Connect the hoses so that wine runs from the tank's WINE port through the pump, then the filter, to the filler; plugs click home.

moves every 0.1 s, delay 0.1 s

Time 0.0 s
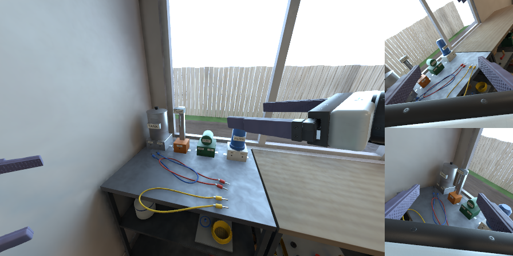C522 R532522326446521582582490557128e621561263 L429548293577514562554536424128e389607222 E502522

hold
B503500496
B510500484
B519499469
R501501502 B528499455
R502501501 L502500502 B535498443
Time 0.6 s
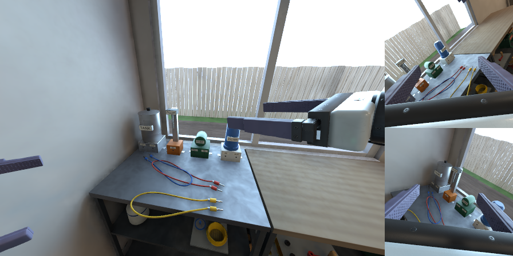C522 R532522326446521582582490556128e620561264 L429548293577514562554536424128e389607219 E502522

B540498435
L501500501 B543497430
B543497429
B542497431
B538498437
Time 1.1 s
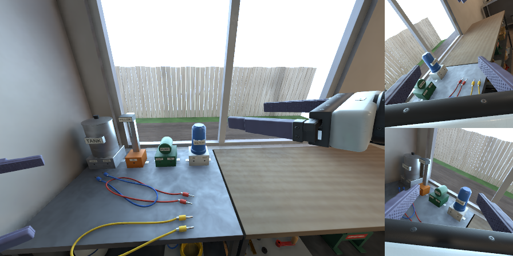C522 R532523325446521582582490556128e621561262 L429548293577514562554536424128e389607222 E502522

B532498447
B524499459
B516500473
R499499499 L499500498 B507500488
R498499499 L498500498
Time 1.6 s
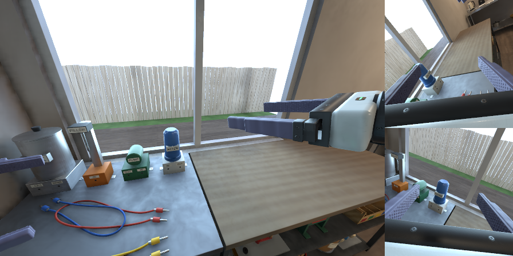C522 R532523325446521582582490557128e621561262 L429548293577514562554536424128e388607221 E502523

R499499499
hold
hold
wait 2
E503507
E512529
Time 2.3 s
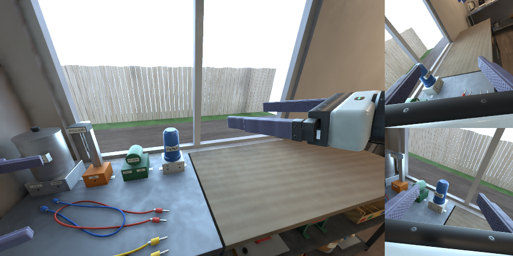C522 R532522326446521582582490557128e621561263 L429548293577514562554536424128e389607222 E502522

E523558
E532581
E534585
E527567
hold
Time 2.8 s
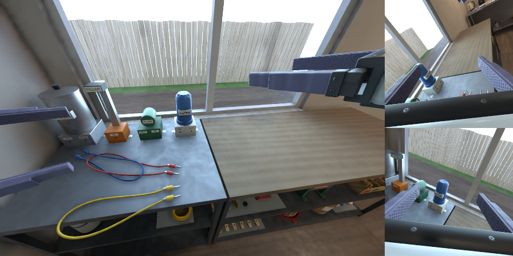C539 R543516322456521587588490546128e624555250 L437542302584514552545536418128e389600236 E509539

hold
hold
hold
hold
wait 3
L500499502501500500500
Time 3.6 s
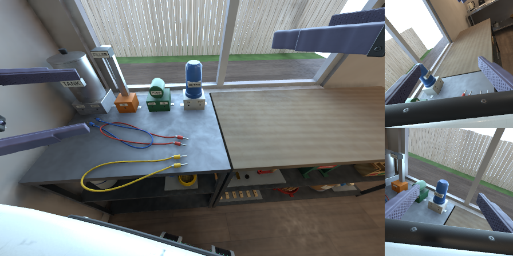C546 R548513321461521590590490541128e625552244 L441539307587514548540536416128e389598244 E512547

L500498504503499501500
L499496507505498501500e499499500
L499495510507497501500e499499499
L499494513509497502500e499499500
L499492516511496503500e499499501
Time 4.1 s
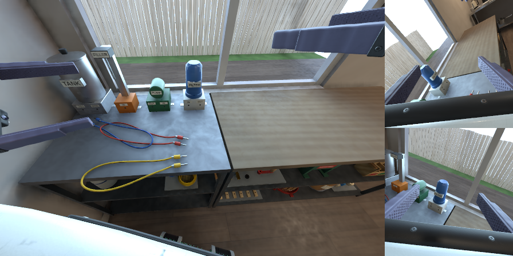C546 R548513321461521590590490541128e625552244 L441537310585512551542542420128e389597244 E512547

L497490518513495503500e499499501
L497488520516494504500e499500500
L496487522518493505500e499499500
L495486523519491507500e499499501
L494485524521490508500e499499501
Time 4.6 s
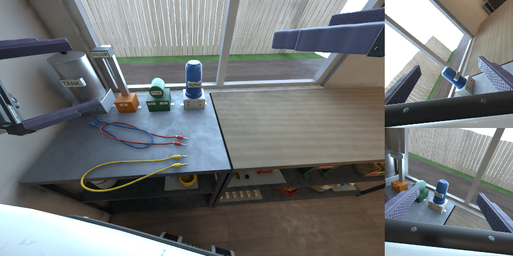C546 R548513321461521590590490541128e625552244 L439531321579502562545567441128e388597245 E512547

L493483525523489510500e499499501
L492481525525488511500e498498501
L491479524526487513500e498498501
L491478523527485515500e498498502
L491476520529484517500e499498501
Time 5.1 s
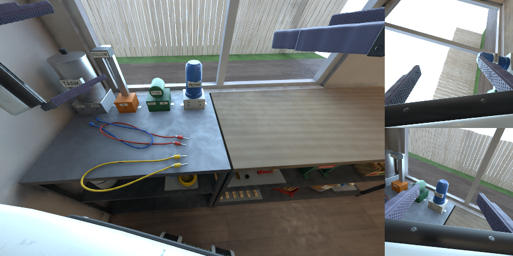C546 R548513321461521590590490541128e625552244 L435521335565486575534593488128e387596246 E512547

L491475516530483519500e498499501
L491473513532481521500e498498501
L492471510533479522500e497498501
L493469505535476524500e497497501
L496467497537473526500e497497501
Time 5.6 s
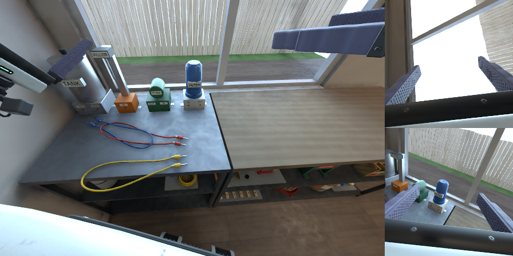C546 R548513321461521590590490541128e625552244 L431506342547460578490586550128e385594247 E512547

L501466489539471528500e497497501
L507467480541470529500
L514469470542469529500
L519475464542470527500
L522482463538474523500
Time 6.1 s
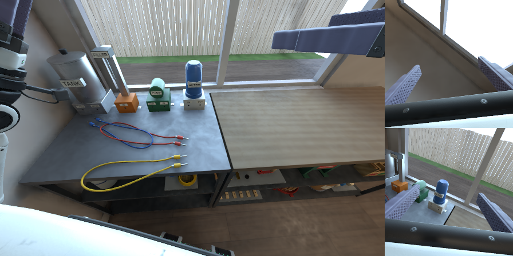C546 R548513321461521590590490541128e625552244 L435489332539428558425512565128e383592248 E512547

L524491466533479520500e499499503
L528497467530482519500e500500504
L533505467530484520500e500499503
L538512466530485522500e499498503
L542521467530486523500e498498503
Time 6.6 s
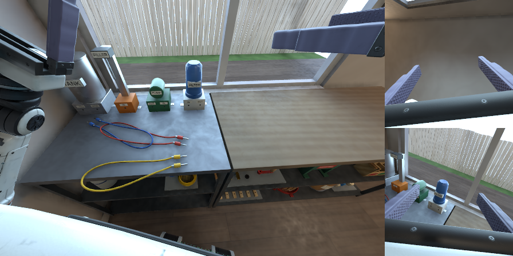C546 R548513321461521590590490541128e625552244 L450487313553419525415451521128e383591249 E512547

L545529469530488523500e499498504
L546537472530490524500e499498504
L545545475529491525500e499497503
L542552479528492525500e498497503
L538558484527494526500e497498503
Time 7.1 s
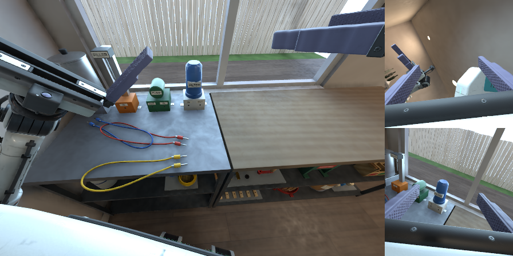C546 R548513321461521590590490541128e625552244 L472503299579439501441424473128e383591250 E512547

L534563489526495526500e498497504
L528567493525496526500e498497504
L522569497524497527500e498497504
L515569501522498527500e497496505
L509569504520498526500e497497503
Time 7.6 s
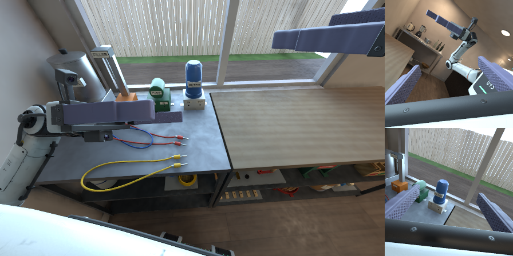C546 R548513321461521590590490541128e625552244 L490541293599490490486432428128e384591252 E512547

L503567507519499526500e498498503
L497564509517500525500e498497504
L491560511515500524500e498497503
L487555512514500523500e498498503
L484550513513500522500e499498503
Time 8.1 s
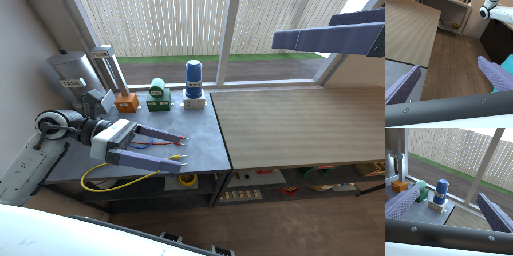C546 R548513321461521590590490541128e625552244 L489576297593537495512459410128e383590253 E512547

L482545513511500521500e499498503
L480540512510500520500e499498503
L479535512509500518500e499498503
L479530511507500516500e499499503
L480526511506500515500e500499503
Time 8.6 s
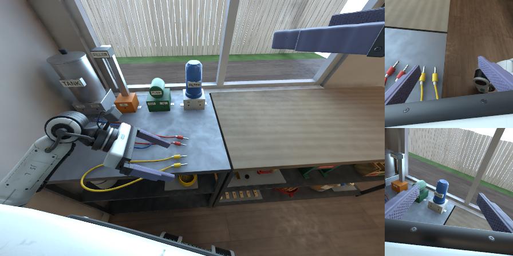C546 R548513321461521590590490541128e625552244 L479599304574567505522484404128e383590253 E512547

L482521510505500513500e500499503
L484517508504500511500e500499502
L485514506504500510500e500500501
L488511505503499508500e500500501
L492508503502499505500e500500500
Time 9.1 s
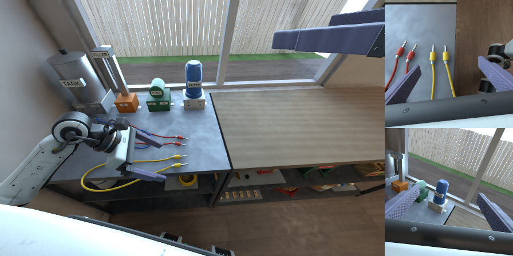C546 R548513321461521590590490541128e625552244 L469609309558580512524497403128e383590254 E512547

L495505502501500503500e500499501
L497502501e500499501
L499500501500500501500e500500501
hold
L500500500
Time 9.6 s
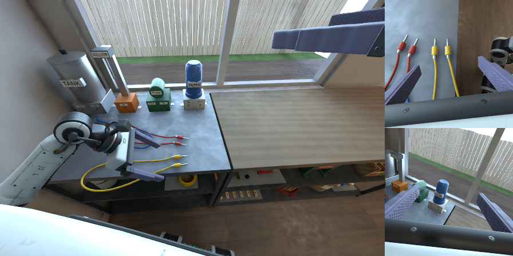C546 R548513321461521590590490541128e625552244 L467610310554583513524500403128e383590254 E512547

hold
L502502500500500500460
L505505501500501500460
L508507502500501500460
L510509503500501500500
L510510503500502500460
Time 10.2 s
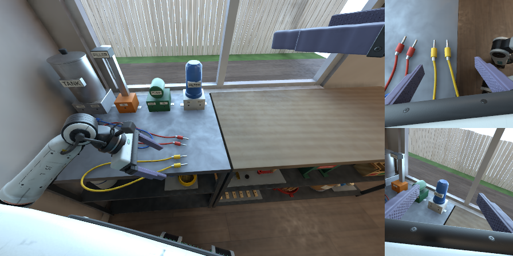C546 R548513321461521590590490541128e625552244 L470613310555583513523500403102e384591255 E512547

L510510503501502500460
L510510503501501500460
L510510503500501500463
L510510503500502500500
L510511503
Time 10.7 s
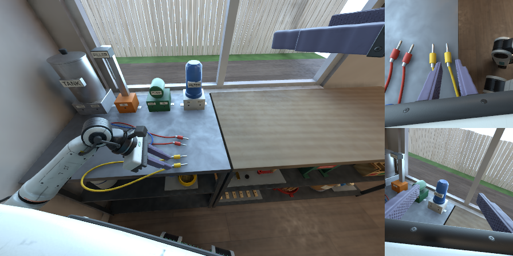C546 R548513321461521590590490541128e625552244 L476619312555583511520500402030e388593258 E512547

L510512502500501500500
L511514503
L512514503
L510513502
L506509501
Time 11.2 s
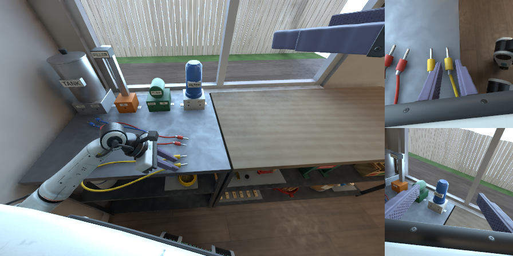C546 R548513321461521590590490541128e625552244 L481626313555583510519500402030e392597259 E512547

L503505500
hold
L500500500
L500500500500501500470
hold
hold
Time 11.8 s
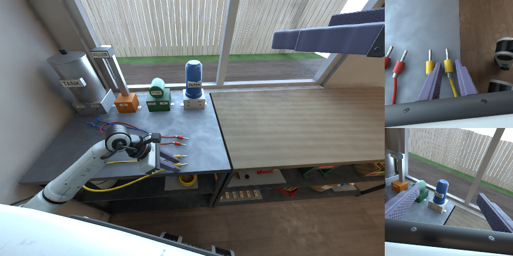C546 R548513321461521590590490541128e625552244 L483628314555583510518500402030e394598259 E512547

hold
hold
hold
hold
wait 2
L499492506500501500500
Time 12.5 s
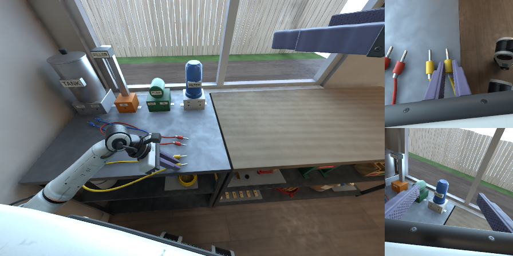C546 R548513321461521590590490541128e625552244 L483628314555583510518500402017e394598259 E512547

L497483513
L495474525e507495525
L492470536500499500500
L490472544500494500500
L488478549500488500500
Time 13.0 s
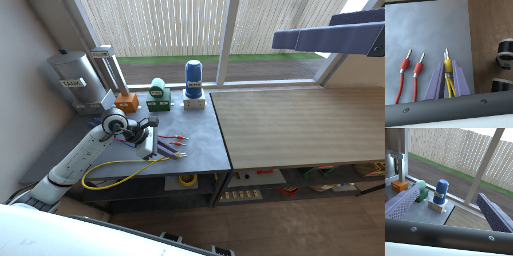C546 R548513321461521590590490541128e625552244 L480617324555583510518500402017e396595269 E512547

L487483552501484500500
L485485553501482500500e511493520
L482487551501480500500e510495516
L479490547501477500500
L478495539501475500500
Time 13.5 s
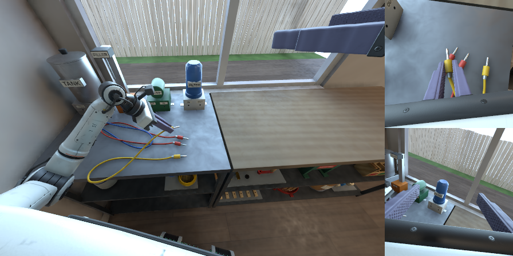C546 R548513321461521590590490541128e625552244 L473608351550583525545500411017e401590282 E512547

L477500530501474500500
L476503523501474500500
L475505518500474500500
L475505517500474501500e506506497
L475505517500474501500
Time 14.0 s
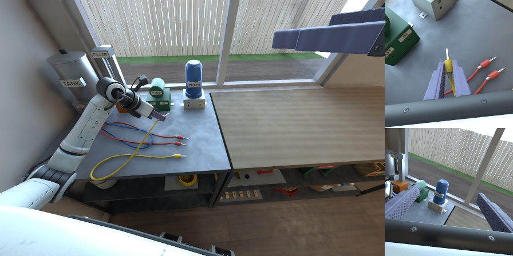C546 R548513321461521590590490541128e625552244 L460608367533583545581499442017e402590282 E512547

L475506516500474500500
L475506515500474500500e503500503
L475507516500474501500e497493507
L476509519500476501500e494487510
L481514523500482500500e495486512
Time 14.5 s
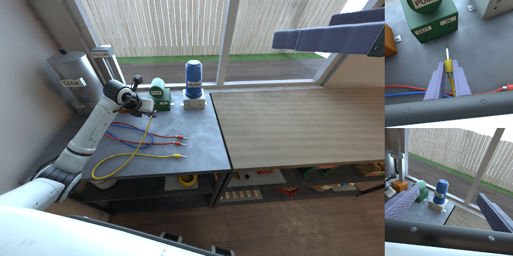C546 R548513321461521590590490541128e625552244 L446611376508583555599500487017e404590284 E512547

L487519525500488500500e496486512
L492517521501494500500e497488510
L497511514e499494505
L500505507
L501502502
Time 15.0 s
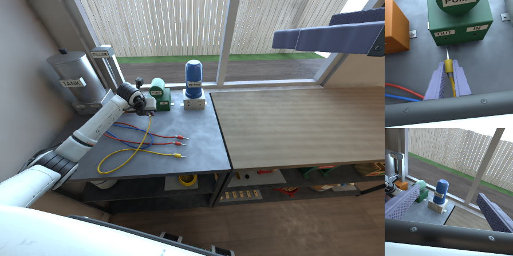C546 R548513321461521590590490541128e625552244 L440619387496583556600500507017e403584289 E512547

hold
hold
hold
L500500504499500500500
L499500508
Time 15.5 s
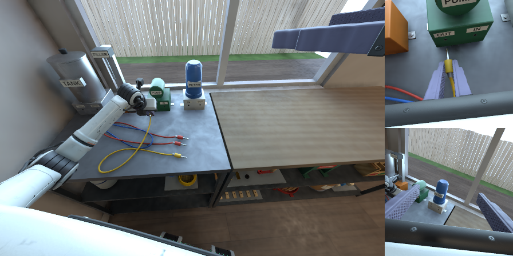C546 R548513321461521590590490541128e625552244 L440619388496582556600500507017e403584289 E512547

L500500511
L500500511
L500499511
L499498511e502492507
L499499512e501490508
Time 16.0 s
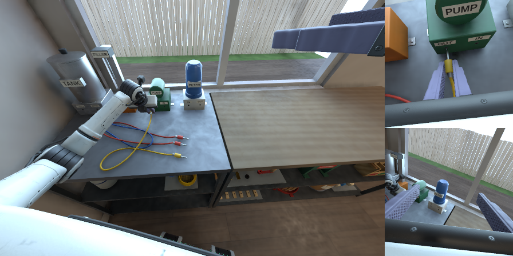C546 R548513321461521590590490541128e625552244 L440619394496583555600500507017e406582293 E512547

L499499514e502490509
L500499514
L499499516
L499499522
L498499526
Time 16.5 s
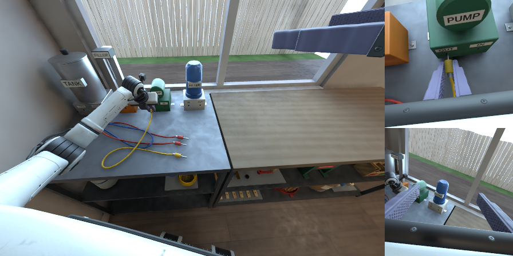C546 R548513321461521590590490541128e625552245 L439620398496585553600501507017e408578298 E512547

L499497520
L500497512
L500497506
L500497501
L501497500
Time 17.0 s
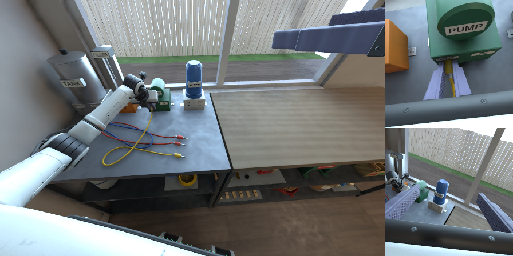C546 R548513321461521590590490541128e625552244 L439620402496584554600500507017e410577299 E512547

hold
hold
hold
L500500500500500500500
hold
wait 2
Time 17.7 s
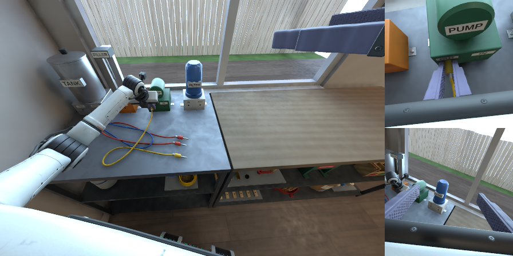C546 R548513321461521590590490541128e625552244 L439620401496584555600500507017e409577298 E512547

hold
hold
hold
hold
L500500500500500500517
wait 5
L500498499500500500507
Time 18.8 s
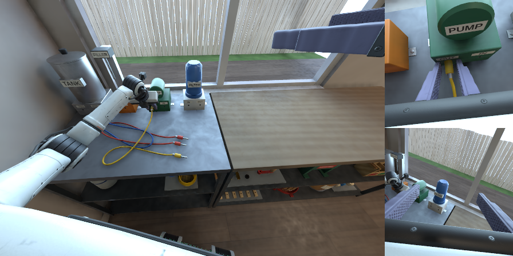C546 R548513321461521590590490541128e625552244 L439620402496584555600500507034e409577298 E512547

L501490494501500500500
L501480487501501500500
L504471477500504500500
L507468470500509500500
L511477468500516500500
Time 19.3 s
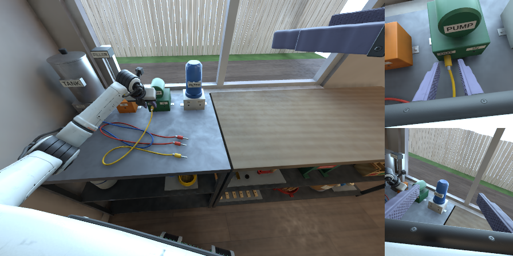C546 R548513321461521590590490542128e625552244 L440610394499583556600500502041e405577296 E512547

L515489468500522500500
L517495469500525499500
L517497470500526499500
L517499470500526499500
L516500469500526499500
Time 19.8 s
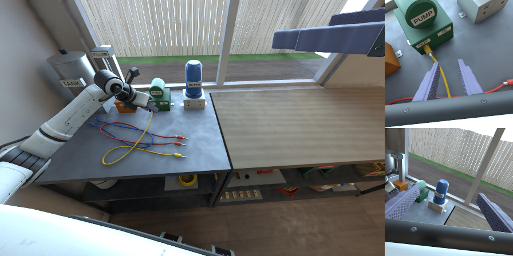C546 R548513321461521590590490542128e625552244 L448604377522582553592500461041e391575287 E512547

L516501469500526499500
L516503469501526499500
L516505468500526499500
L515506468500525499500
L515506468500525499500e495501492
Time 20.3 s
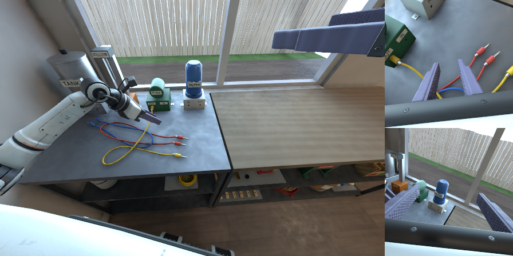C546 R548513321461521590590490542128e625552244 L457606360545581537564500423041e382573279 E512547

L515508468500525499500
L515509468500525499500
L514509467500525499500
L513510467500526499500
L512510468500525499500
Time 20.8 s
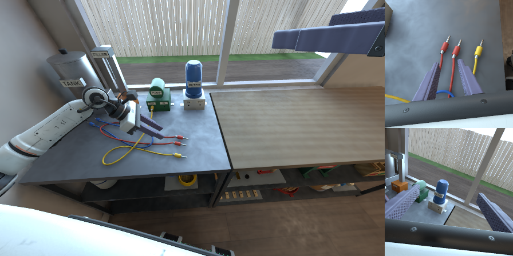C546 R548513321461521590590490541128e625552244 L465610342558580513522500402041e380573276 E512547

L511510469499523499500
L510509473499521499500
L508507481500515500500
L504504489500509500500
L501502495
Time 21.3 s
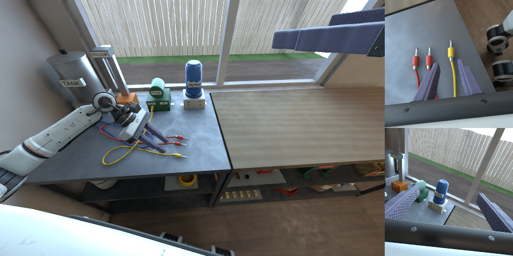C546 R548513321461521590590490541128e625552244 L470615328560580491485500401041e383576277 E512547

hold
hold
L501500500500500500490
L505504499500501500500
L511508498500502501500
L518514497500504501500
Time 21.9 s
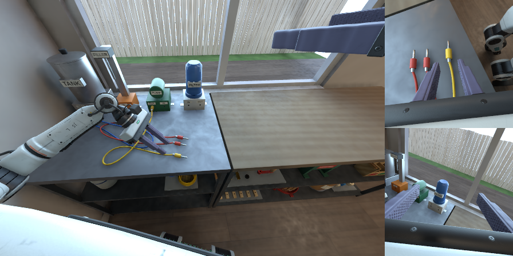C546 R548513321461521590590490541128e625552244 L470616328560579490483500401041e384577277 E512547

L521518496500504501500
L520519496500503500500
L515517497
L510513497
L507509498
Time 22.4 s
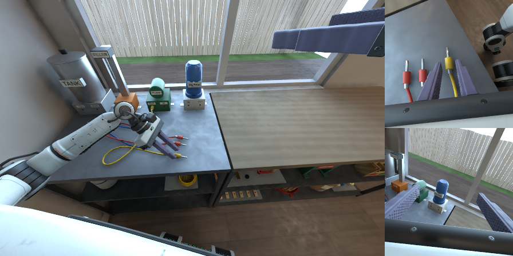C546 R548513321461521590590490541128e625552244 L480624326559580486477500403031e391582280 E512547

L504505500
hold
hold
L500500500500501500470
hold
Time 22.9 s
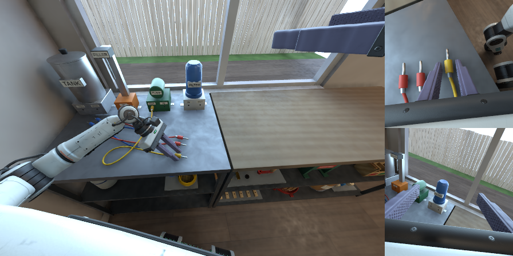C546 R548513321461521590590490541128e625552244 L482627325559580486477500403030e392583280 E512547

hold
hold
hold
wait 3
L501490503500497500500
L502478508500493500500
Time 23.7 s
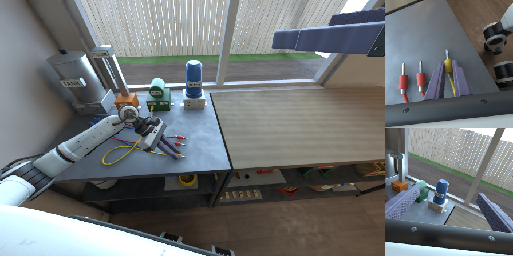C546 R548513321461521590590490541128e625552244 L482627325558580486477500403017e392583280 E512547

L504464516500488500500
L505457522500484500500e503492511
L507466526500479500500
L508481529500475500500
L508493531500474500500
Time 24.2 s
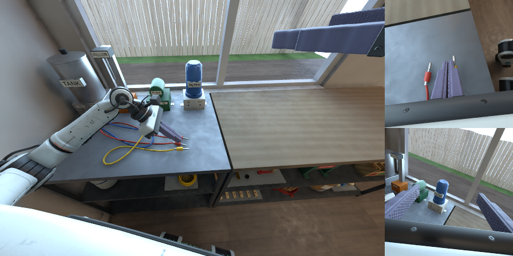C546 R548513321461521590590490541128e625552244 L485610336560580504507500400000e393580285 E512547

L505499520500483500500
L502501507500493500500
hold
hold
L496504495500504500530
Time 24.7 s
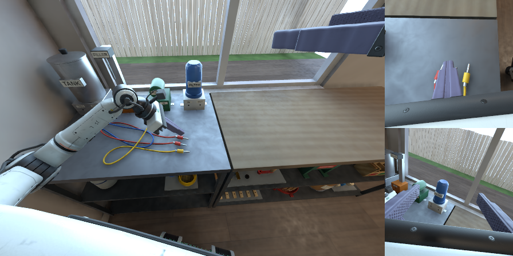C546 R548513321461521590590490541128e625552244 L487609343557580516528500404000e395581286 E512547

L491509489500510500500
L484515482500516500500
L480519478500520499500
L486522480500518499500
L496522486500513500500
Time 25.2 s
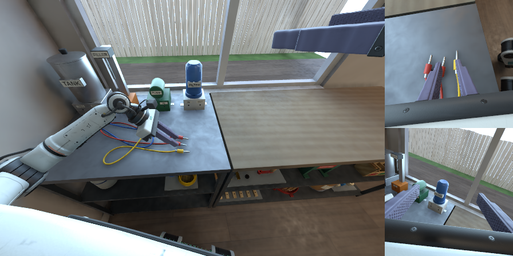C546 R548513321461521590590490542128e625552244 L480616335560580502503500400030e390580282 E512547

L507522492500507501500
L512521496
L512517498500500500500
L510512500500500500470
L505507500
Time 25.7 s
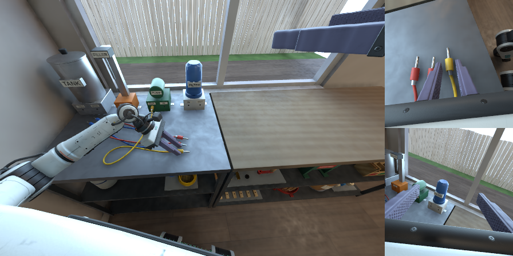C546 R548513321461521590590490541128e625552244 L483626332560580496494500400030e392583280 E512547

hold
L500500500
hold
hold
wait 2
L501492503500497500500
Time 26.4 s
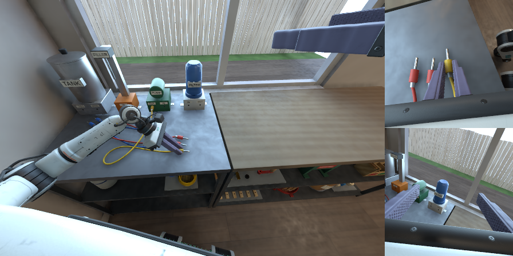C546 R548513321461521590590490541128e625552244 L485627332560580496494500400017e393584281 E512547

L502481507500494500500
L503467513500490500500
L504460519500486500500
L505466524500481500500
L506479527500478500500
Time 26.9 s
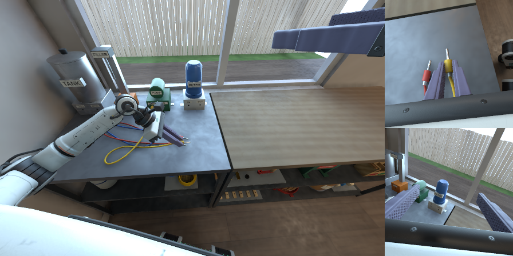C546 R548513321461521590590490541128e625552244 L486617336560580503505500400017e393581284 E512547

L506491528501476499500e511505505
L506499528501475499500
L506502527500475500500
L505501527500475500500
L505501527501475500500
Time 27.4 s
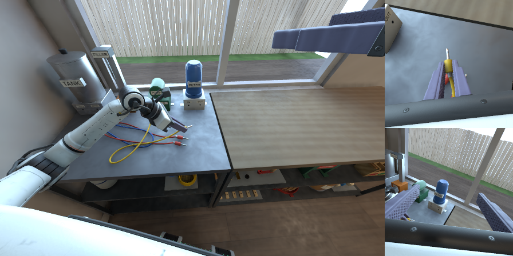C546 R548513321461521590590490541128e625552244 L489610352552580530550500414017e399583288 E512547

L504502527501475500500
L504502527500475500500
L504501526500475500500
L504502525500476501500
L504501525500476501500
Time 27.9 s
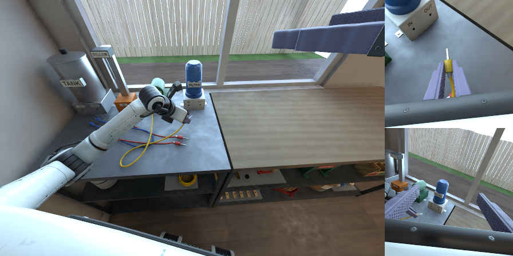C546 R548513321461521590590490541128e625552244 L492611367533580550584499446017e413586293 E512547

L503502525500475500500e531494514
L503502524500475500500e526485518
L503504526500476500500e526479520
L503507528500477500500e527477519
L501512528501484500500e521478516
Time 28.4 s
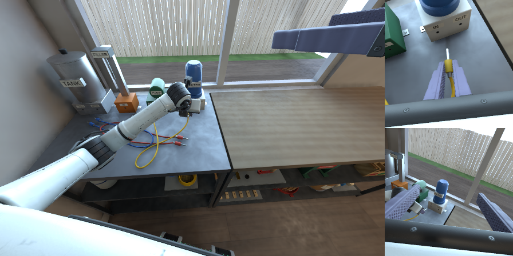C546 R548513321461521590590490541128e625552244 L494612381506580559599500489017e429581302 E512547

L500516527501491500500e514481512
L499515521500496499500e508487507
L499511513e504493504
L500506506e501497502
L500502501
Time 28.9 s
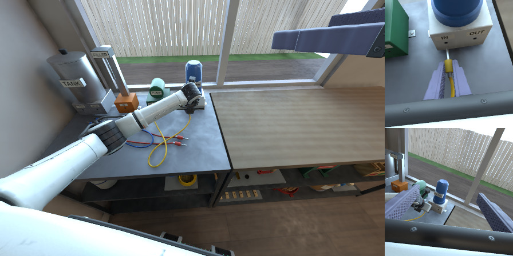C546 R548513321461521590590490541128e625552244 L494619393496580560600500507017e437572307 E512547

L500500500500500500500
hold
hold
hold
L499500504
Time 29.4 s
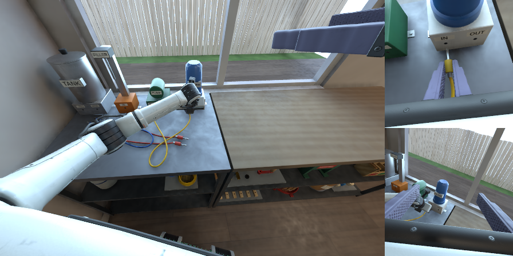C546 R548513321461521590590490541128e625552244 L494619393496580560600500506017e437572308 E512547

L499500509e502492504
L499500511e503490505
L499500511e504491504
L499499512e506491504
L500498513e506490504
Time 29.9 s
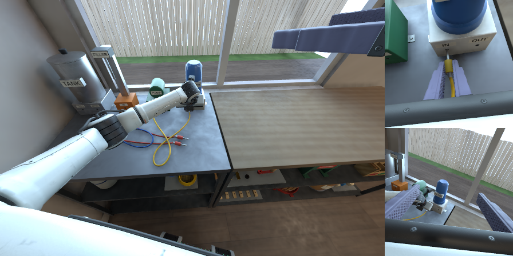C546 R548513321461521590590490541128e625552244 L493620398496580560600500506017e438568309 E512547

L500498514e507490504
L499498516e509490504
L499498517
L499498520
L499498520
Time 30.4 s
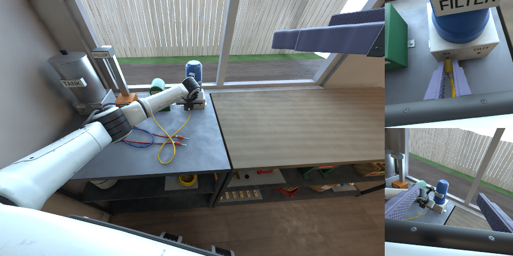C546 R548513321461521590590490541128e625552245 L493620404496582558600501506017e443563312 E512547

Le503495502
L499497507
L500497502e489499501
L500497501e492499501
hold
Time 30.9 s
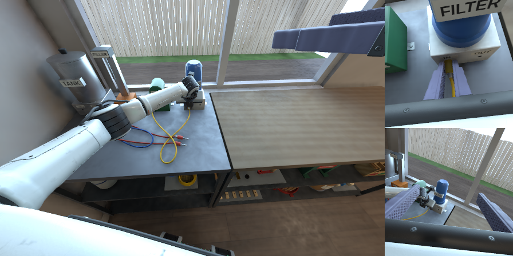C547 R548513321461521590590490541128e625552244 L493620404496581558600500506017e443561311 E512547

hold
hold
L500500500500500500500
hold
hold
hold
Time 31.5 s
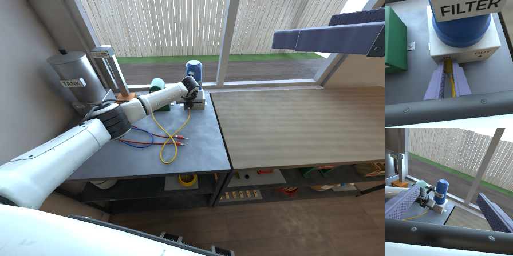C546 R548513321461521590590490541128e625552244 L493620405496581558600500506017e443561312 E512547

L500500500500500500517
hold
hold
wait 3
L500500499500500500506
L500492495502500500500
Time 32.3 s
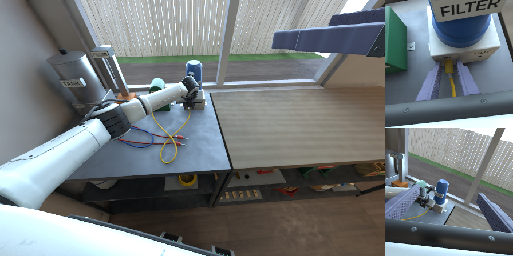C546 R548513321461521590590490541128e625552244 L493620405496581558600500506034e443561312 E512547

L499483490
L491473482501497500500
L481467476500494500500
L465475479499491500500
L450487487499487500500
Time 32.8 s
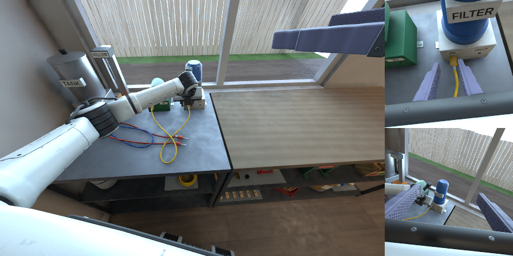C546 R548513321461521590590490542128e625552244 L489609397494580560599500510040e433560312 E512547

L442495492499485500500
L442497493499485500500
L442499493499485500500
L442500493499485500500
L442501493499485500500
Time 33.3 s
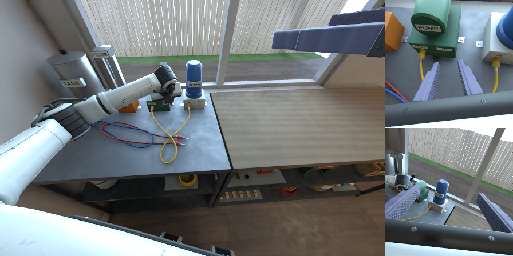C546 R548513321461521590590490542128e625552244 L460605392480580556594499535040e414559309 E512547

L442503492499485501500
L442504492499485501500
L443505493500485500500
L443507492500485500500
L444507492500485500500
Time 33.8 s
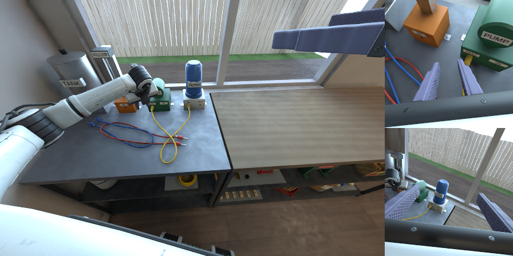C546 R548513321461521590590490542128e625552244 L428606388465581548580500560040e400559302 E512547

L444507492499485500500
L444509492499485500500
L444509492500486500500
L445510492500486500500
L448509492500486500500
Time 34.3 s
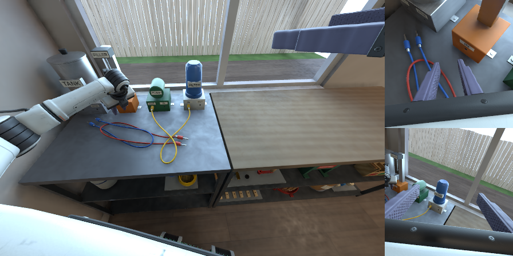C546 R548513321461521590590490542128e625552244 L398611384454581536561500579040e390558295 E512547

L452509493500487500500
L464507495500491500500
L476504496500494500500
L489502498500497501500
L497501500
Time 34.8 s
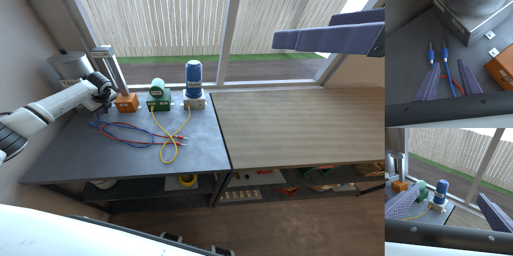C546 R548513321461521590590490541128e625552244 L375615380448582525544500590040e386558292 E512547

hold
L500500500
L500500500500500500490
L496503501500501500500
L492507502500502499500
L486514504500503499500
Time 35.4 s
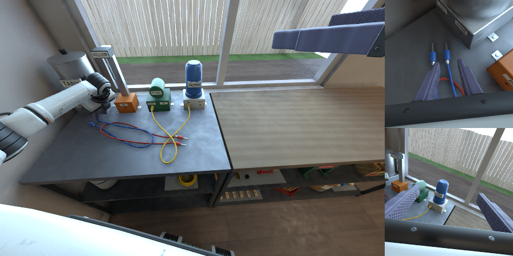C546 R548513321461521590590490541128e625552244 L374616381447581525543500590040e386558292 E512547

L482519506500504499500
L483520506499503499500
L487517505500502499500
L491513504
L493510503
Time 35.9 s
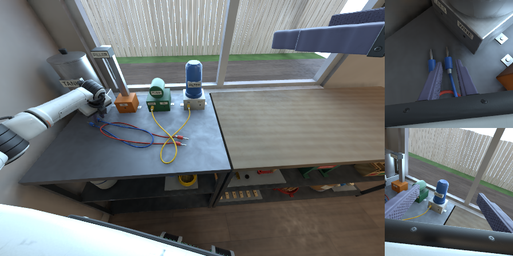C546 R548513321461521590590490541128e625552244 L366625383450582527548500588030e386560292 E512547

L497506502
hold
L500500500500500501470
hold
L500500500500500500500
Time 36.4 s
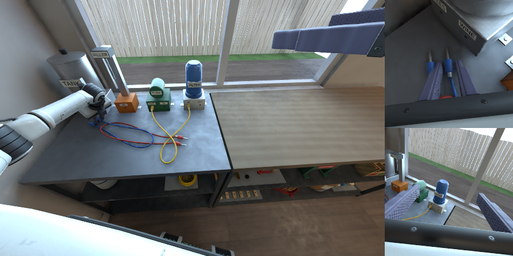C546 R548513321461521590590490541128e625552244 L364627384450582528548500588030e387561292 E512547

hold
hold
hold
hold
hold
L503491500500501500500
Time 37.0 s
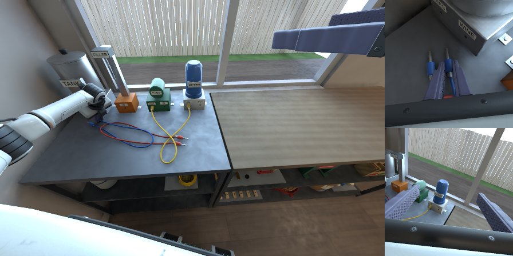C546 R548513321461521590590490541128e625552244 L364627384450582528548500588017e387561292 E512547

L507480499500502500500
L513466498500504500500
L521459497500507500500
L533464498499511500500
L545476499499514499500
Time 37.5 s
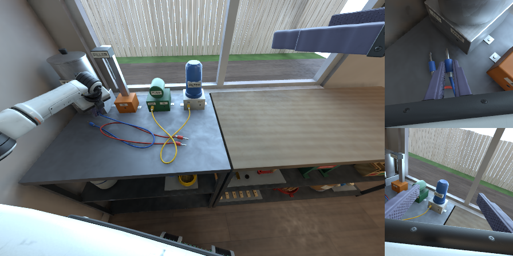C546 R548513321461521590590490541128e625552244 L371612383452582532556499583017e383557290 E512547

L552489500499515500500
L554498501500516500500
L556502501500517499500e504501504
L556503501500518499500
L556502500499518500500
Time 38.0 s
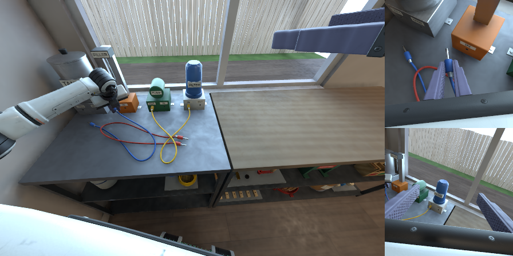C546 R548513321461521590590490541128e625552244 L400608383464582545578500563017e383556290 E512547

L556503499499517500500
L557502500500517499500
L556502500500517499500
L556502500500517500500
L556502500500518500500
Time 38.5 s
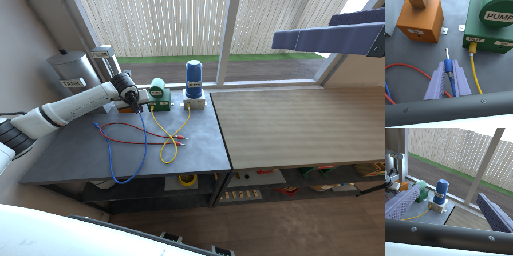C546 R548513321461521590590490541128e625552244 L431610383480582553594500535017e389559295 E512547

L555505502500517500500
L551508505500516499500
L537515512500512499500
L521520518500507499500
L509519517
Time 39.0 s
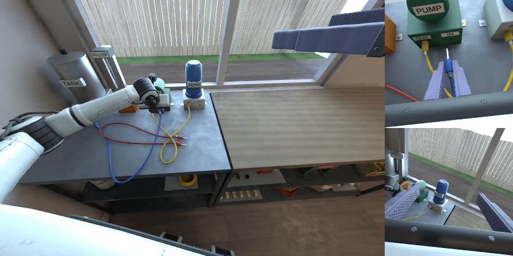C546 R548513321461521590590490541128e625552244 L456615387495582556600500508017e400563301 E512547

L502513512501501500500
L500506506
L499502502500500500500
hold
hold
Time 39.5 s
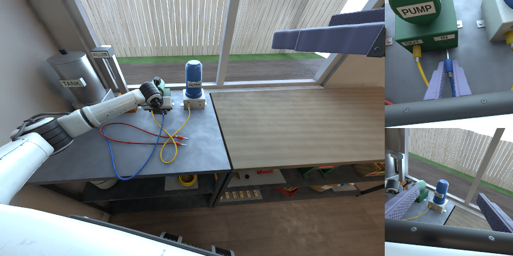C546 R548513321461521590590490541128e625552244 L457620391497582557600500506017e404565302 E512547

L499499504
L499499508500499500500e504496504
L499499511
L499499511
L499499512
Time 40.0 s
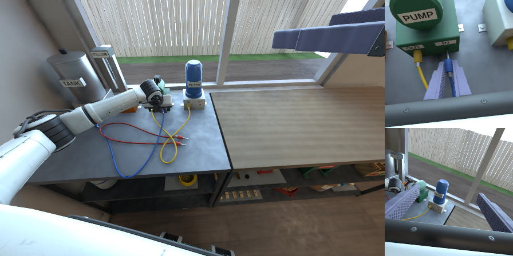C546 R548513321461521590590490541128e625552244 L457619395496582557600500507017e406564304 E512547

L499498513501500500500
L499498514
L498498517
L497498522
L497498527
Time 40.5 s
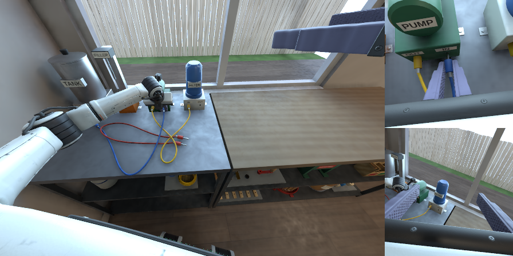C546 R548513321461521590590490541128e625552245 L457619399496584554600500507017e409563307 E512547

L498497521
hold
L499497505
L499497500
L500497499
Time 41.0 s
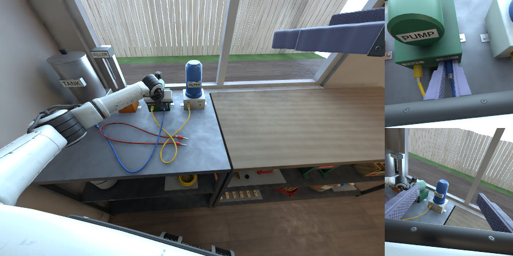C546 R548513321461521590590490541128e625552244 L456619403496583555600500507017e412562307 E512547

hold
hold
L500499499500500500500
hold
hold
hold
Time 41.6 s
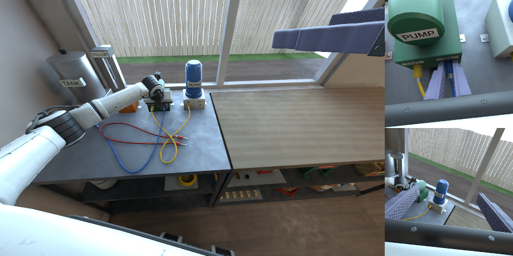C546 R548513321461521590590490541128e625552244 L456620402497583556600500506017e411563306 E512547

L500499500
hold
hold
hold
L500500500500500500516
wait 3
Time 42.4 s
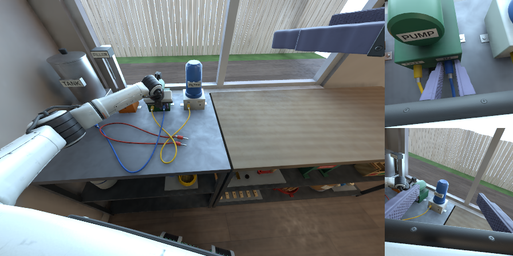C546 R548513321461521590590490541128e625552244 L457619403497583556600500506032e411563307 E512547

L499498498500500500508
L499491494501500500500
L499482488501499500500
L493472479501497500500
L484468474500494500500
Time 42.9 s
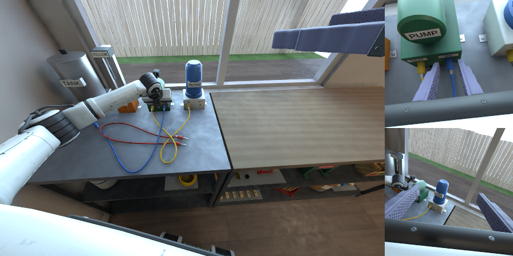C546 R548513321461521590590490541128e625552244 L456614399496582557600500507040e408562306 E512547

L469476476500490500500
L457487480500487500500
L450495482500485500500
L448498483500484500500
L448501483500484501500
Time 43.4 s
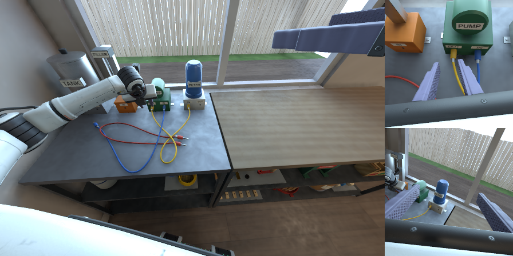C546 R548513321461521590590490542128e625552244 L436604387484581556596499529040e394558299 E512547

L448503483500484501500
L448506483500484501500
L449508483500484501500
L449510483500484501500
L450510483501484501500
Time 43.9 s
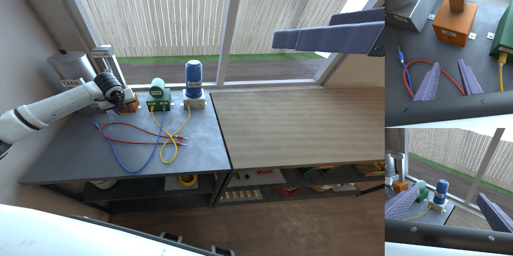C546 R548513321461521590590490542128e625552244 L408607378467580549583500556040e382556289 E512547

L450511483501484500500
L452512484500485500500
L455512485500486501500
L461511486500488501500
L473508490500491501500
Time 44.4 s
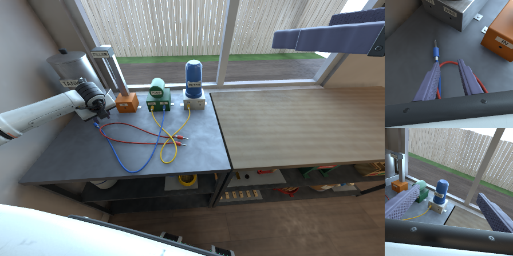C546 R548513321461521590590490542128e625552244 L382613369454580539564500576040e374554280 E512547

L484505494500495501500
L493502497500498500500
hold
L500500500
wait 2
L500501501500500500490
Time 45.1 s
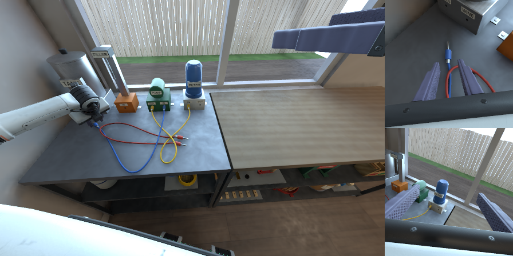C546 R548513321461521590590490541128e625552244 L375615367451579536559500581040e373553277 E512547

L497504503500502500500
L492509505500504500500
L486515507500506500500
L483519510499507500500
L484519511500506500500
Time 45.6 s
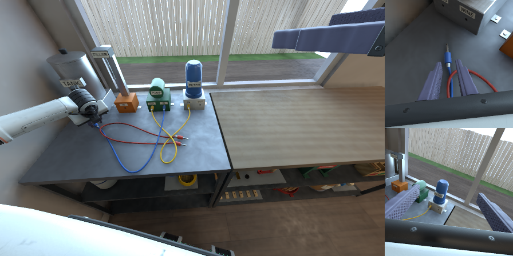C546 R548513321461521590590490541128e625552244 L371620370454580539564500576030e372554276 E512547

L488517509e501501501
L492512507500502500500
L495507505
L498505502500500500500
hold
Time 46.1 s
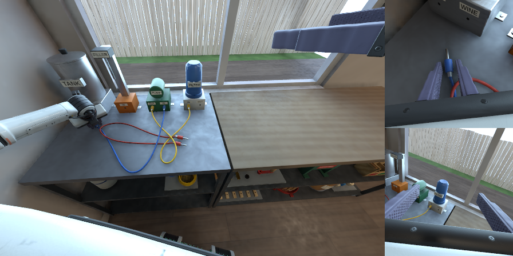C546 R548513321461521590590490541128e625552244 L366627374456580541568500573030e373555277 E512547

hold
L500501500500500500470
hold
hold
hold
hold
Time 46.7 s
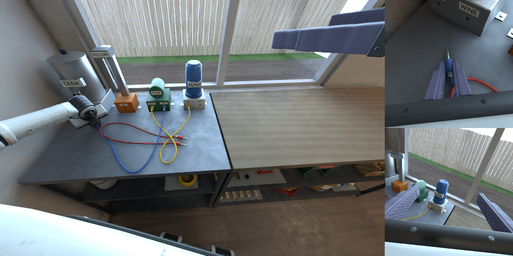C546 R548513321461521590590490541128e625552244 L366627374456580541568500573017e373555277 E512547

hold
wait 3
L499490501500502500500
L498479502500505500500
L497469504500513500500
L495468505500520500500
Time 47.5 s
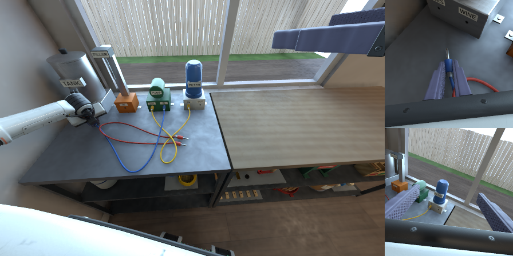C546 R548513321461521590590490541128e625552244 L366623374457580542570500571017e372553276 E512547

L493481504500524499500
L493496503500526499500
L493503502500527500500
L494504503500526500500
L494507510500523500500
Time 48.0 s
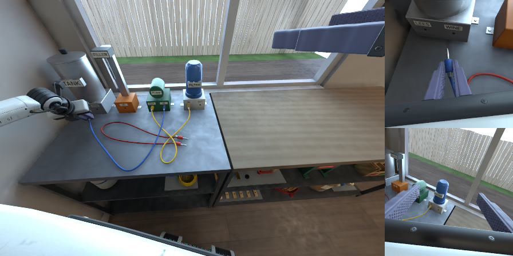C546 R548513321461521590590490542128e625552244 L362616376479580556594500534017e365544266 E512547

L494509518500519500500
L496508520500512500500
L498505517
L500503509
hold
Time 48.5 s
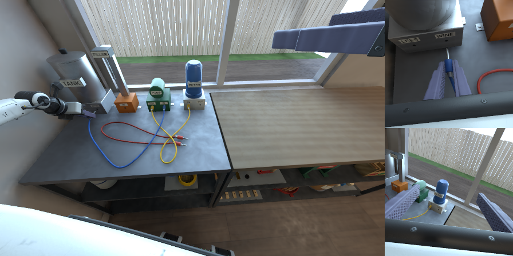C546 R548513321461521590590490541128e625552244 L360619384496580560600500507017e368549270 E512547

hold
hold
hold
hold
L500499505501501500500
L500499510
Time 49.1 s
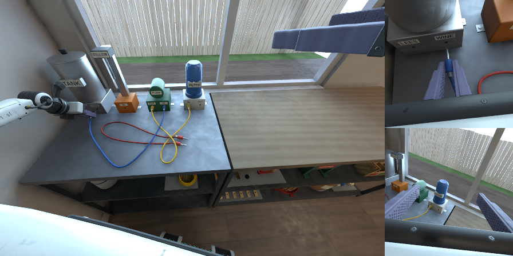C546 R548513321461521590590490541128e625552244 L360620385496580560600500507017e368549271 E512547

L500499512
L499499512
L498498513
L499498514
L499498514
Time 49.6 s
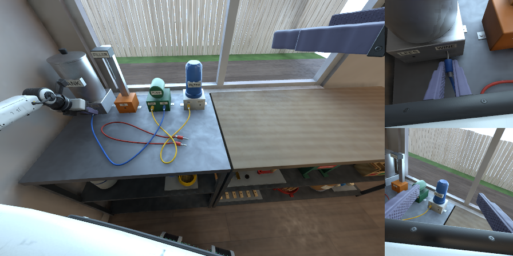C546 R548513321461521590590490541128e625552244 L359619391497580560600500506017e372552276 E512547

L499498516
L499498517
L499498521
L498498520
L499497513
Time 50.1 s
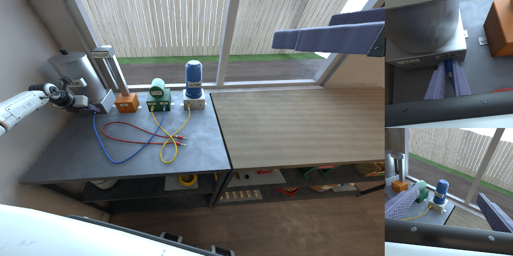C546 R548513321461521590590490541128e625552244 L359619396497581558600500506017e377555284 E512547

L499497507
L500497502
L500497501
hold
hold
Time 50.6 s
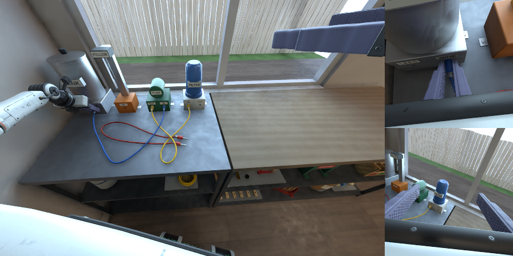C546 R548513321461521590590490541128e625552244 L359620396496580559600500506017e377554283 E512547

L500499500500500500500
hold
hold
hold
L500500500
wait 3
L500500500500500500517
hold
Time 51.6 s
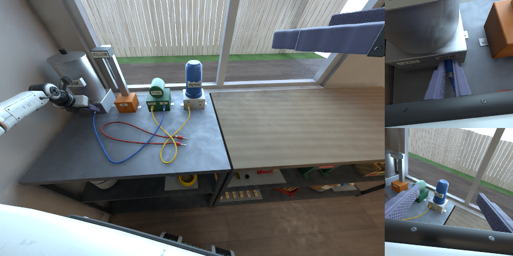C546 R548513321461521590590490541128e625552244 L359620396496581559600500506017e377554283 E512547

hold
hold
L500500499500500500506
L500494497501500500500
L501485492502500500500
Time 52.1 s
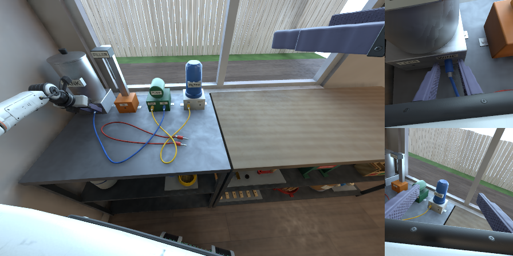C546 R548513321461521590590490541128e625552244 L359619396496580559600500506040e377554283 E512547

L506476483501503500500
L514469475501506500500
L528472475500512499500
L545484479500520499500
L555493484500525499500
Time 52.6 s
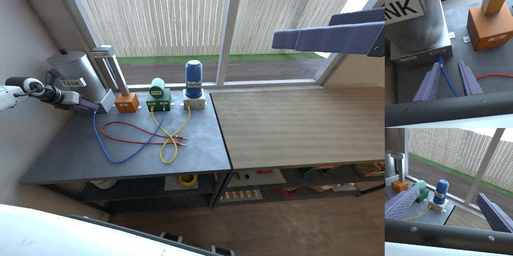C546 R548513321461521590590490541128e625552244 L368606385504579561600500493040e368546271 E512547

L557497486500526499500
L557498486500526499500
L557499485500526500500
L557500485500526499500
L557502485500526499500
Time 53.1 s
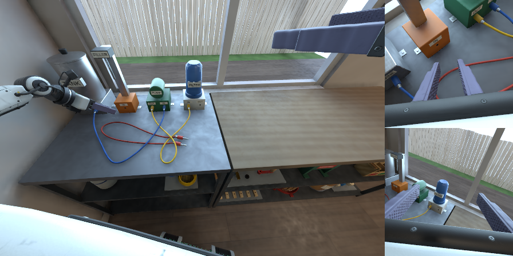C546 R548513321461521590590490541128e625552244 L398605377531579553586501448040e366545267 E512547

L556504484500526499500
L555505484500526499500
L555506484500526499500
L555507484500526499500
L554508483500525499500e516513523
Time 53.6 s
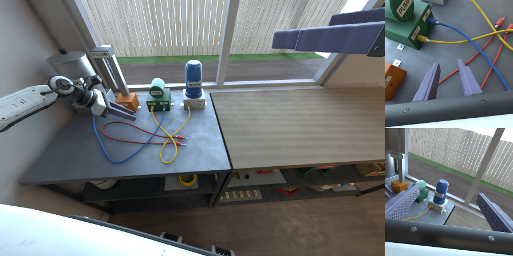C546 R548513321461521590590490541128e625552244 L429607368553578532551500414040e370550274 E512547

L553509483500525499500
L552509483500525499500
L551510482500525499500
L549510483500524500500
L545510485500522500500
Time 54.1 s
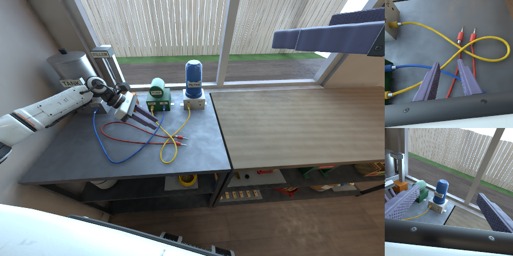C546 R548513321461521590590490541128e625552244 L457612359563577504506500400040e381559287 E512547

L535508488500517500500
L523505492500511500500
L512502496500506500500
hold
hold
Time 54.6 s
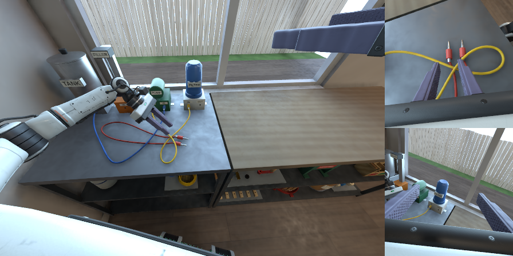C546 R548513321461521590590490541128e625552244 L471615354562577489483500402040e393563296 E512547

hold
hold
L507500498500501500488
L516501496500502500500
L528501494500503501500
L534502493500504501500
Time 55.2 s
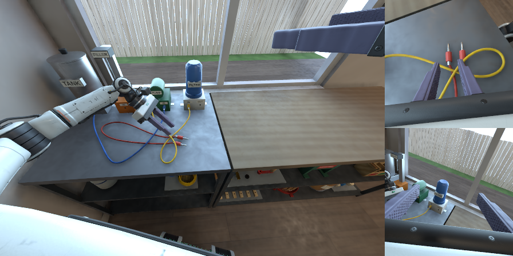C546 R548513321461521590590490541128e625552244 L474616353562577488481500402036e394563297 E512547

L528508495500504500500
L517516497500502500500
L506520499
L500521500
L498518500
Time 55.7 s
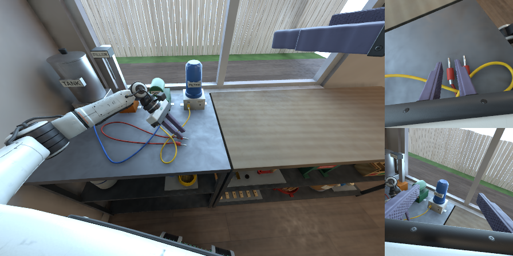C546 R548513321461521590590490541128e625552244 L486621351561578485476499403028e401567300 E512547

L498514500
L496507501
L495502501
L494501502
L495501501
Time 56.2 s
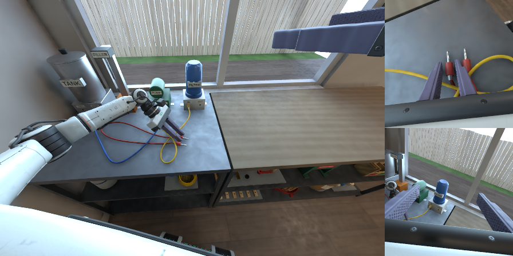C546 R548513321461521590590490541128e625552244 L484627351561578485476500403028e402569299 E512547

L496501501
hold
L498501500500500501500
L499501500500500501472
hold
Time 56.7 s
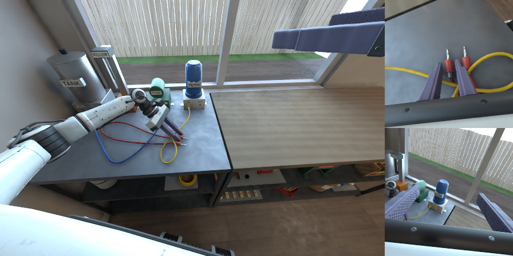C546 R548513321461521590590490541128e625552244 L483627351561578485476500403028e401569299 E512547

hold
hold
hold
hold
L496491500500497500500
L493479501500492500500
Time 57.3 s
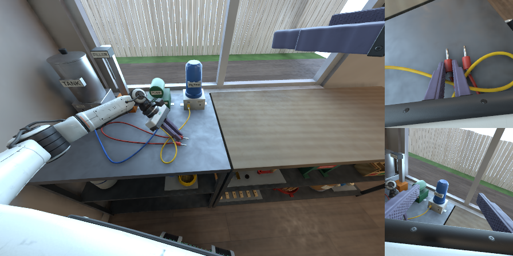C546 R548513321461521590590490541128e625552244 L483627352561578485476500403016e401569299 E512547

L489463504500486500500
L487455506500482500500
L492460511500478500500
L501472514500475499500
L507483517500474499500
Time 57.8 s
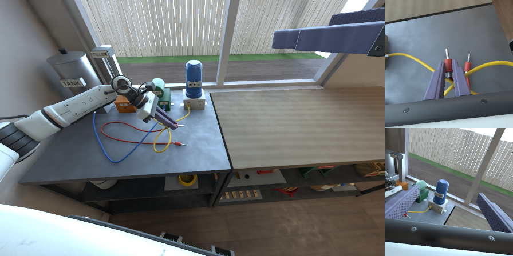C546 R548513321461521590590490542128e625552244 L478608355562578506509500400016e390561294 E512547

L510489519500474500500
L512492520500474500500
L513493519500473500500
L512493519500473500500e511495511
L512494518500473500500e516498513
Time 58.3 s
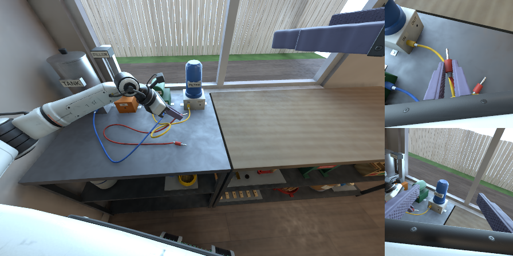C546 R548513321461521590590490541128e625552244 L484603365552578535555500417016e390559295 E512547

L513497519500473500500
L516501519500473499500
L520505519500473500500
L523509519500473500500
L526512518501473500500
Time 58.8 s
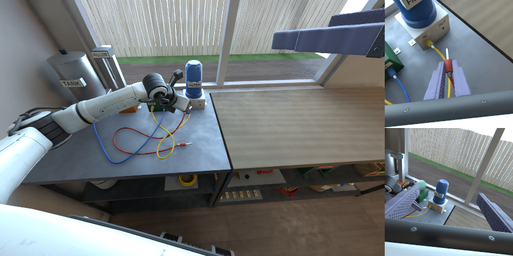C546 R548513321461521590590490541128e625552244 L493604375529578555588500453016e405561304 E512547

L527515518501473500500
L528517519500474500500
L528520520500475500500e565497508
L522522522501481500500e555488506
L514522525501489500500e542486503
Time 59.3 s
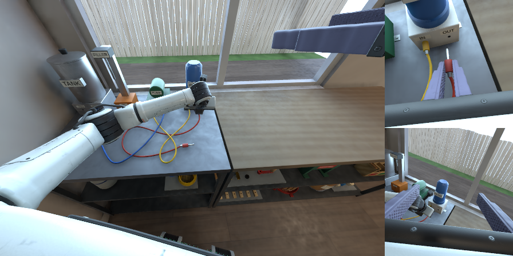C546 R548513321461521590591490541128e625552244 L507612385503578562600500495016e437564311 E512547

L507517522500495500500
L503512515
L501507507500500499500
hold
hold
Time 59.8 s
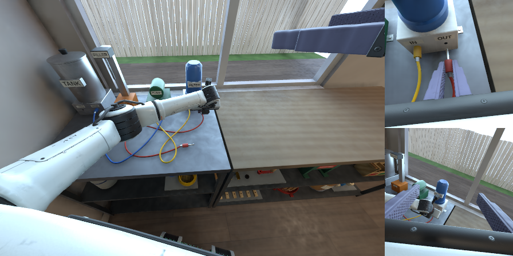C546 R548513321461521590590490541128e625552244 L511620394496578563600500506016e451561311 E512547

hold
hold
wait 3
L499500506
L499499511
L499499512
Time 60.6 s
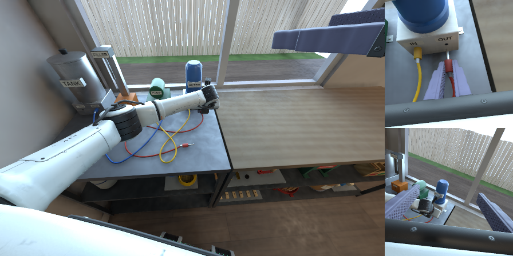C546 R548513321461521590590490541128e625552244 L511620396496578562600500506016e451561311 E512547

L499499511500499500500
L499499512
L499498514
L499498514
L498498517
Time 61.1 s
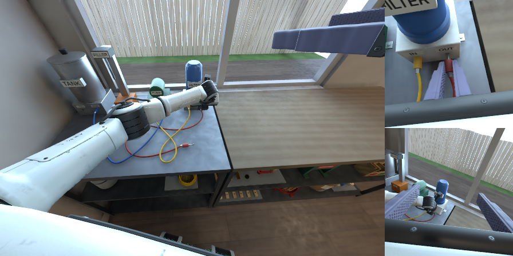C546 R548513321461521590590490541128e625552244 L510619402496579561600500507016e458558310 E512547

L499498518
L498498520
L498498517
hold
L499497508
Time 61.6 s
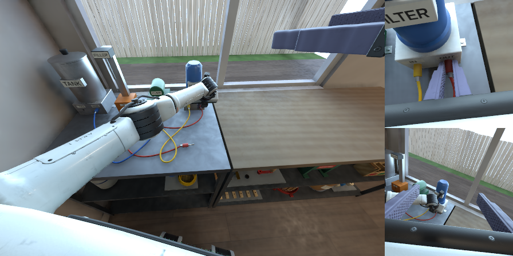C546 R548513321461521590590490541128e625552245 L510620407495580560600500507016e468555308 E512547

L499497503
L499497502
L499497502
hold
L499497502502500501500
hold
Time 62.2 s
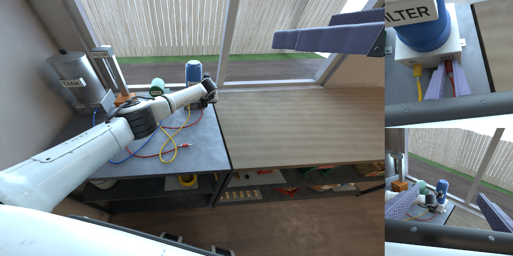C546 R548513321461521590590490541128e625552244 L510620406496579561600500507016e463556309 E512547

L500500500500500500500
hold
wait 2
L500500500500500500517
hold
hold
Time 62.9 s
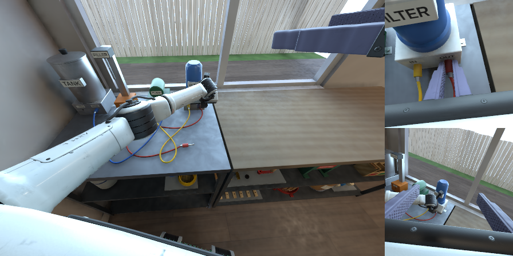C546 R548513321461521590590490541128e625552244 L510620406496579561600500506016e463556309 E512547

hold
hold
hold
L500499499500500500507
L500493496501500500500
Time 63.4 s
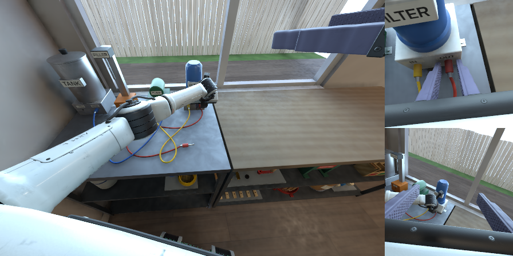C546 R548513321461521590590490541128e625552244 L510620406496579561600500506040e463556309 E512547

L499485492502500501500
L499477483501502500500
L498471473500504500500
L492475467499510500500
L487484464499518500500
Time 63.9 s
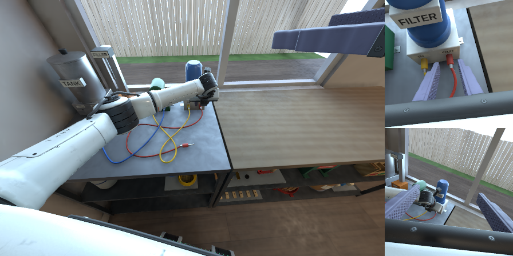C546 R548513321461521590590490542128e625552244 L510609396499578563600500501040e450556312 E512547

L482492463498523501500
L481496462498525501500
L481499462498525500500
L481501463498525500500
L481504463498525501500
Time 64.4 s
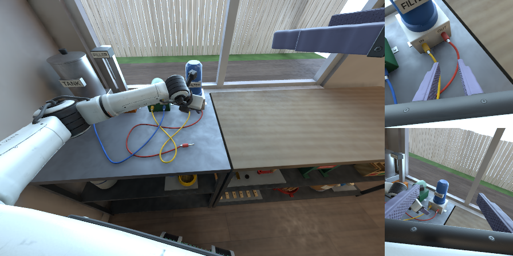C546 R548513321461521590590490542128e625552244 L500605376524579557592501460040e417557310 E512547

L481506462498526501500
L480509461498526501500
L480510461499525500500
L480511461499525500500
L479512462499526501500
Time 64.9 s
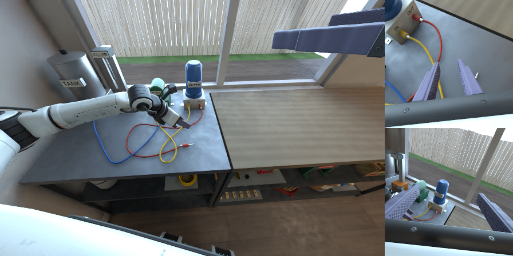C546 R548513321461521590590490542128e625552244 L489609355546580539564501423040e392556298 E512547

L480512464499524501500
L482512466499522501500
L485510473499518500500
L490506483499512500500
L495503491499506500500
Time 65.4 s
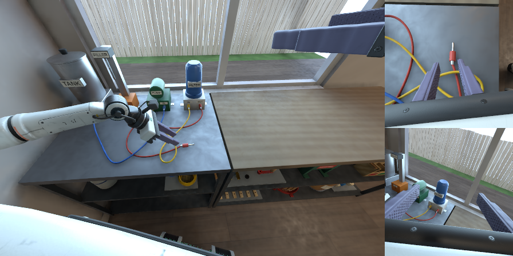C546 R548513321461521590590490542128e625552244 L479615338556581518529501404040e379553286 E512547

hold
hold
hold
hold
L504505501500502501490
L510510503499504501500
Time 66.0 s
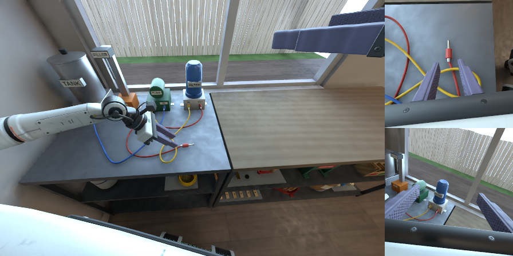C546 R548513321461521590590490541128e625552244 L478615337556581516526501403040e378553285 E512547

L516516505499506501500e516507516
L520520506500507501500
L519519505500505501500
L514517503
L509513503
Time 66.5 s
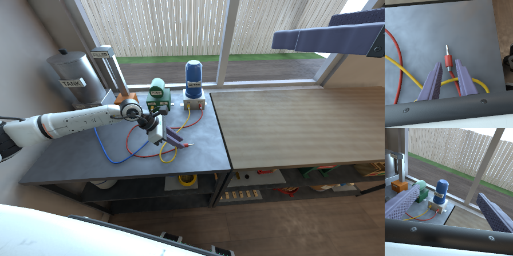C546 R548513321461521590590490541128e625552244 L487624339556582509516500401030e386558293 E512547

L506509502
L503505500
L501502500500501500500
L501501499500501500500
L501501499500500500470
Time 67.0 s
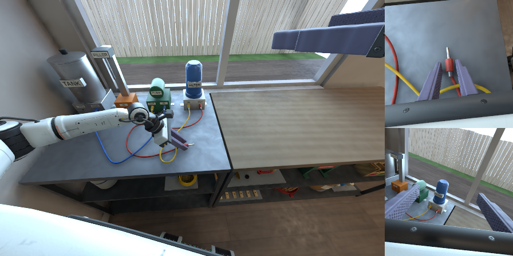C546 R548513321461521590590490541128e625552244 L490628340556582509516500401030e389560294 E512547

hold
hold
hold
L500501500
hold
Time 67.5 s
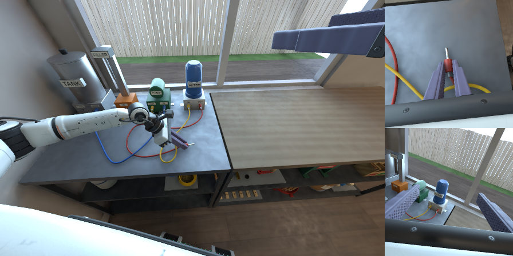C546 R548513321461521590590490541128e625552244 L490628340556582509516500401017e389560294 E512547

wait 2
L497491502500499500500
L493480504500497500500
L487464508500494500500
L481456511500490500500
L468464516500485500500
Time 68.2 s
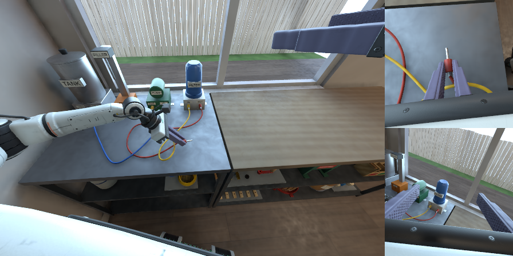C546 R548513321461521590590490541128e625552244 L488622341556582511519500402017e386556293 E512547

L457478520500480500500
L451491523500476500500
L448499525500474500500
L446502525500474500500
L445502525500475501500
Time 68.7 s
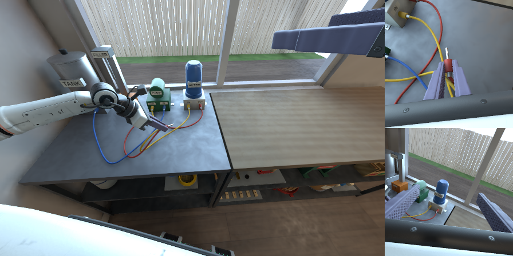C546 R548513321461521590590490542128e625552244 L464609352547582532556500417017e375549282 E512547

L445502524500475501500
L445502524500474501500
L445503523500474501500
L445503522501474501500e495494492
L444502522501474501500e496494494
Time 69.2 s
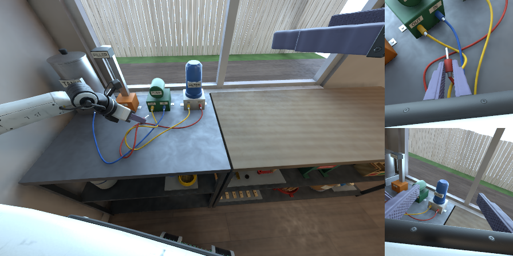C546 R548513321461521590590490541128e625552244 L437609364529583548586500449017e369546274 E512547

L445502522500474500500
L447505523500475500500
L451508525500478501500
L465514526500484501500
L480520525500491500500
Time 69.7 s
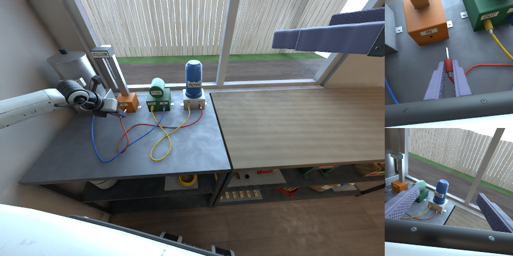C546 R548513321461521590590490541128e625552244 L405612378501583556600500498017e370545274 E512547

L491519519
L497513513501499501500
L500507506
hold
L500500500
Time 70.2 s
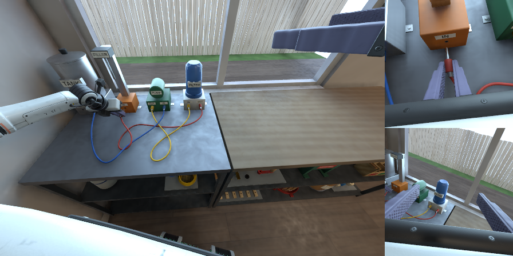C546 R548513321461521590590490541128e625552244 L400620387496583556600500507017e374550281 E512547

hold
L500499501
L500499506
L500498511
L500499512500501500500
L500499511
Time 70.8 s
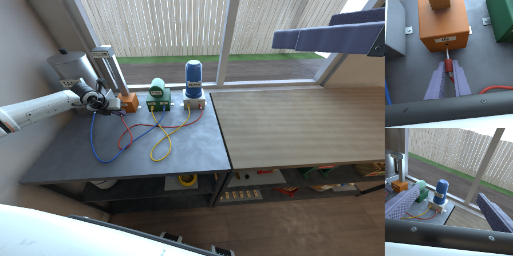C546 R548513321461521590590490541128e625552244 L400619389496583556600500507017e375550282 E512547

L499498512501500500500
L499498514
L499497515
L499498516
L499498517
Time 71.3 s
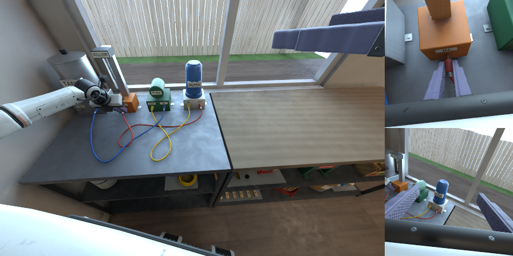C546 R548513321461521590590490541128e625552244 L399619395497583555600500506017e379552287 E512547

L498498521
L498497521
L499497513
L499497507
L500497503
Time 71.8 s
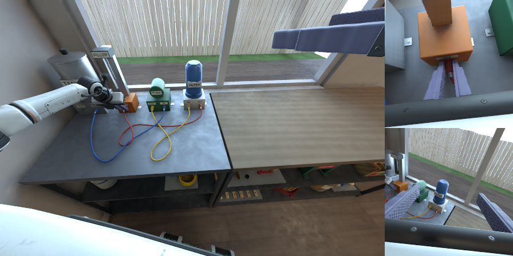C546 R548513321461521590590490541128e625552244 L399620399497584554600500506017e382553291 E512547

L500497502
hold
hold
L500500500500500500500
hold
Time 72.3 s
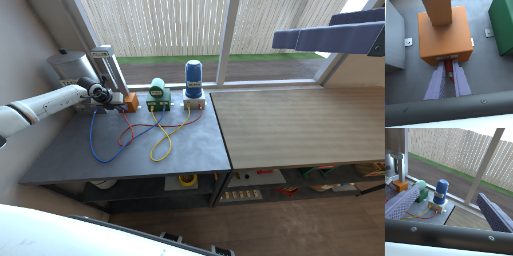C546 R548513321461521590590490541128e625552244 L399620398496583555600500506017e382552289 E512547

hold
hold
L500500500500500500517
hold
hold
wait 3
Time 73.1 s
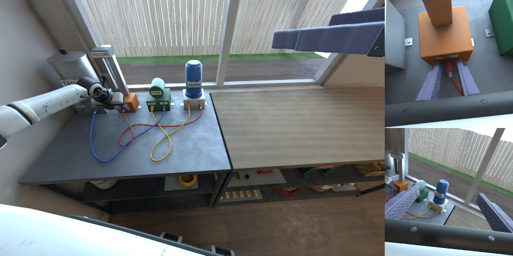C546 R548513321461521590590490541128e625552244 L399620398496583555600500506034e382552290 E512547

L500499499500500500527
L500492496501500500500
L501481491502500500500
L501469482
L502461473
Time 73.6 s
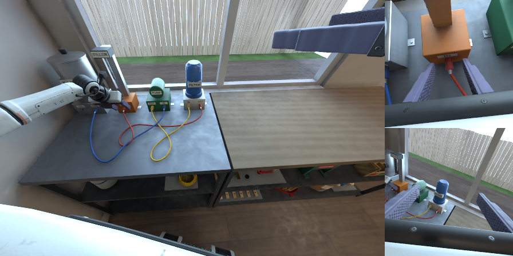C546 R548513321461521590590490541128e625552244 L399616396496583556600500506061e379551287 E512547

L502461468
L502464468
L502473474
L501483483
L501492492
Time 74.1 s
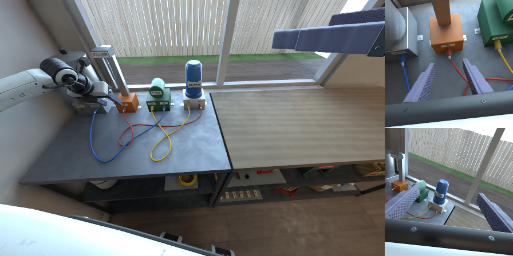C546 R548513321461521590590490542128e625552244 L400596380496582557600500506061e370543275 E512547

hold
hold
L500501500
hold
hold
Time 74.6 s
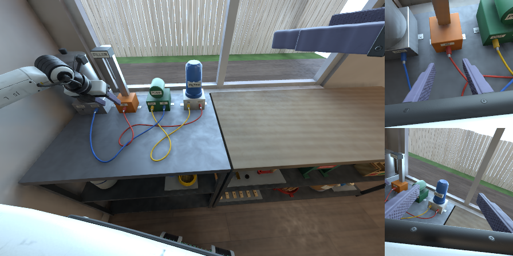C546 R548513321461521590590490541128e625552244 L400595379496582557600500506061e369542274 E512547

hold
hold
hold
hold
hold
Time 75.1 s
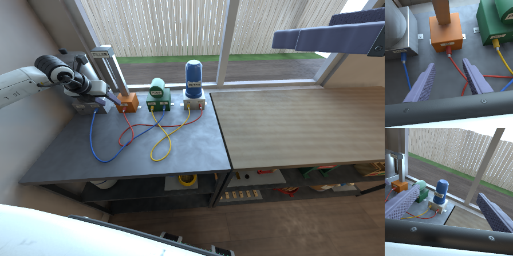C546 R548513321461521590590490541128e625552244 L400595379496582556600500506061e369542274 E512547

done
